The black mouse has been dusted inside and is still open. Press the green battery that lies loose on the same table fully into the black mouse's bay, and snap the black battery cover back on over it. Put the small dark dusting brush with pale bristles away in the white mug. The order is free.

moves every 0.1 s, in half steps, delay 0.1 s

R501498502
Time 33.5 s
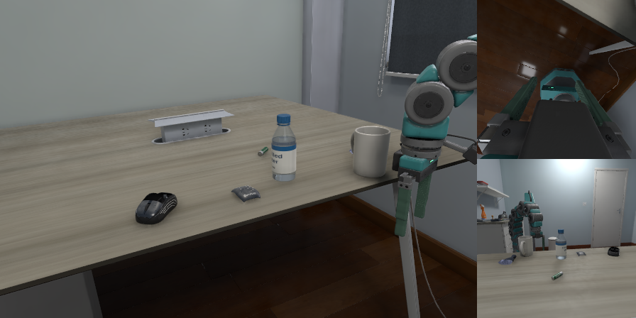C520 R576594396500600500573500568080e630523370

R501496502
R502484499e500484500
R502470499e500468500
R501458502e500460500
R501448502e500458500
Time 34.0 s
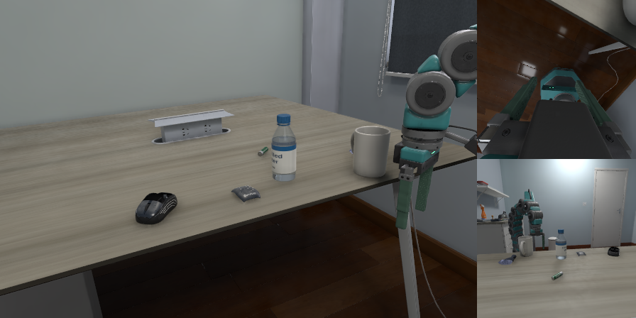C520 R576589396500600500573500568080e630520369

R501452502e500458500
R503458500e500458500
R503460500e500460500
R500458500e500460500
R500460500e500460500
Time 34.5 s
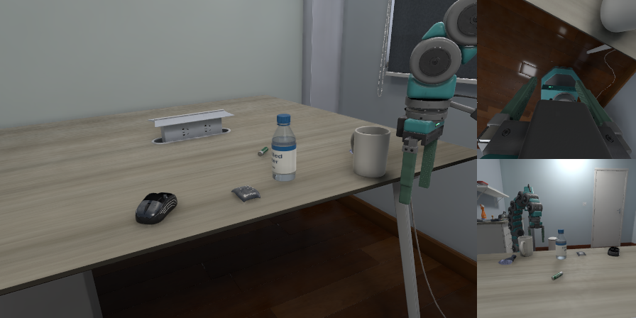C520 R576576396500600500573500568080e630508369

R503460500e500460500
R503460500e500462500
R501468502e500464500
R501482502e501472502
Re501488502
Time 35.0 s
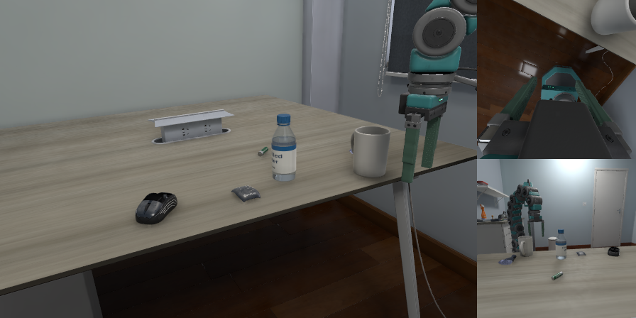C520 R576566396500600500573500568080e630497369

hold
hold
hold
hold
R483486510502494503500
R459470521503488508500
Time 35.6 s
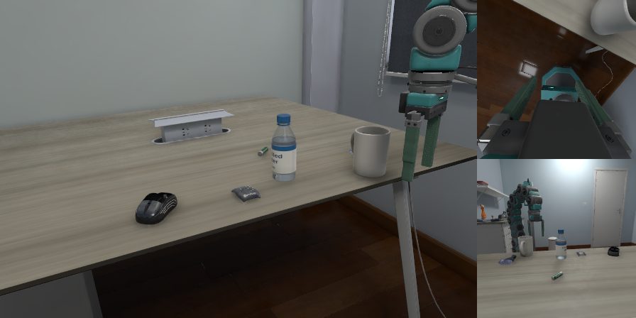C520 R576566396500600500573500568080e630495370

R433462534506480511500
R415456544510476513500
R408458547510476513500
R411462545510476513500
R429472536509480508500
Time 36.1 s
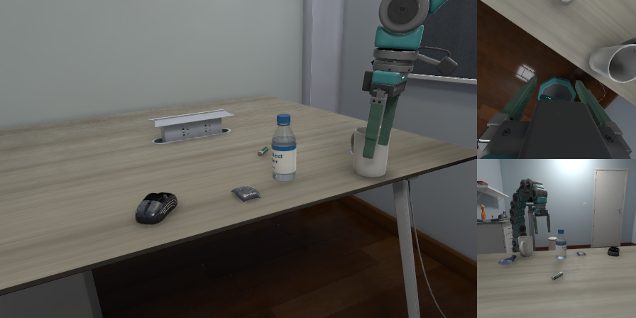C520 R557556405491599505559501581080e616496375

R451478525508486507500
R475488514
hold
hold
hold
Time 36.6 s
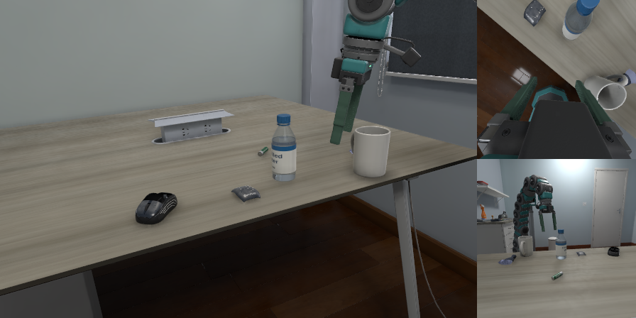C520 R545552411486599508550500586080e606497378

hold
hold
R503496500
R504494499
R504496499
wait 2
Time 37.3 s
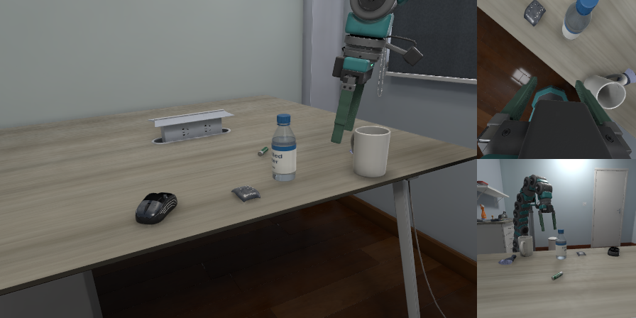C520 R545551411486599509550500586080e606497378

R482498486501494504500
R460496470502490506500
R438496454502486506500
R422496444502484509500
R414496437503482510500
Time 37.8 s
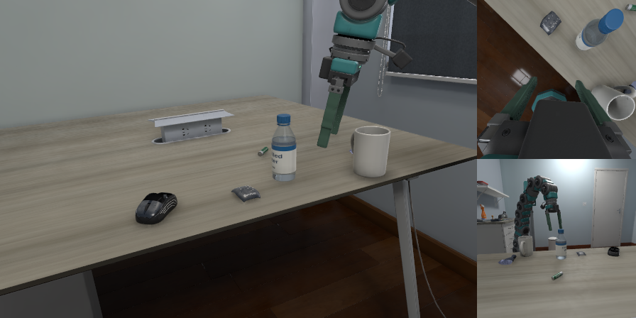C520 R534551403481598508543501590080e602498375

R413496435503480510500
R417496437503482510500
R424496442503484510500
R438496454502486509500
R457496467500490507500
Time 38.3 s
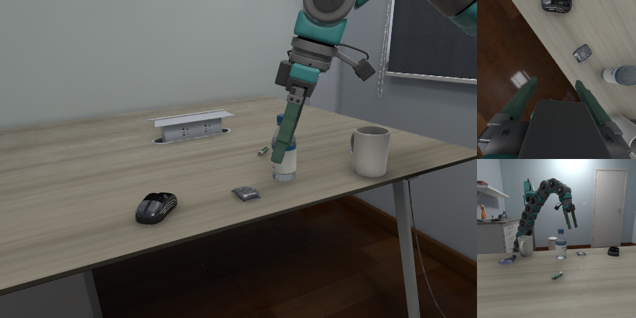C520 R510550386472596507527501596080e587502368

R482496483501496504500
hold
hold
hold
R479506509501500504460
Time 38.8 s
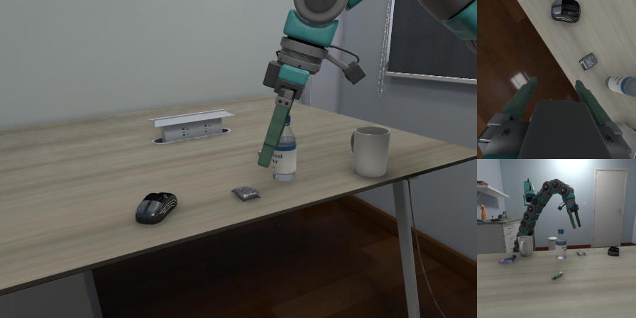C520 R506550383469595507524501597080e583504366

R455516519503498510460
R432526529504498515460
R418530534505500519500
R408534537506500521500
R408532537506500521460
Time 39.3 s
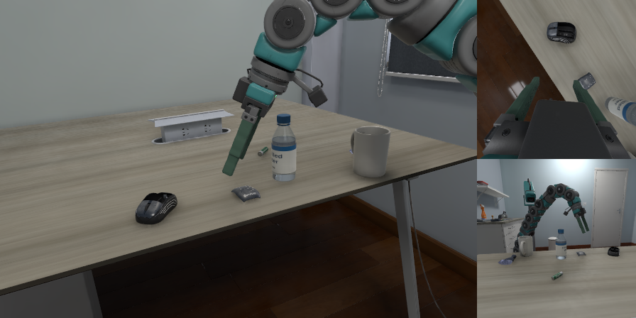C520 R489556390459591509523501597066e576509369

R405532537507500522460
R406534539505498524468
R411530538505498524500
R417528536506500521500
R433522528505500516500
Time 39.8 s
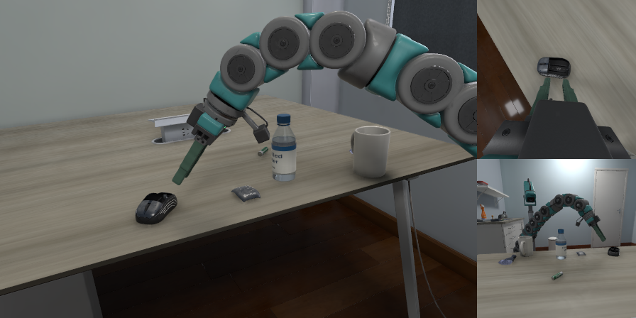C520 R463566400443581513522500598021e562521375

R453514521504500512500
R476502511502500509500
hold
R503496500
R503498500501500502500
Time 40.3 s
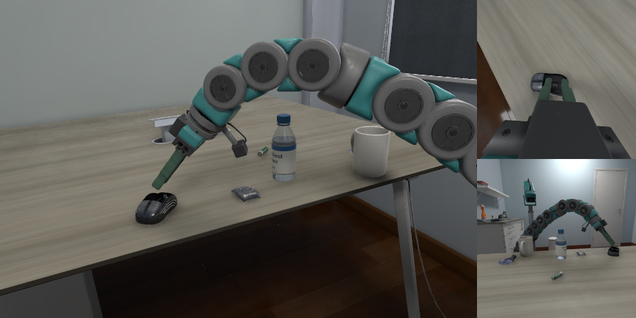C520 R454569404437577514522500598020e556528377

hold
R503500500500502500500
R502516499498504494500
R502532499498506487500
R503536498499504488500
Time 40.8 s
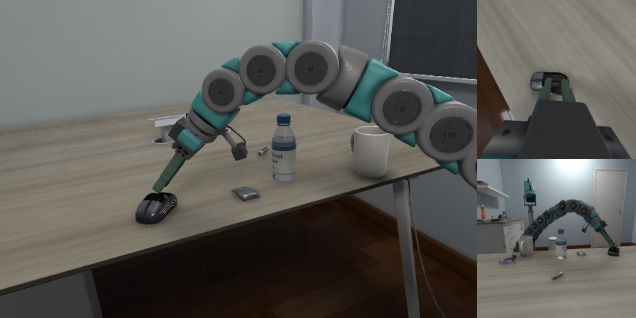C520 R454572404440579515524500597020e555529377

R508526497498504494500
R518512497498510497500
R524502495499520498500
R530494493500536500500
R536496491500546500500
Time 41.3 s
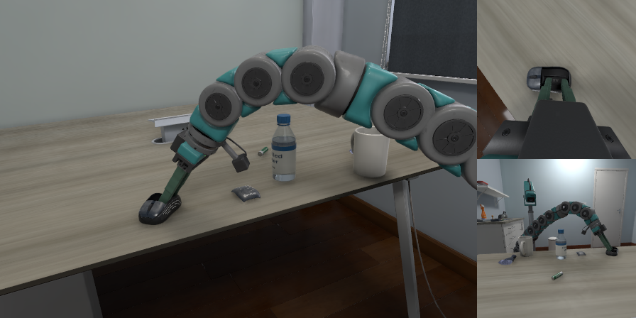C520 R458577403446582521537500593020e554529374

R538500487500550500500
R538498484500554500500
R535496481499554498500
R530496477499550498500
R524498479500542500500
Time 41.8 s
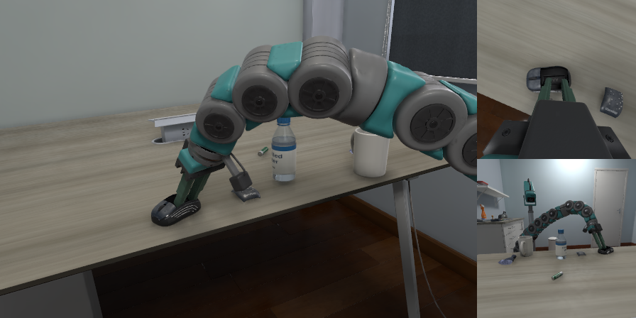C520 R467577399463582544576501564020e554527360

R519502485500530500500
R511500492500516500500e481514482
hold
hold
hold
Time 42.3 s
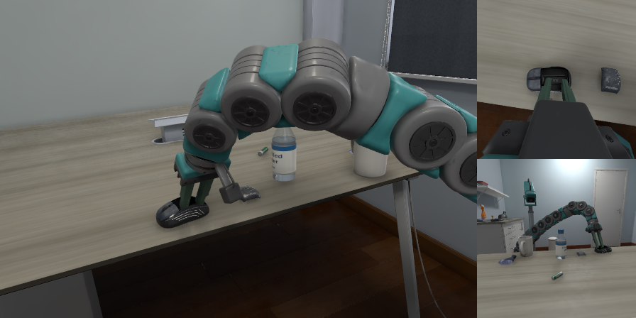C520 R470578396471582550587501549020e550531353

R498478504
R500458507502496499514
R520448507502488493500
R548446507505478486500
R573452510506466475500
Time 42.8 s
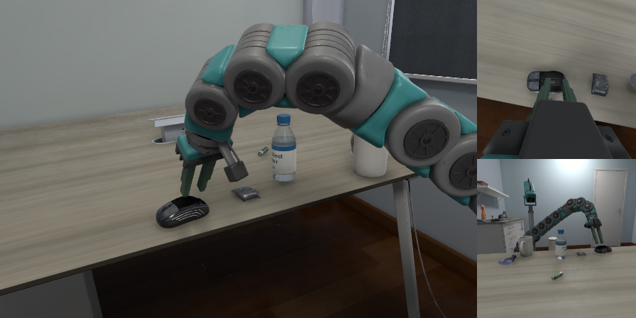C520 R473569397471582549584497555027e550530355

R592462513507456467500
R602468515506450465500
R608464516506446465500
R608464516506444465500
R606464517507444467500
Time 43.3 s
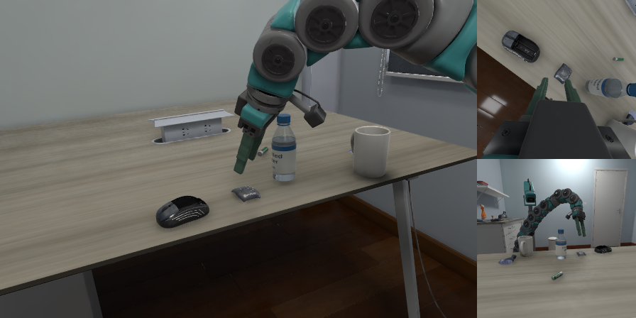C520 R500559401475587543545471584034e572512357

R606466520506442468500
R608468526505442466500
R605472536504440469500
R601476544504438469500
R597484555504438469500
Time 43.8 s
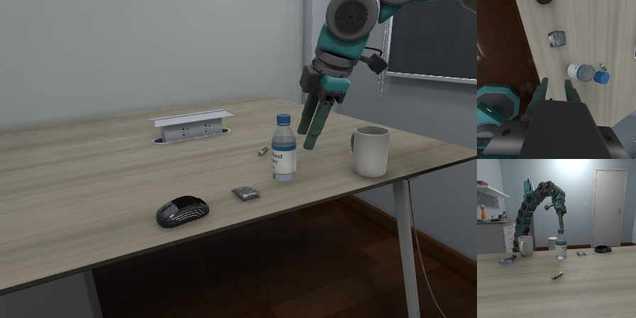C520 R529551408479592534482462591034e597499363

R593488563504438472500
R589496571502438473500
R584498577503438475500
R579500581502438476500
R578502584500438477500
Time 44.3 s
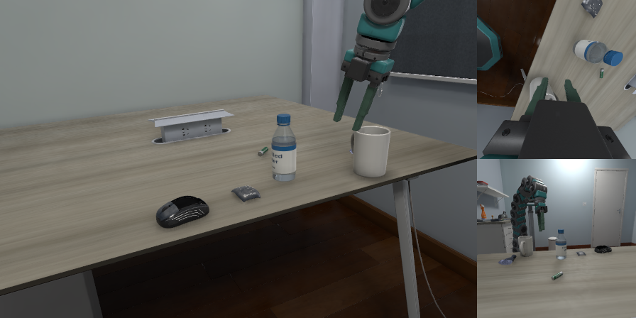C520 R553549427484595526426471560034e614497378

R578504584501438479500
R578502584501438482500
R576504580500440483500
R571512574500444483500
R554514562502454486500
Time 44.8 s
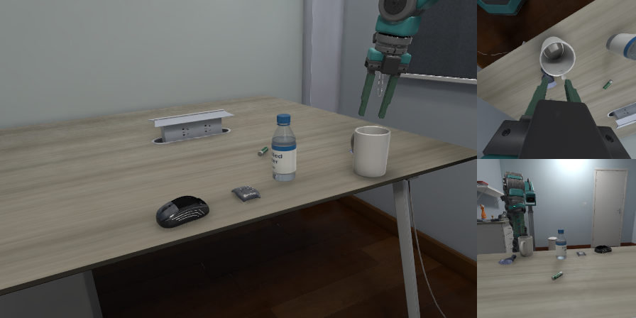C520 R574551449488598517401487507034e621500395

R538516544500468490500
R523510523501482494500
hold
hold
hold
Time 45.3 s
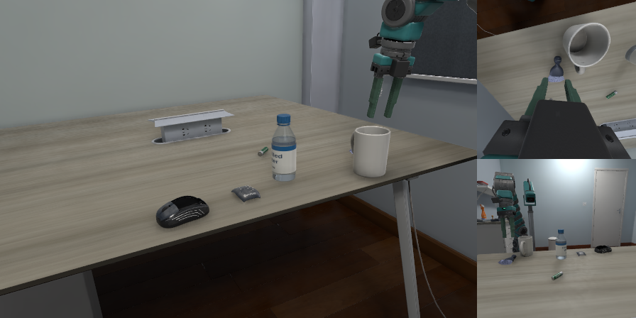C520 R581554457491598515401493485034e621503401

R501520494492500499497
R500542490483498498500
R497556490482498499500
R498562487483498498500
R498562487486498498500
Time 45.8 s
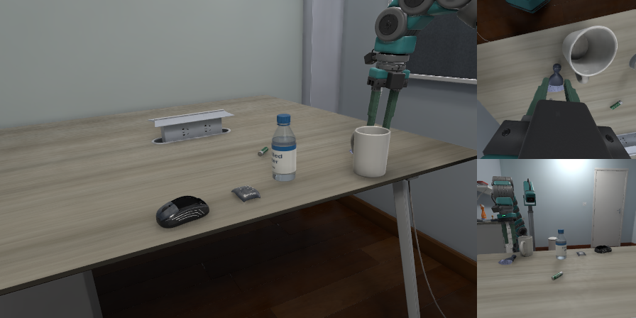C520 R580564455492600504401493485031e621505405

R498558491e512512513
R498550494e514506505
R499542496
R499534498
R503526500
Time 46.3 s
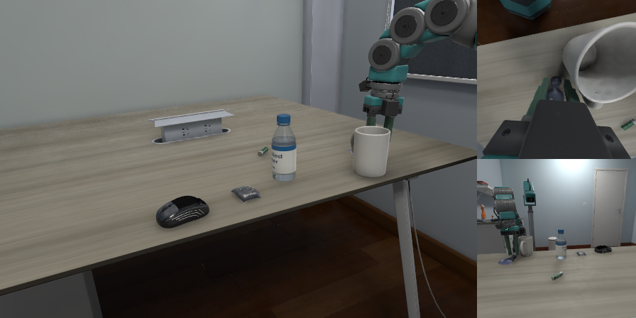C520 R579579454493600499401493485031e623509409

R502514499
hold
hold
R502498499500500500494
hold
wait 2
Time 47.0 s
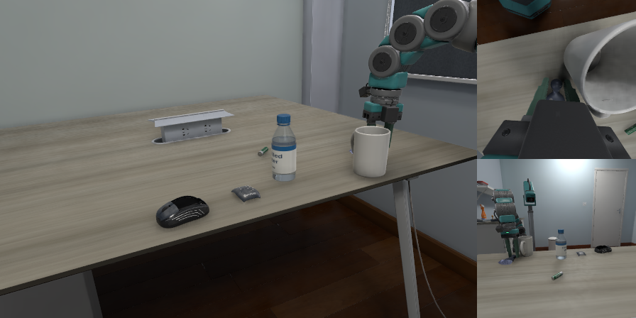C520 R579582453493600499401493485031e624510409

hold
R501498502500500500494
hold
hold
R502498499500500500494
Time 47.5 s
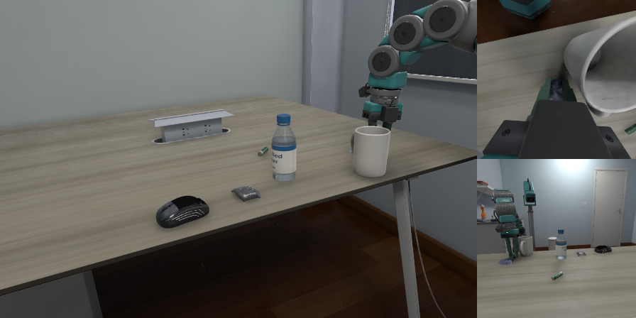C520 R579582454493600499401493485023e624510409

hold
hold
R502500499
hold
R502500499
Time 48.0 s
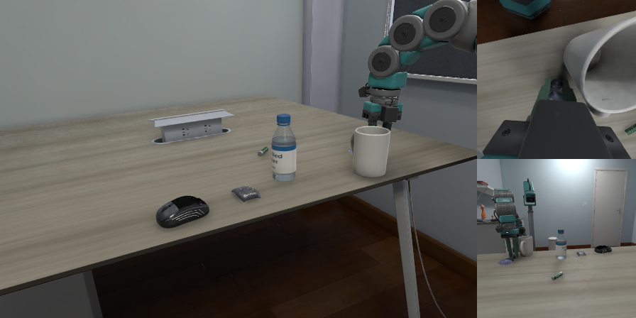C520 R579582454494600499401493485022e624510409

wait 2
R504476499500502503500
R504450499500508507500
R504438499500526517500
R504436502499546528500
R504436505495556536500
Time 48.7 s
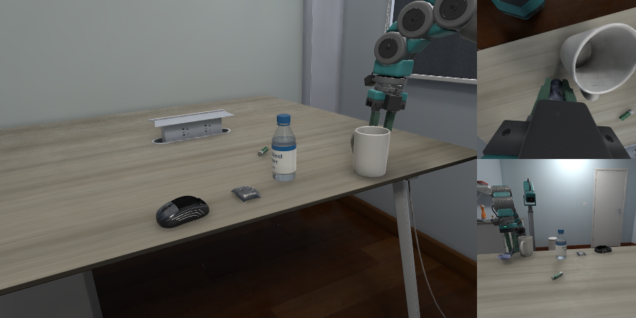C520 R580573454487599500401487495022e628507407

R500440503493556540500
R496442501490556543500
R494444495484554542500
R490442493480552543500
R484442492477552545500
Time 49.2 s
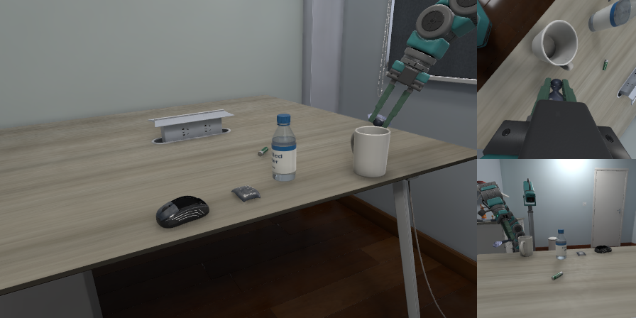C520 R579557454453588508424455547022e650505402

R480444487472548546500
R481442485471544547500
R479444486468542547500
R478448481463538548500
R477458477462534549500
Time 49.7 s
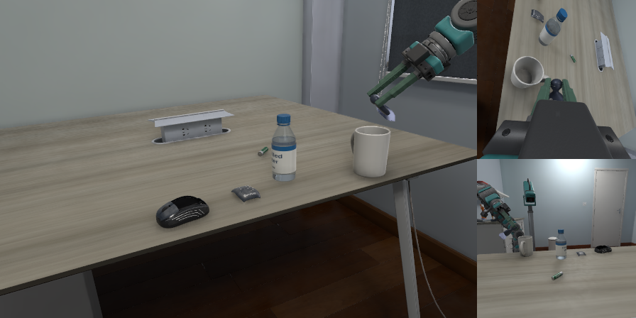C520 R573541451425564516476452584022e666508396

R475470471459530549500
R477476467457526550500
R477486467459522546500
R481494472468514537500
R487498477475508527500
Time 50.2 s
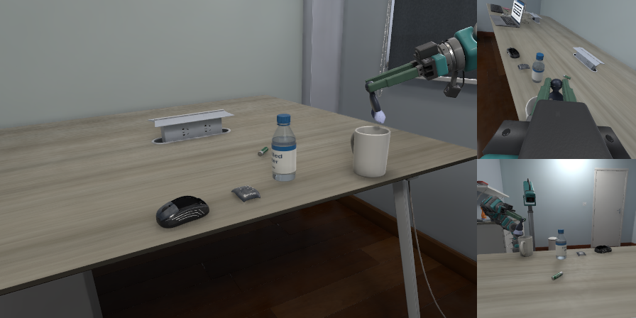C520 R567533443408532521518488598022e678517390

R493500488486504515500
hold
hold
R500500500
hold
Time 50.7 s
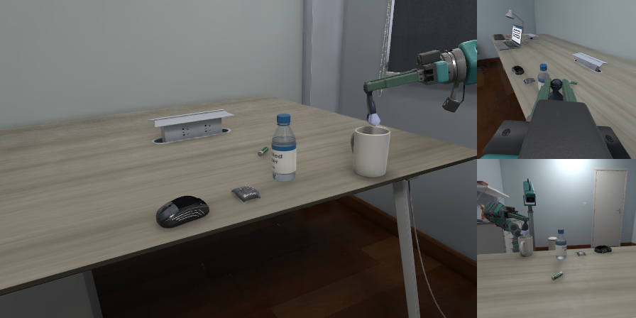C520 R565532440405522521522502598022e681523390

R498500501
hold
hold
hold
R501514502
R500530503500502497500
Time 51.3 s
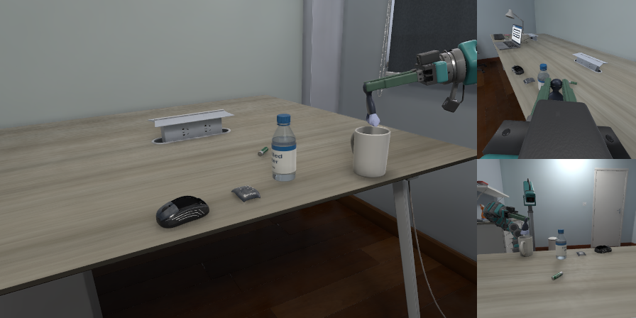C520 R565533440405522521522502598022e681523390

R498534501
R500536497
R503542498
R504548499e508526501
R504556499e506524501
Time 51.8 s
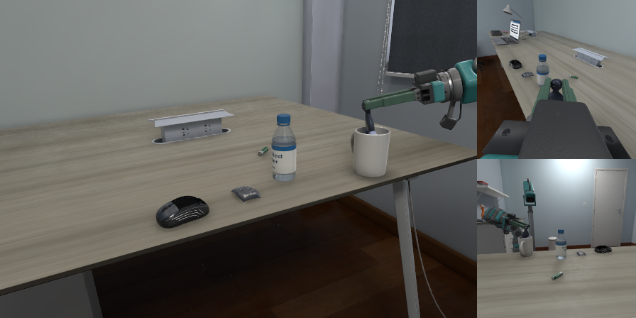C520 R565544440405523522523501597022e682528391

R504558499e504522502
R504546499e503516500
R502534499499498498510e498506501
R501516502500500500506e498502501
R501504502
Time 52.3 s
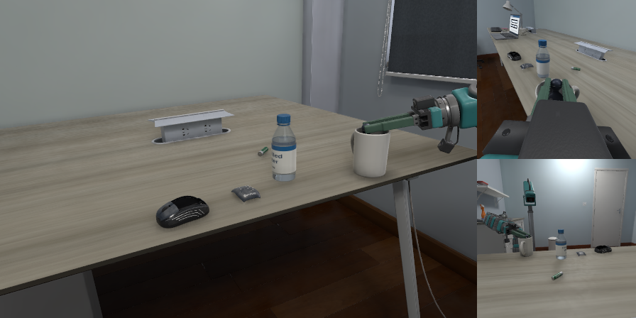C520 R566556440405523522523501597022e683534391

hold
hold
hold
hold
hold
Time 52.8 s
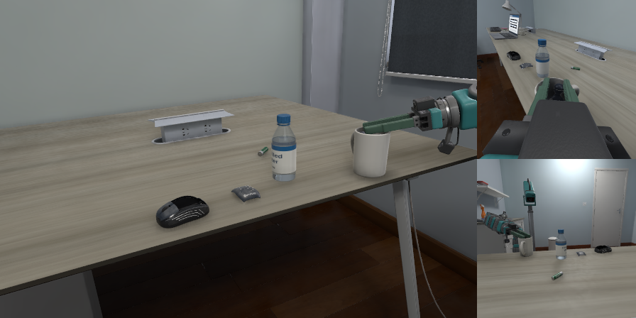C520 R566556440405523522523501597028e683534391

R498478501502500496500
R495454506505498494500
R485444519517496482500
R471444532528496471495
R451454545538492464500
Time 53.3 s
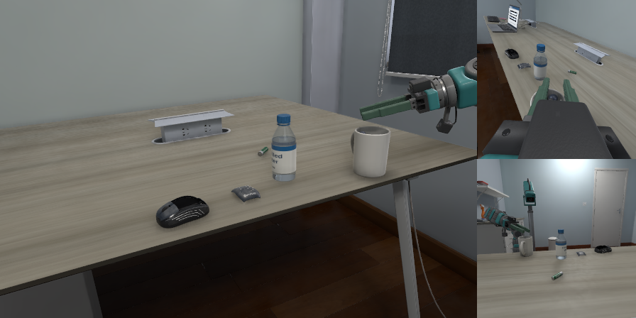C520 R564547443408531523521490597028e678524390

R434476558543488457500
R420496563542486453500
R416510564542484453500
R417520563541482454500
R420528560538480454500
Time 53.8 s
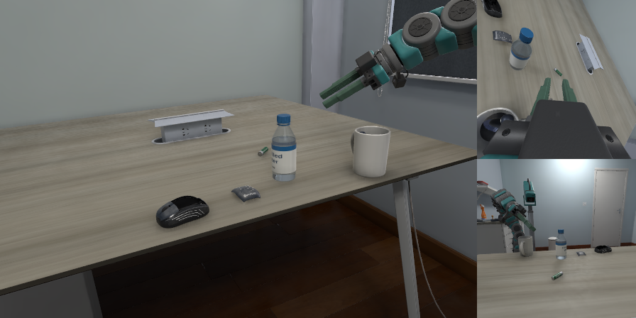C520 R544543459424558528493450586023e645505396

R425540557535476453500
R431550555532476453500
R438558547529474455500
R443564541527474457500
R448564537523474457500
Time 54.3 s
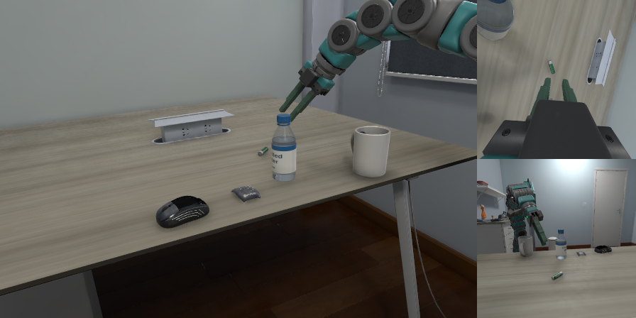C520 R523556473447578533448440561023e606509406

R454562535520476460500
R462554529516478465500
R471542522512482473500
R482526516508488484500
R495510506
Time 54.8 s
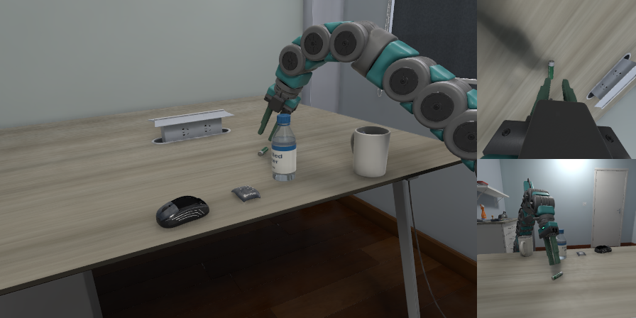C520 R512571481468587537420454539023e578525415

R500498500
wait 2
R503498500
hold
R506496501
hold
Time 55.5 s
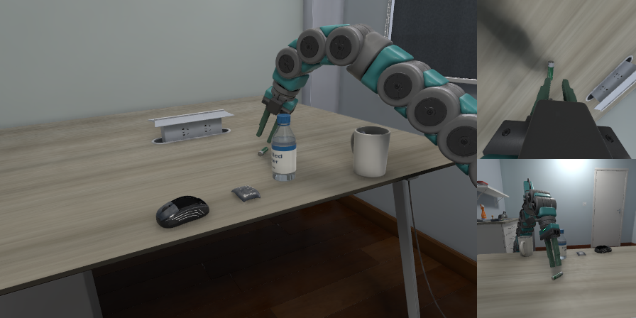C520 R511572481469587537419455537023e576527415

hold
hold
R504510495490496503500
R504522492478492507500
R502530493476492508500
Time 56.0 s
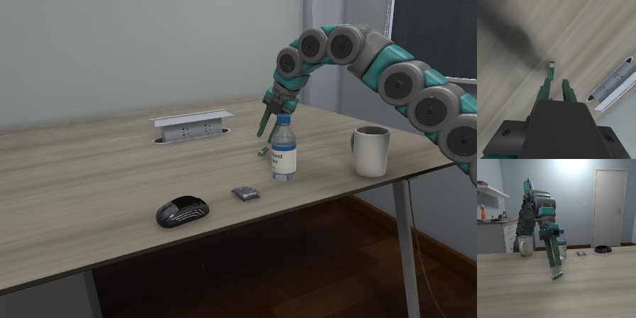C520 R511573481467588534419455538023e577528417

R499530496481492505500
R496526498488496501500
R496524501494498499500
R497510500497500500500
hold
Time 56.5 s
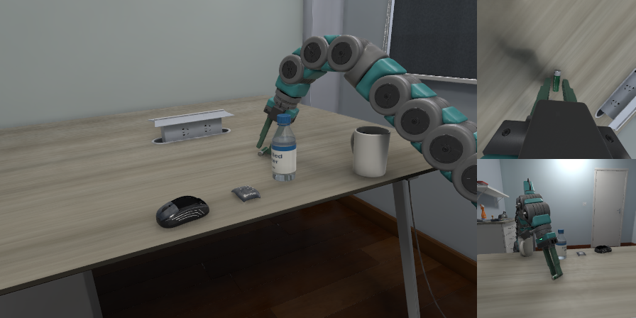C520 R511581480463591519418458540023e576535425

hold
R500502500501500502497
hold
R500502500500500500500
hold
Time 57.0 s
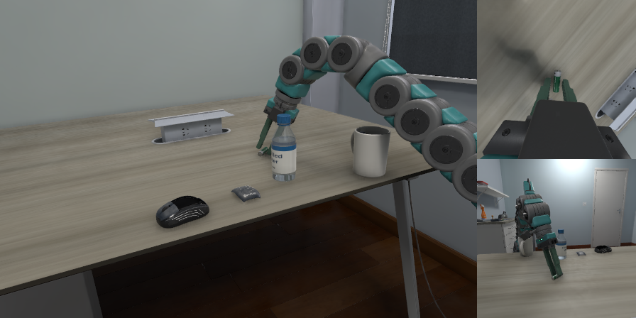C520 R511581480463591519418458540023e576535425

R500500503500500500497
hold
R501500502501500502497
hold
R502498499500500500497
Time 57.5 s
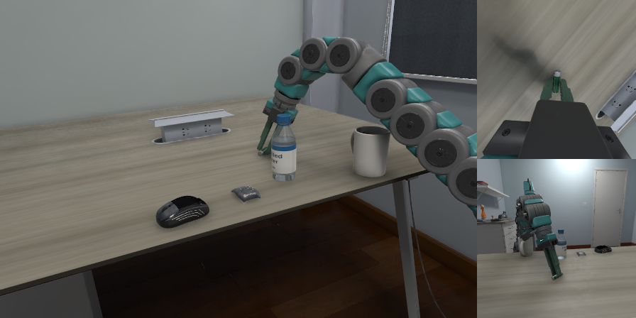C520 R510581480463591518418459540014e576536426

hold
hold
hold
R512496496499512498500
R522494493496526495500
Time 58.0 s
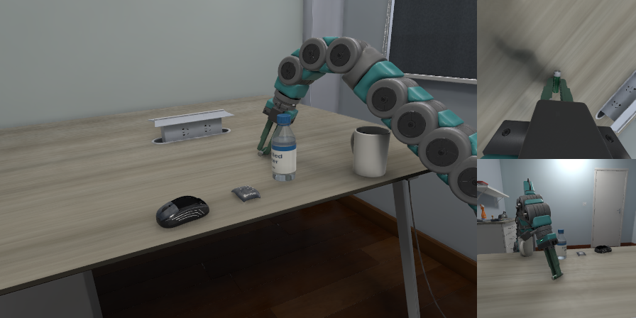C520 R510581480463591518418459540013e576536426

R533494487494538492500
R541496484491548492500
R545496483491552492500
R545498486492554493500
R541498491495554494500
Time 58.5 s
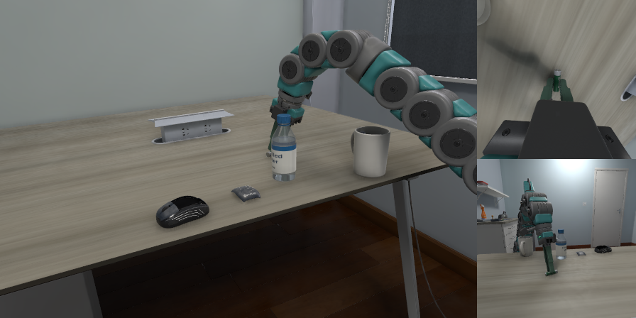C520 R519580477477594524437467571014e576530418

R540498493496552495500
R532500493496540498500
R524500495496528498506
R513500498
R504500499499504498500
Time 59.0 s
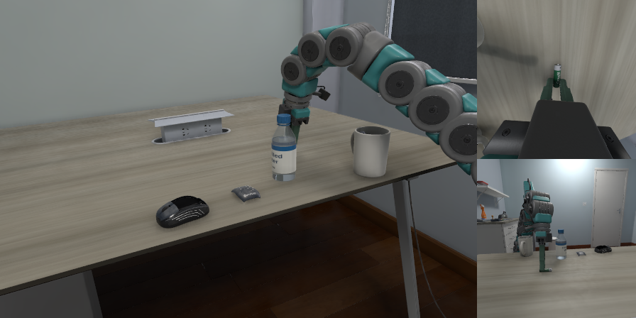C520 R528581475491596527471472591014e575527414

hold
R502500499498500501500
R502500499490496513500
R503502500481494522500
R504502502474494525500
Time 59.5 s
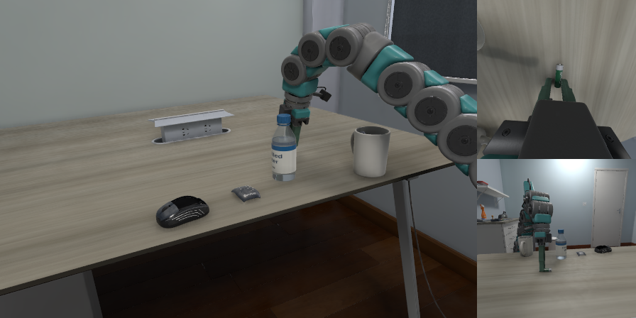C520 R528581474489597523473474593020e577527416

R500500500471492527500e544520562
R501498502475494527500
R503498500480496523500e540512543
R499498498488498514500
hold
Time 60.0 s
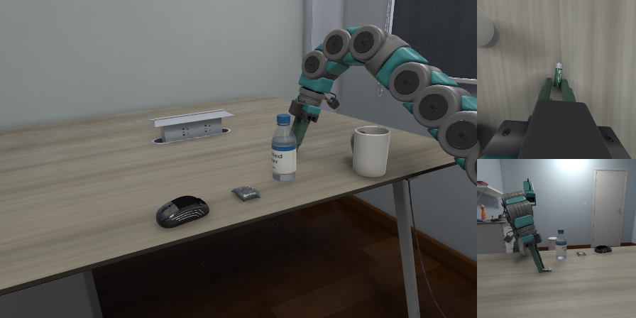C520 R528582475465594499472490595020e589530429

hold
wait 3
R502500499
hold
hold
hold
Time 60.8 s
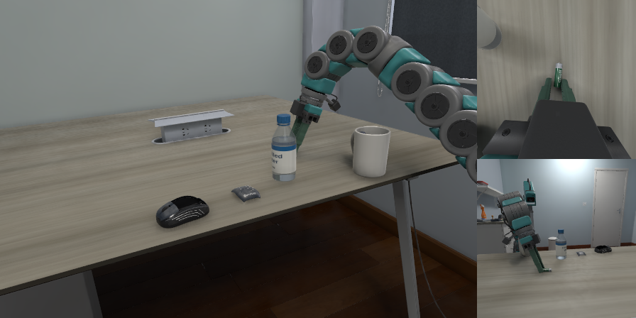C520 R528582475463593498472491596020e590530430

R486498498501502502500
R473498498503504500480
R480500497
hold
hold
R503498500
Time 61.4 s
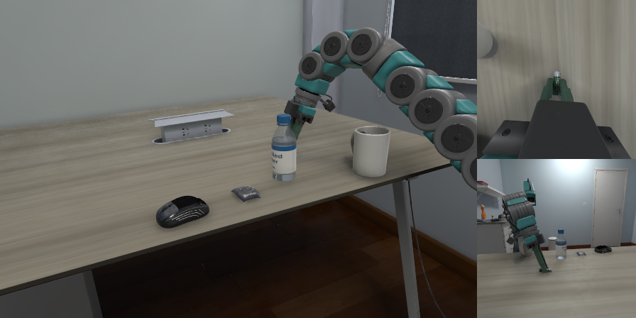C520 R524582474464593500473490596013e587532429

hold
hold
hold
R499474498505502506500
R494450495508502511500
R474430482512498513500
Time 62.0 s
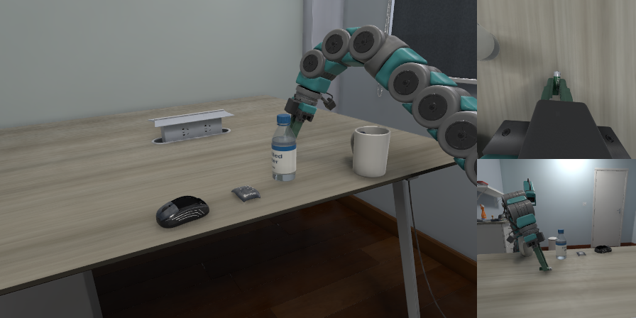C520 R524578474461592502475487596012e588530428

R450422470514494515500
R434418462516494518500
R426422456516494521500
R425428444515492519500
R426436436512490519500
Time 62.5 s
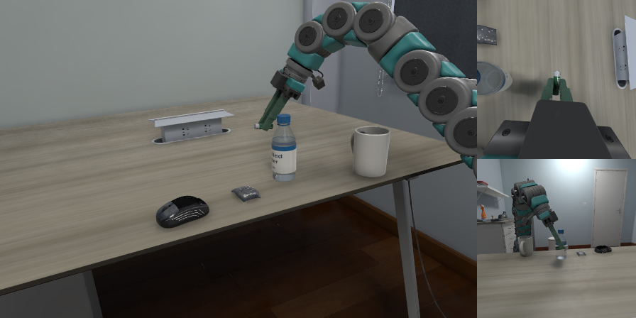C520 R507558464447584512473470592012e585523419

R431450422508490514500
R439464413504490509500
R442476404502488506500
R447486397500488503500
R452500401497488500500
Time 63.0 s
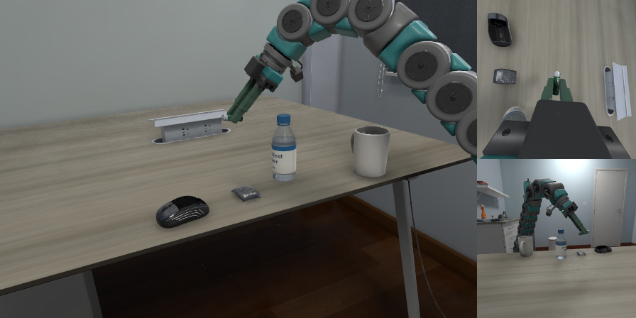C520 R488547440438578510467462587012e579519405

R456514405496488495500
R461528412497490492500
R466536418496490491500
R470542425494490489500
R471550429496490488500
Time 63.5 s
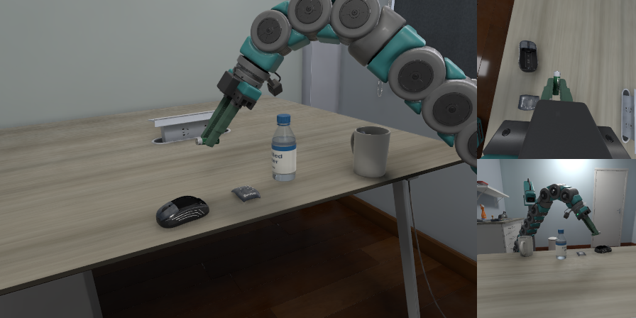C520 R477554415443582502456468584012e569520394

R471552432497490490500
R473550435497490492500
R479538446499492496500
R487524462500496497500
R495512481
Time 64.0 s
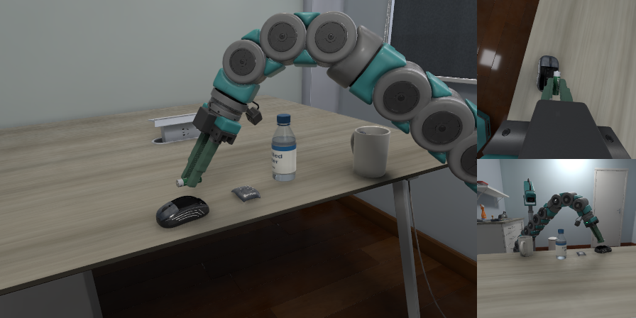C520 R469568398450586496447473580012e560525386

hold
hold
hold
R503512500499498496500
R502526499497498492500
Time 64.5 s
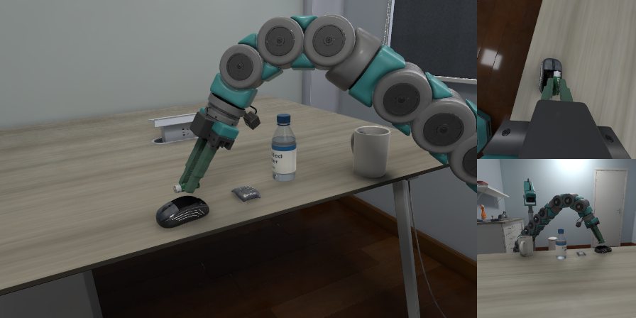C520 R468569397451587495446474580012e559526385

R500530500497498492500
R503524500500500493500
R503520500499500496500
R503518500499500498500
R503510500
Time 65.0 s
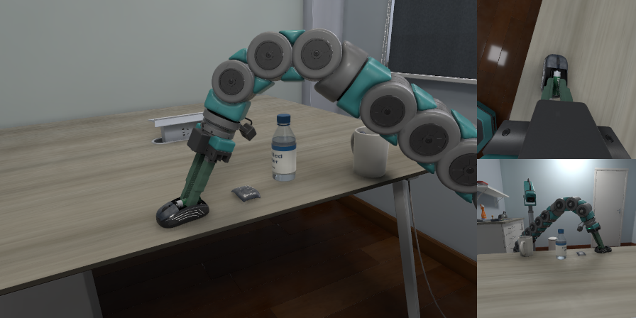C520 R468577396457590493444479580012e556530386

hold
hold
R503504500
hold
hold
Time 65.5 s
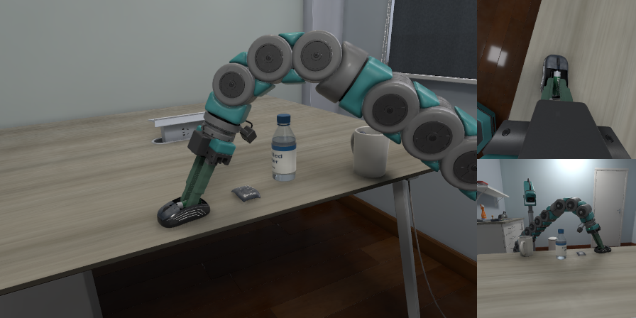C520 R468578397456589493444479580012e556530386

R502500499
R502498499500500497510
R503496500502500499505
hold
R503496500500500500500
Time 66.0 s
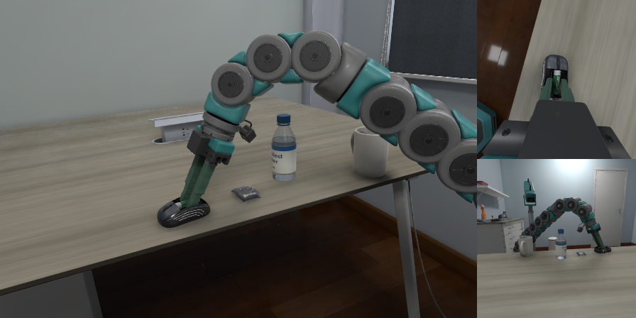C520 R468578397457590494444479580020e555531386

R502496499500500500495
R502486499501500504500
R502476499502500509500
R504474499
R504478499
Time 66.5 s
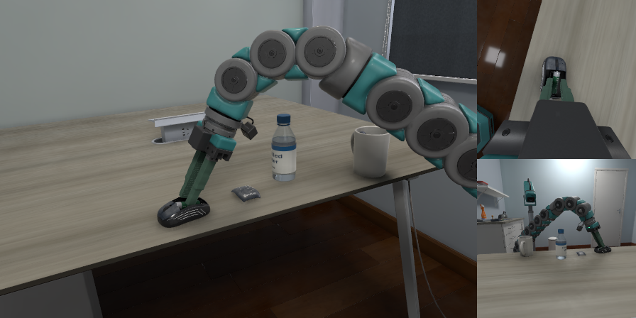C520 R468575396454588494445477580016e557528386

R502486499
hold
hold
R503496500500500500484
hold
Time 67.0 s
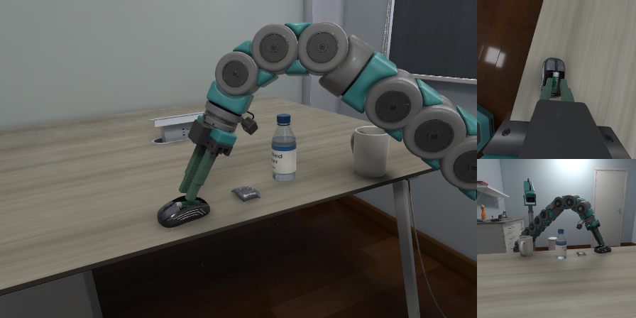C520 R468573396454588494445477580016e557528386

hold
hold
hold
hold
R503500500
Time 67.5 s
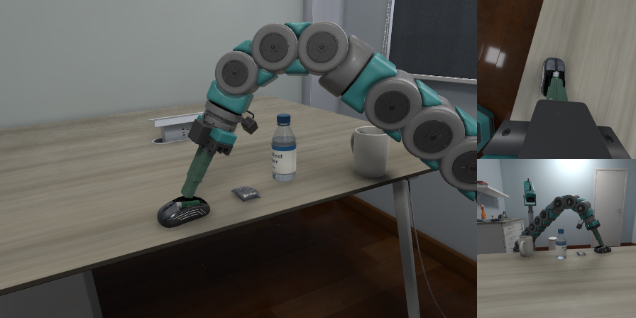C520 R468573396454589494445477580000e557529386

R502508499
R502518499
R503524500
R504522499
R502522499
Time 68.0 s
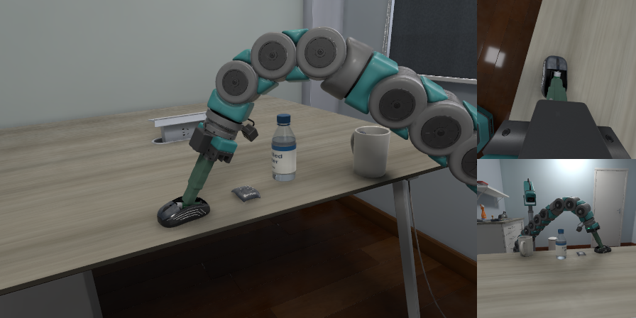C520 R468576396454588494445476580000e558528385

R502530499500500500500
R499536498
R494538499
R494538499
hold
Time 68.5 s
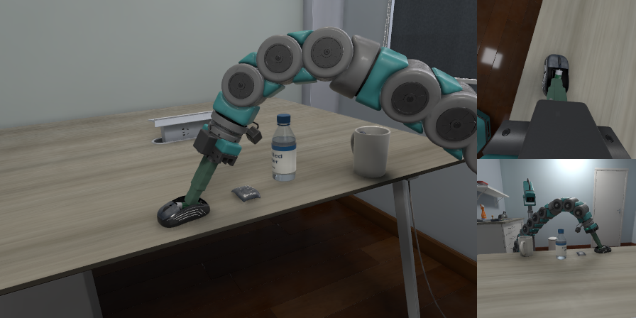C520 R469577396451587495446474580000e560526384

hold
R494542499
R494544499
R493546498
R492548499
hold
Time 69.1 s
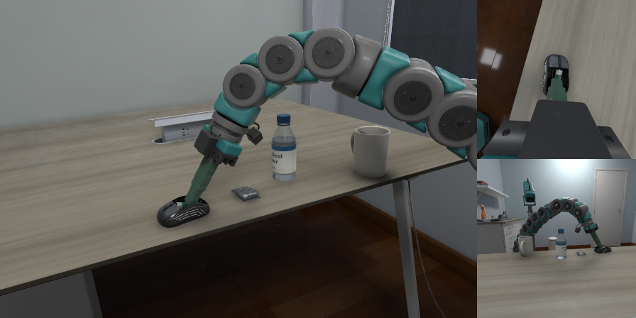C520 R469577396450587495446474580000e561525383

hold
R492532499
R492516499
R489496496492496496500
R490478493487494500500
R491472492491494504500
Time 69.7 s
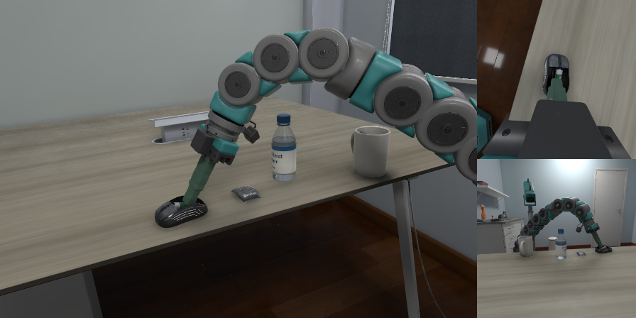C520 R468576396452588493445477580000e558528386

R490472490498496507500
R494486489
hold
hold
hold
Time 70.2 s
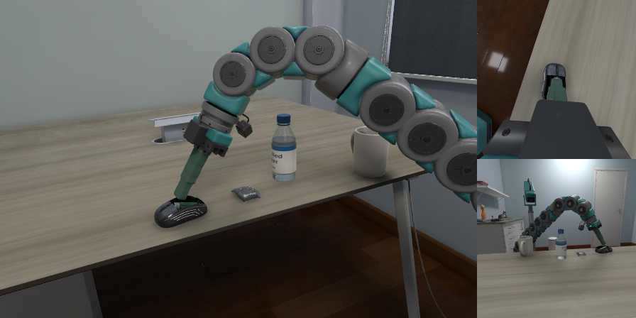C520 R465572394451586488443478579000e556530388

R505498504481500505519
R506498508464498509500
R507500510460498510500
R505504506462500509500
R502506503473500508500
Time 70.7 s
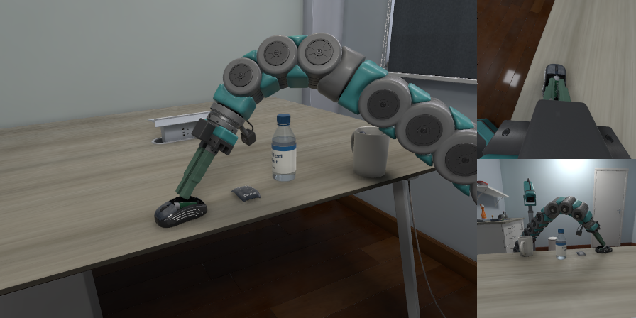C520 R466573396446577467443495582011e559531397

R503508500488500507500
R504514499496500505500
R504516499
R501514502
R500510500500500500481
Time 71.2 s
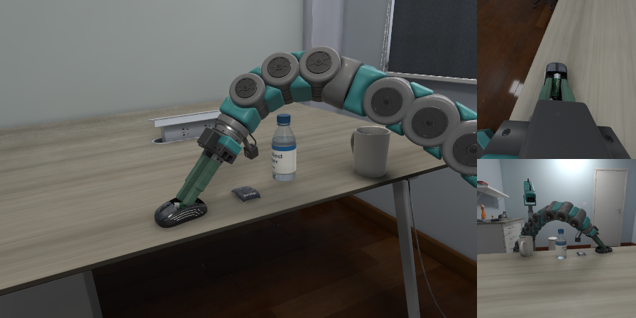C520 R466577396443572460443500582019e563532401

R503504500
hold
hold
R502498499
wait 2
R502492499503496498500
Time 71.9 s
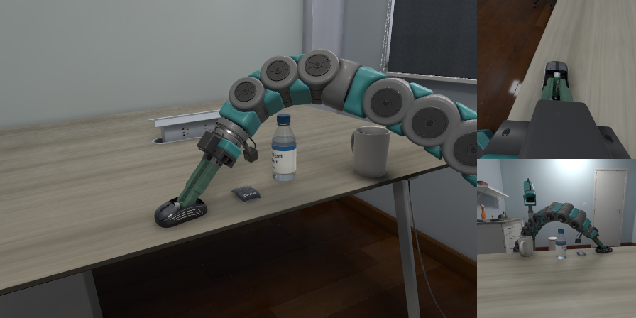C520 R466578396443572460443500582013e563532401

R502488499510496493500
R501488502523500487500
R503488500536502485500
R504494499540502487500
R507496502540502490500
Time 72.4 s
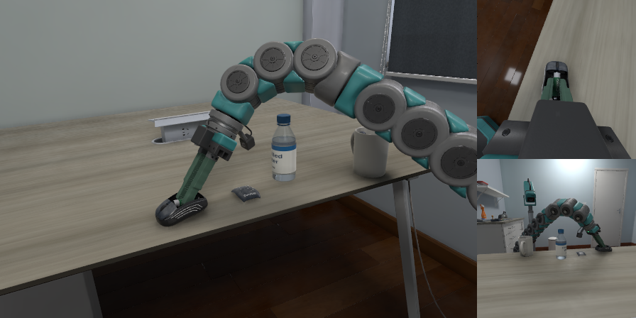C520 R466576396450582473442491581013e557533396

R506496505534500492500
R505498504525500493500
R504500502515500496500
R504498499
hold
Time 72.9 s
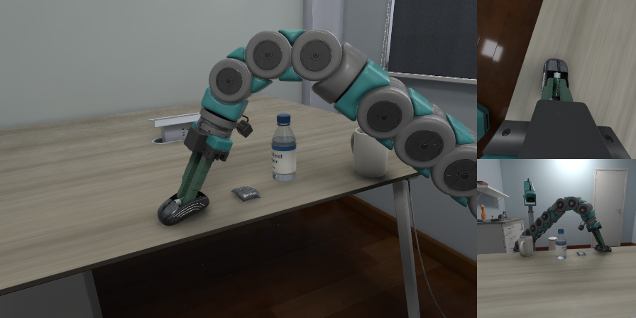C520 R467575396456590497441473576013e554532385

hold
hold
hold
R502502499499504498500
R502506499500508497500
R501506502500506497500
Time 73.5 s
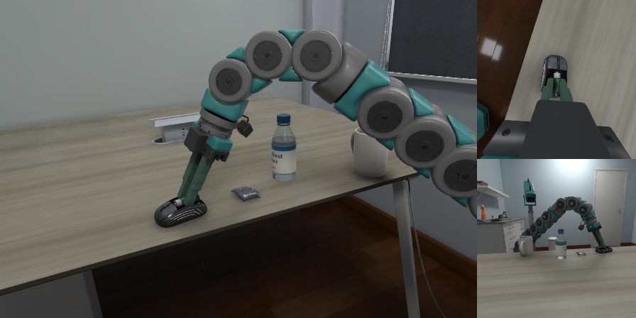C520 R467576397457590498442474577013e554532385

R503504500498502497500
R502508499
R500508500
hold
hold
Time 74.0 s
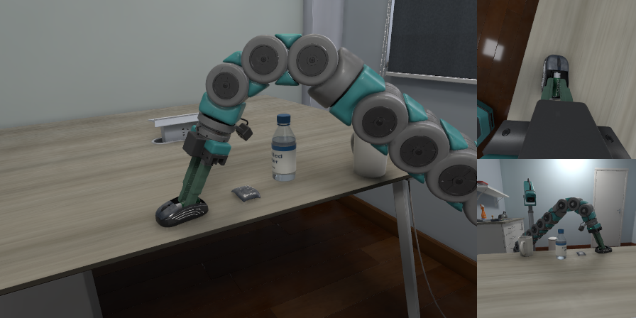C520 R467578397459591498443476579013e552534386

R502500499
R503498500500498500510
R503498500500498500504
hold
hold
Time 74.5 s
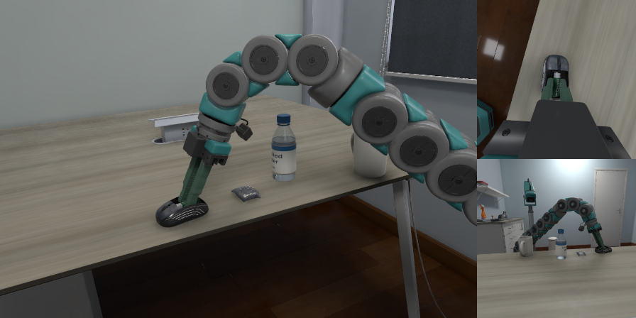C520 R467578397459591498443476578017e552534386

hold
R502488499497500502500
R502480499496498505500
R500480497493496508500
R501482492492496509500
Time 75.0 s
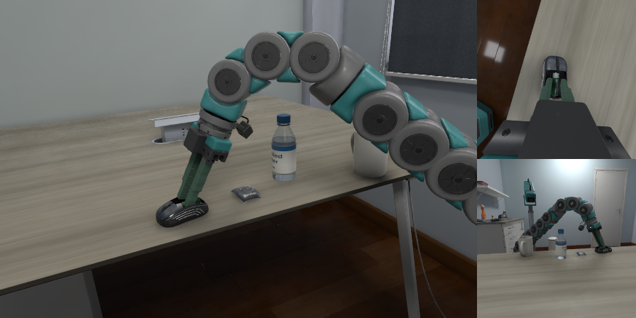C520 R467576397457590496442476578017e553533387

R502488493495498506500
hold
hold
R501498502500500500483
hold
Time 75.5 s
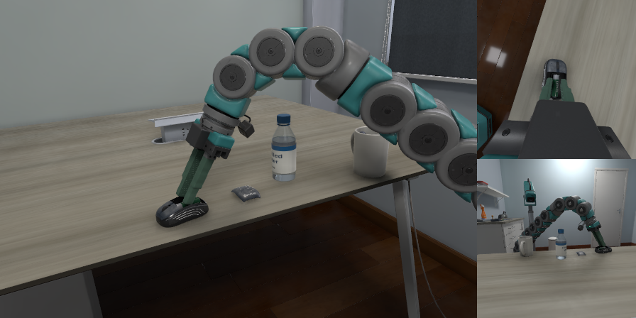C520 R467574396454588492442477578017e556530387

hold
hold
hold
hold
R502500499
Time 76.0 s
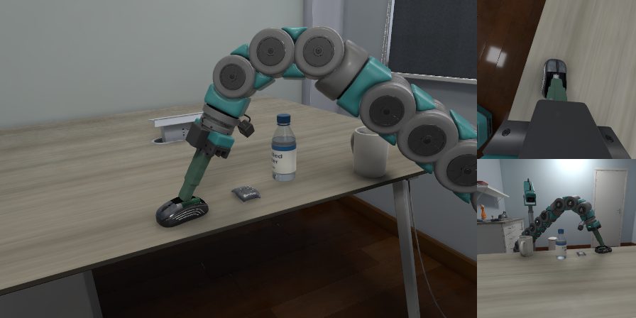C520 R467574396454588492442477578000e556530387

R502508499
R500516500
R500518500
R502524499
R502526499
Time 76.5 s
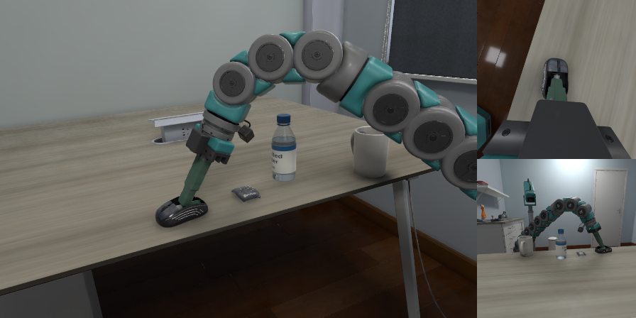C520 R467577396454588492442477578000e556530387

R500524500
R498530501
R498534501
hold
R498536501
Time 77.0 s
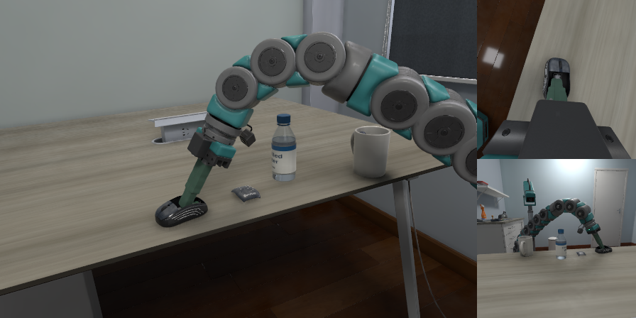C520 R467578395451587493443475578000e558528385

hold
hold
R503512500
R506488501496502495540
R509458506497512500540
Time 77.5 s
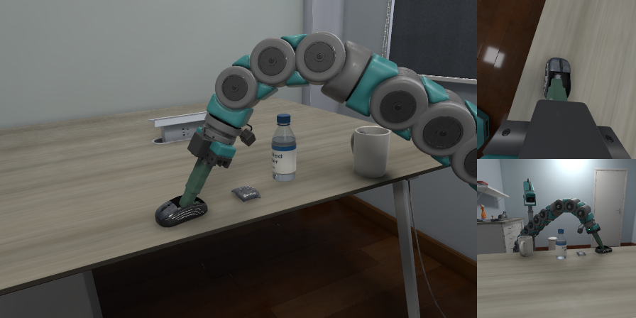C520 R467578395452588492443476578000e558529385

R523434510496526501540
R533446517493544498540
R540476523490558490540
R542494526489564488540
R543498527491566492540
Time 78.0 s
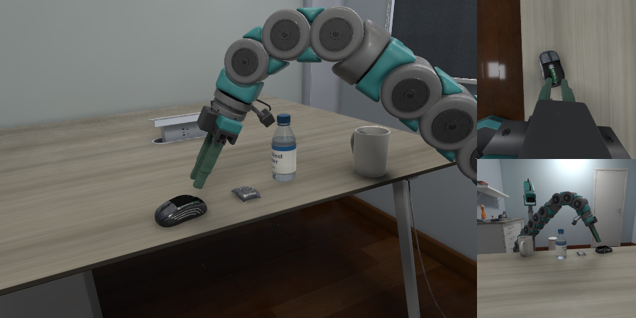C520 R474568400455589505476483596024e561524382

R543496527494568495500
R542496526493568498500
R541500527496568501500
R541504527498568504500
R541508524499568506500
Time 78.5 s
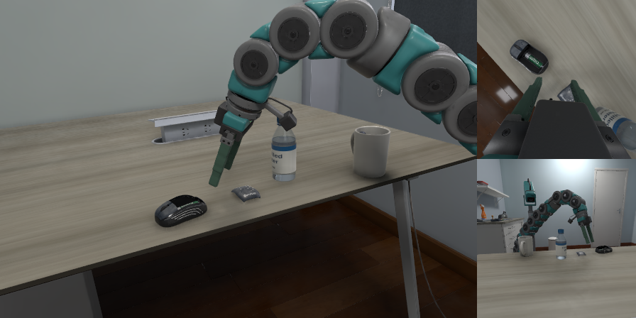C520 R485568408467591525539490591059e565519375

R541508524500566507500
R540510523501564512500
R537512522502562513500
R529508518504550512500
R518510511503534508500
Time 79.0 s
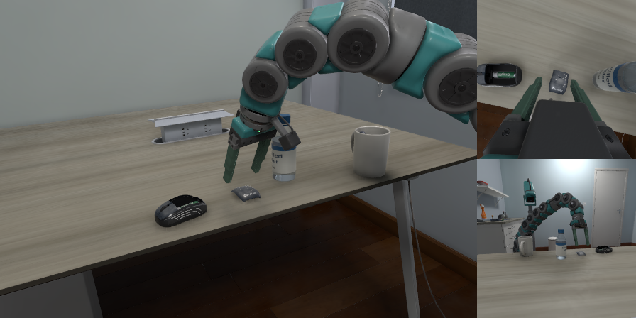C520 R495571414479588542585496552059e568517367

R512504506502518503500
hold
hold
hold
hold
R502520499495498496500
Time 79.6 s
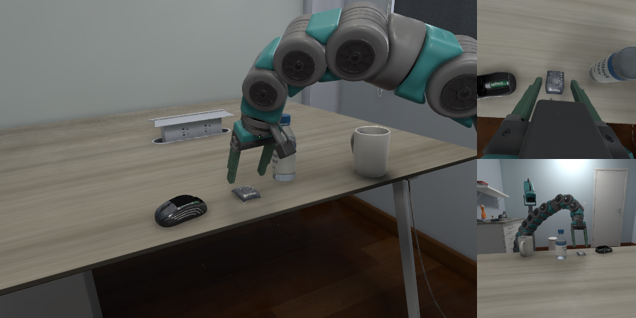C520 R497572415482587546591497541059e568518365

R500540497491498492500
R499540498492500493500
R502530499
R504516499
hold
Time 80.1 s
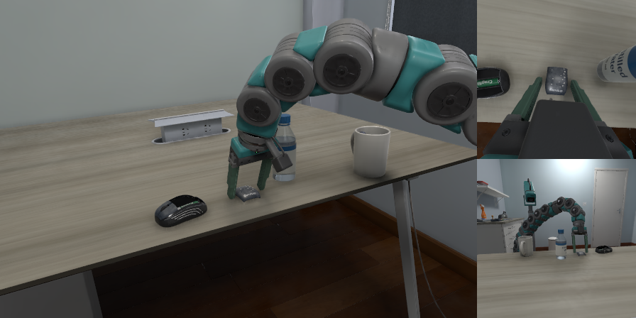C520 R497581415485590542591495542059e565521367

hold
R503498500500500500497
hold
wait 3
R503498500500500500497
hold
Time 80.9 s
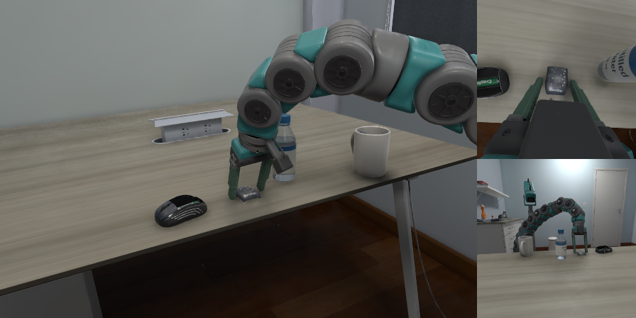C520 R497581415485590542591495542056e565521367

R503498500500500500497
hold
R500498500500500500497
hold
R503498500500500500497
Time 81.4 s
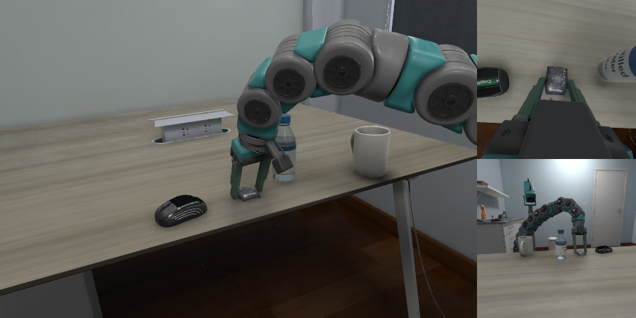C520 R497581415486590542591495542047e565521367

hold
hold
hold
hold
R500474500
R498450497497494500500
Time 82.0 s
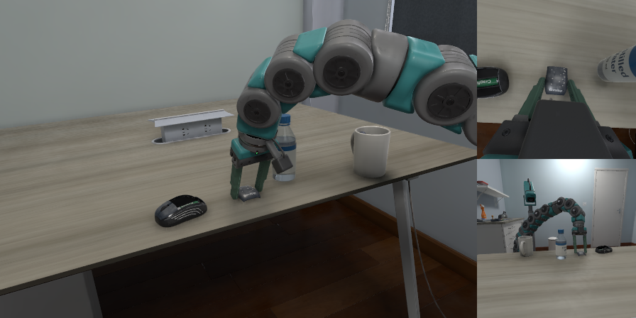C520 R497581415486590542591495542046e565521367

R486448491493472498500
R476458485489450496500
R470472480489440496500
R467486480490438497500
R466492478491436502500
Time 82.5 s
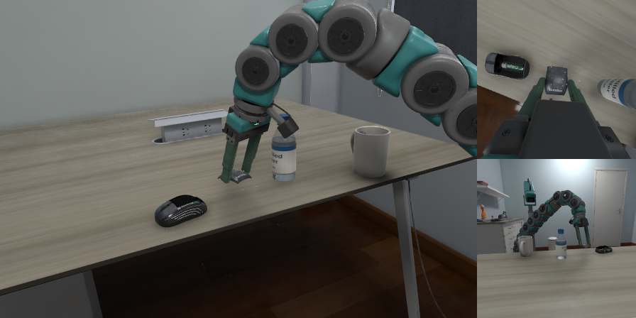C520 R491570411475593527568497574046e564520374

R467490480492436503500
R467486480496436508500
R467490480497436512500
R469492479498436514500
R467494480500438517500
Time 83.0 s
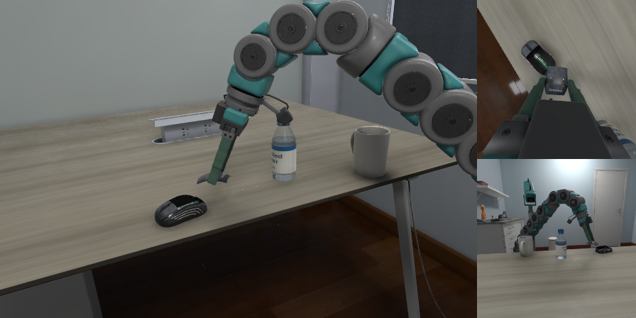C520 R481568405460592502512503599046e563522385

R467496480503440520500
R469492479505440524500
R470494480505442526500
R472496483506448528500
R479496486505460524500
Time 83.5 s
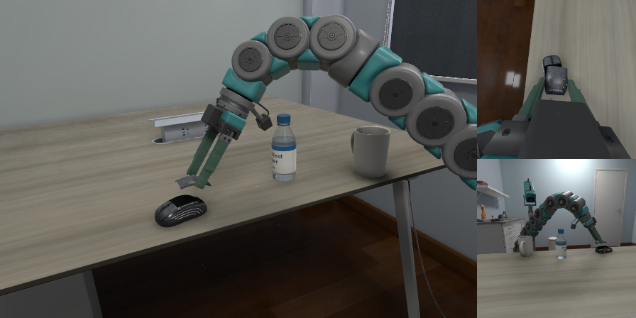C520 R471567400448582479456495590046e563526394

R487496490505472516500
R492496496503484510500
hold
hold
hold
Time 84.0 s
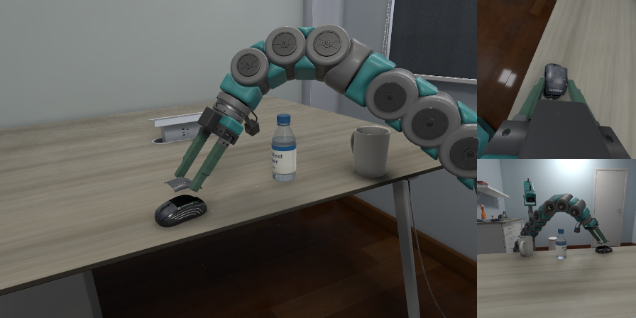C520 R468567398444577471441487580046e563529398

hold
hold
hold
hold
hold
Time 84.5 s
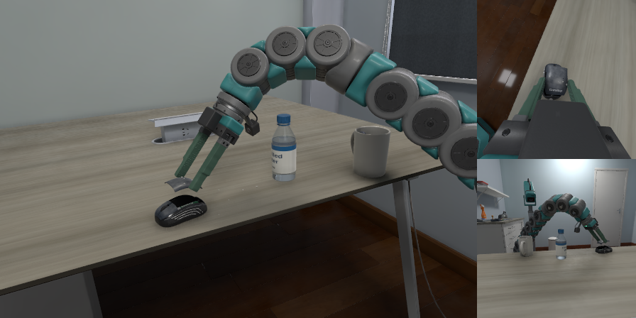C520 R468567398444577471441487580046e563529398

hold
hold
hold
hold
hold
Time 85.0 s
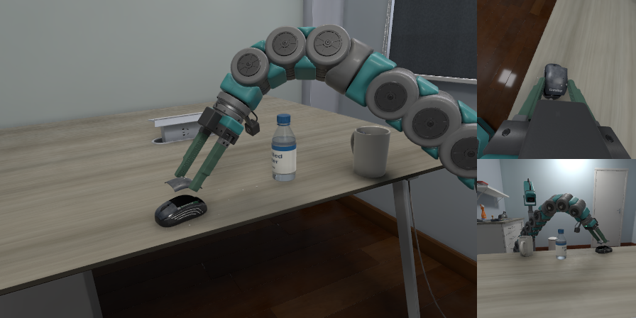C520 R468567398444577471441487580046e563529398

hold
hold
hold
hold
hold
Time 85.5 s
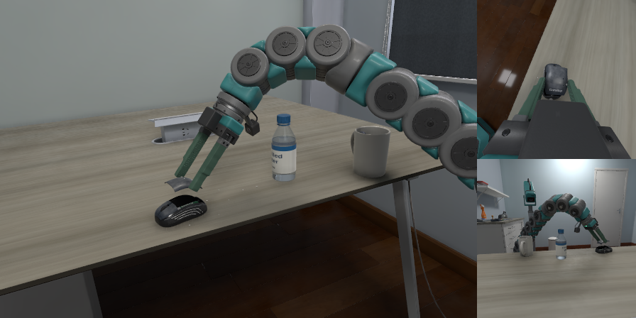C520 R468567398444577471441487580046e563529398

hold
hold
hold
R503500500
R504516499499500496500
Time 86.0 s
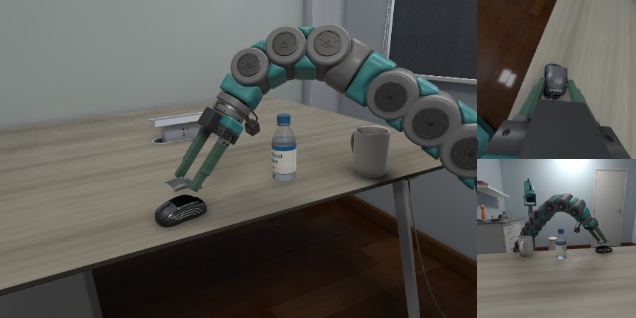C520 R468567398444577471441487580046e563529398

R503530500498500491500
R501530502498498491500
R503522500498498491506
R504514499
hold
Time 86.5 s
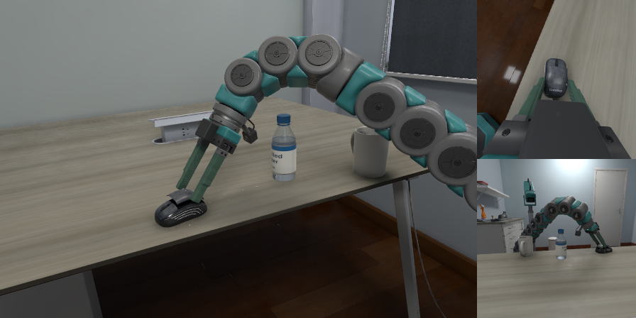C520 R468574398450581470440493580046e559533399

hold
hold
hold
hold
hold
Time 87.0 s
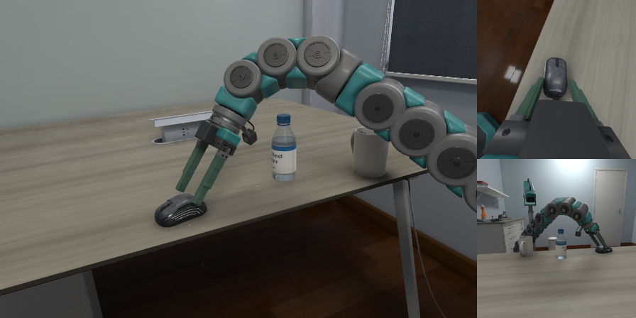C520 R468574398450581469440493580052e559533400

hold
hold
R496490495501500504500
R492484493502502509500
R494486492502502506500
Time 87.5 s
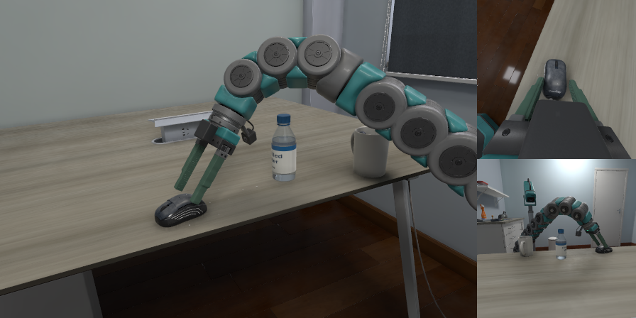C520 R467573398448580470440491580052e559533399

R497488492
R496490495
hold
hold
R503498500498500501460
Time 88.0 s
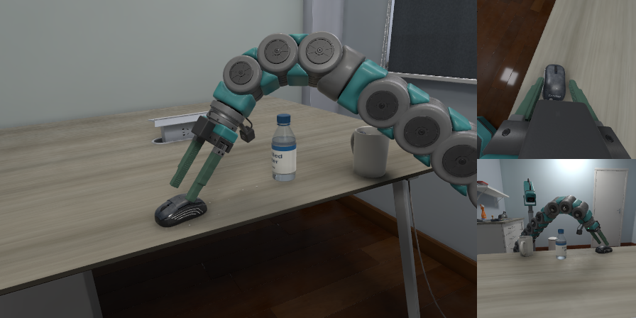C520 R466571396446579471441489580052e559532397

R503498500500500503460
R503498500501500502460
R503496500500500500460
R501496502500500500461
hold
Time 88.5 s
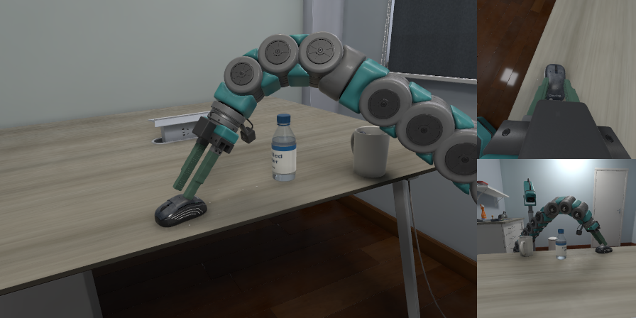C520 R466572396446579471441489580025e560531397

hold
hold
hold
hold
hold
R503502500
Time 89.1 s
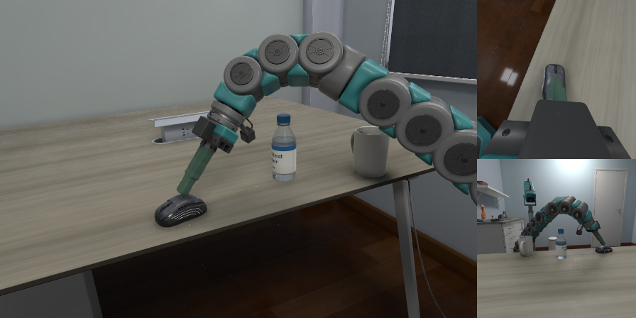C520 R466571396446579471441489580000e560531397

R503508500
R502510499
R500514500
R500518500
R500522500
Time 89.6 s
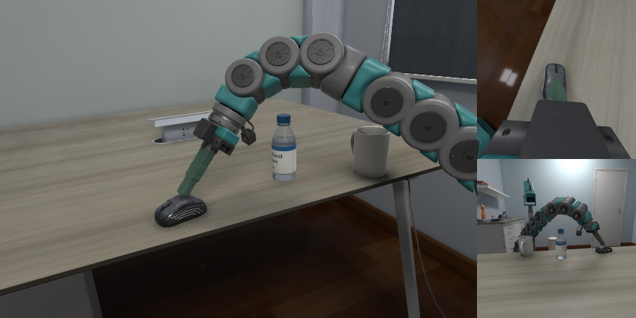C520 R466572396445578471441489580000e561530397

R500524500
R500528500
hold
hold
hold
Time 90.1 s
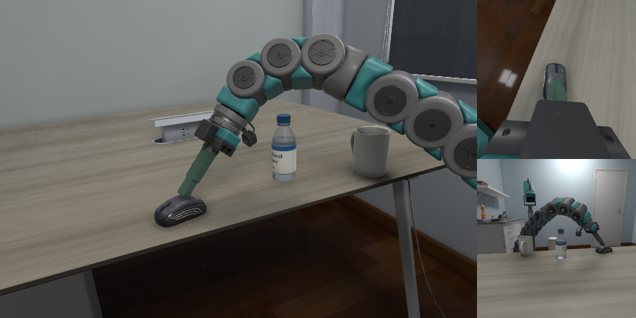C520 R466573397444577471441488580000e561530397

hold
hold
hold
hold
hold
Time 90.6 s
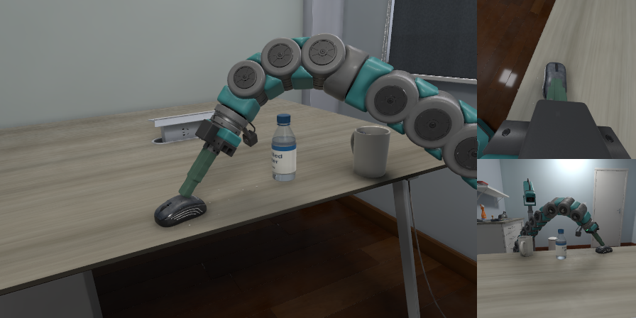C520 R467573397444578471441488580000e561530397

hold
hold
hold
hold
R499510498
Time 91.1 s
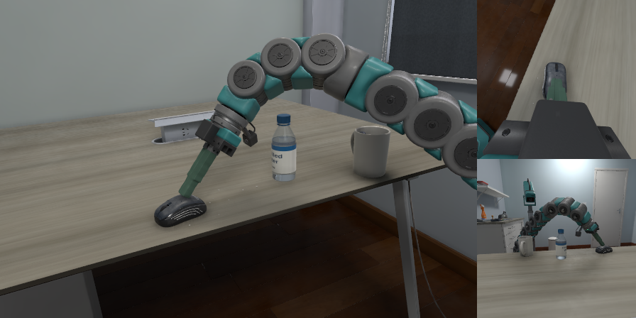C520 R467573397444578471441488580000e561530397

R503496498
R511484492504500495500
R524478485508502494500
R538484474516504491500
R547500467522504486500
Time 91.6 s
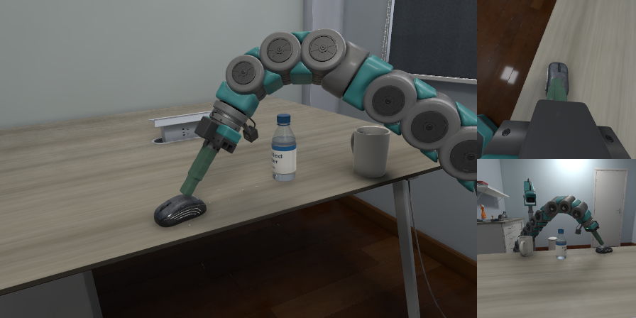C520 R469571395447581473441488580000e562528395

R539524473522506483500
R528536484521506484500
R514542495516502488500
R503534500511502492500
R500520503
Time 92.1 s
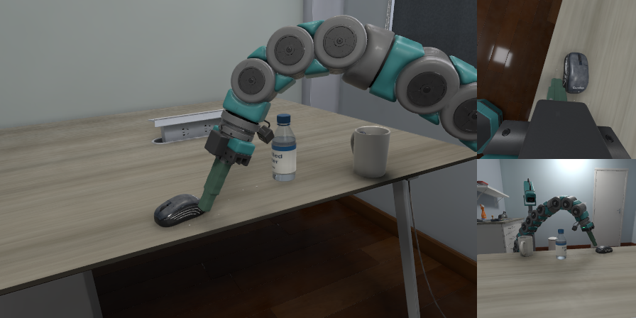C520 R477577389458590491443481580000e565521380

R500506500502500499500
R503498500
hold
hold
hold
R490498510505490504500
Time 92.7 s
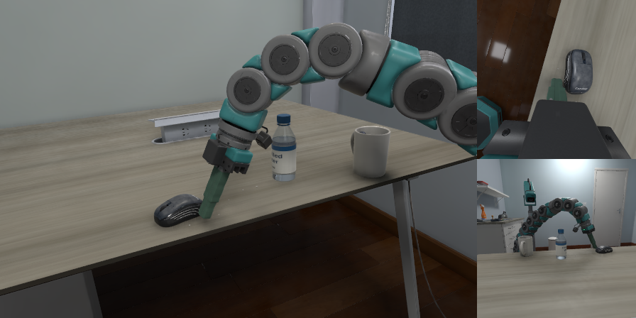C520 R477580390460591494443480579000e564522379

R480498520512482506500
R477498525515478506500
R477496523516478508500
R477496523515478506500
R477496523515478506500
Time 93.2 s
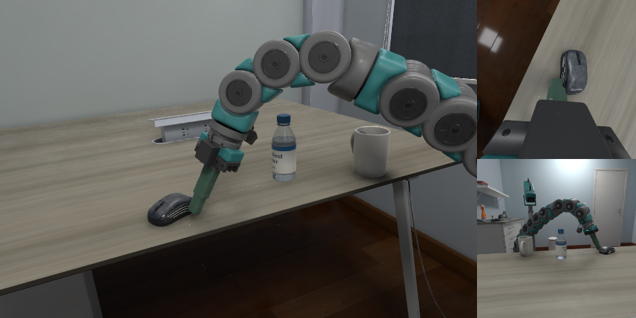C520 R471580395456590497431468565000e561526382

R477498523513480508500
R480498517512482506500
R490498510508488504500
hold
hold
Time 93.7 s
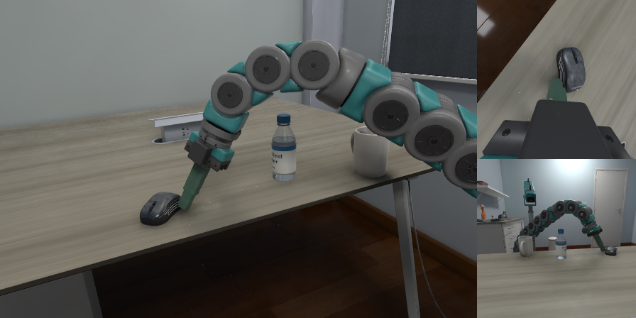C520 R466580400453588499423459550000e557531386

hold
hold
hold
R517488492
R532476486500502500540
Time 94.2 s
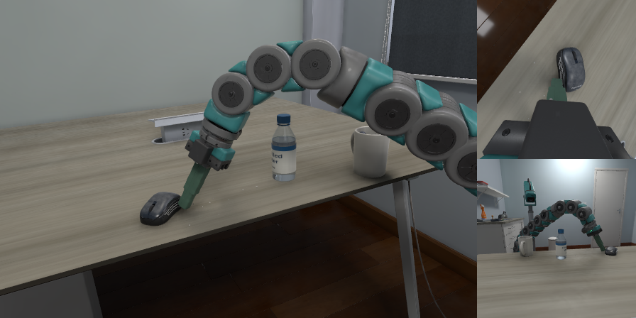C520 R466580400452588499424459550000e557530386

R542466486497506500540
R546462488494510499540
R555452486490520497540
R562442483485528496540
R566434485483530498540
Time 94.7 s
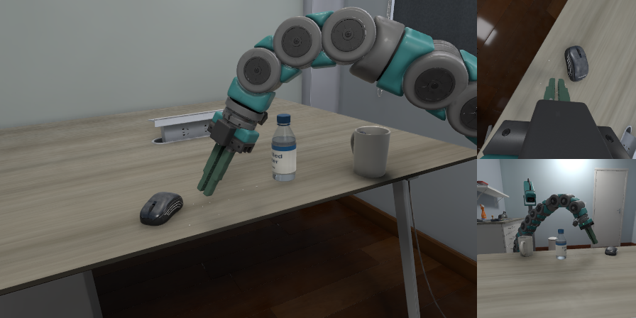C520 R479569396453588500430463561010e568519379

R563438487485528496540
R550450490488522497540
R537464492490516497540
R520482497495510496538
hold
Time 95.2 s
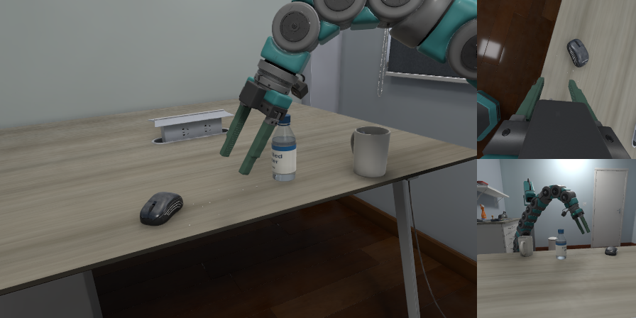C520 R492556393454589499445472578055e580509375

R501500502500500500500
hold
hold
R502498499
hold
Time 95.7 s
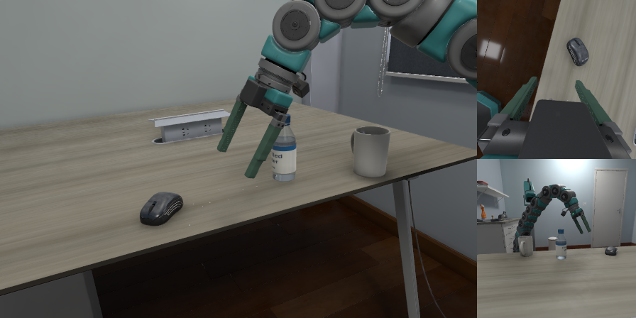C520 R492556393455589500445472579080e580509375

hold
hold
hold
hold
hold
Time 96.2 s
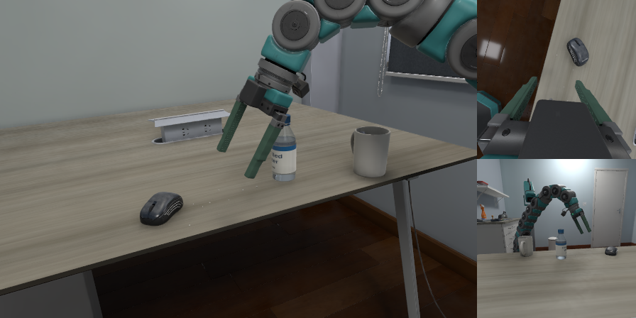C520 R492556393455589500445472579080e580509375

done
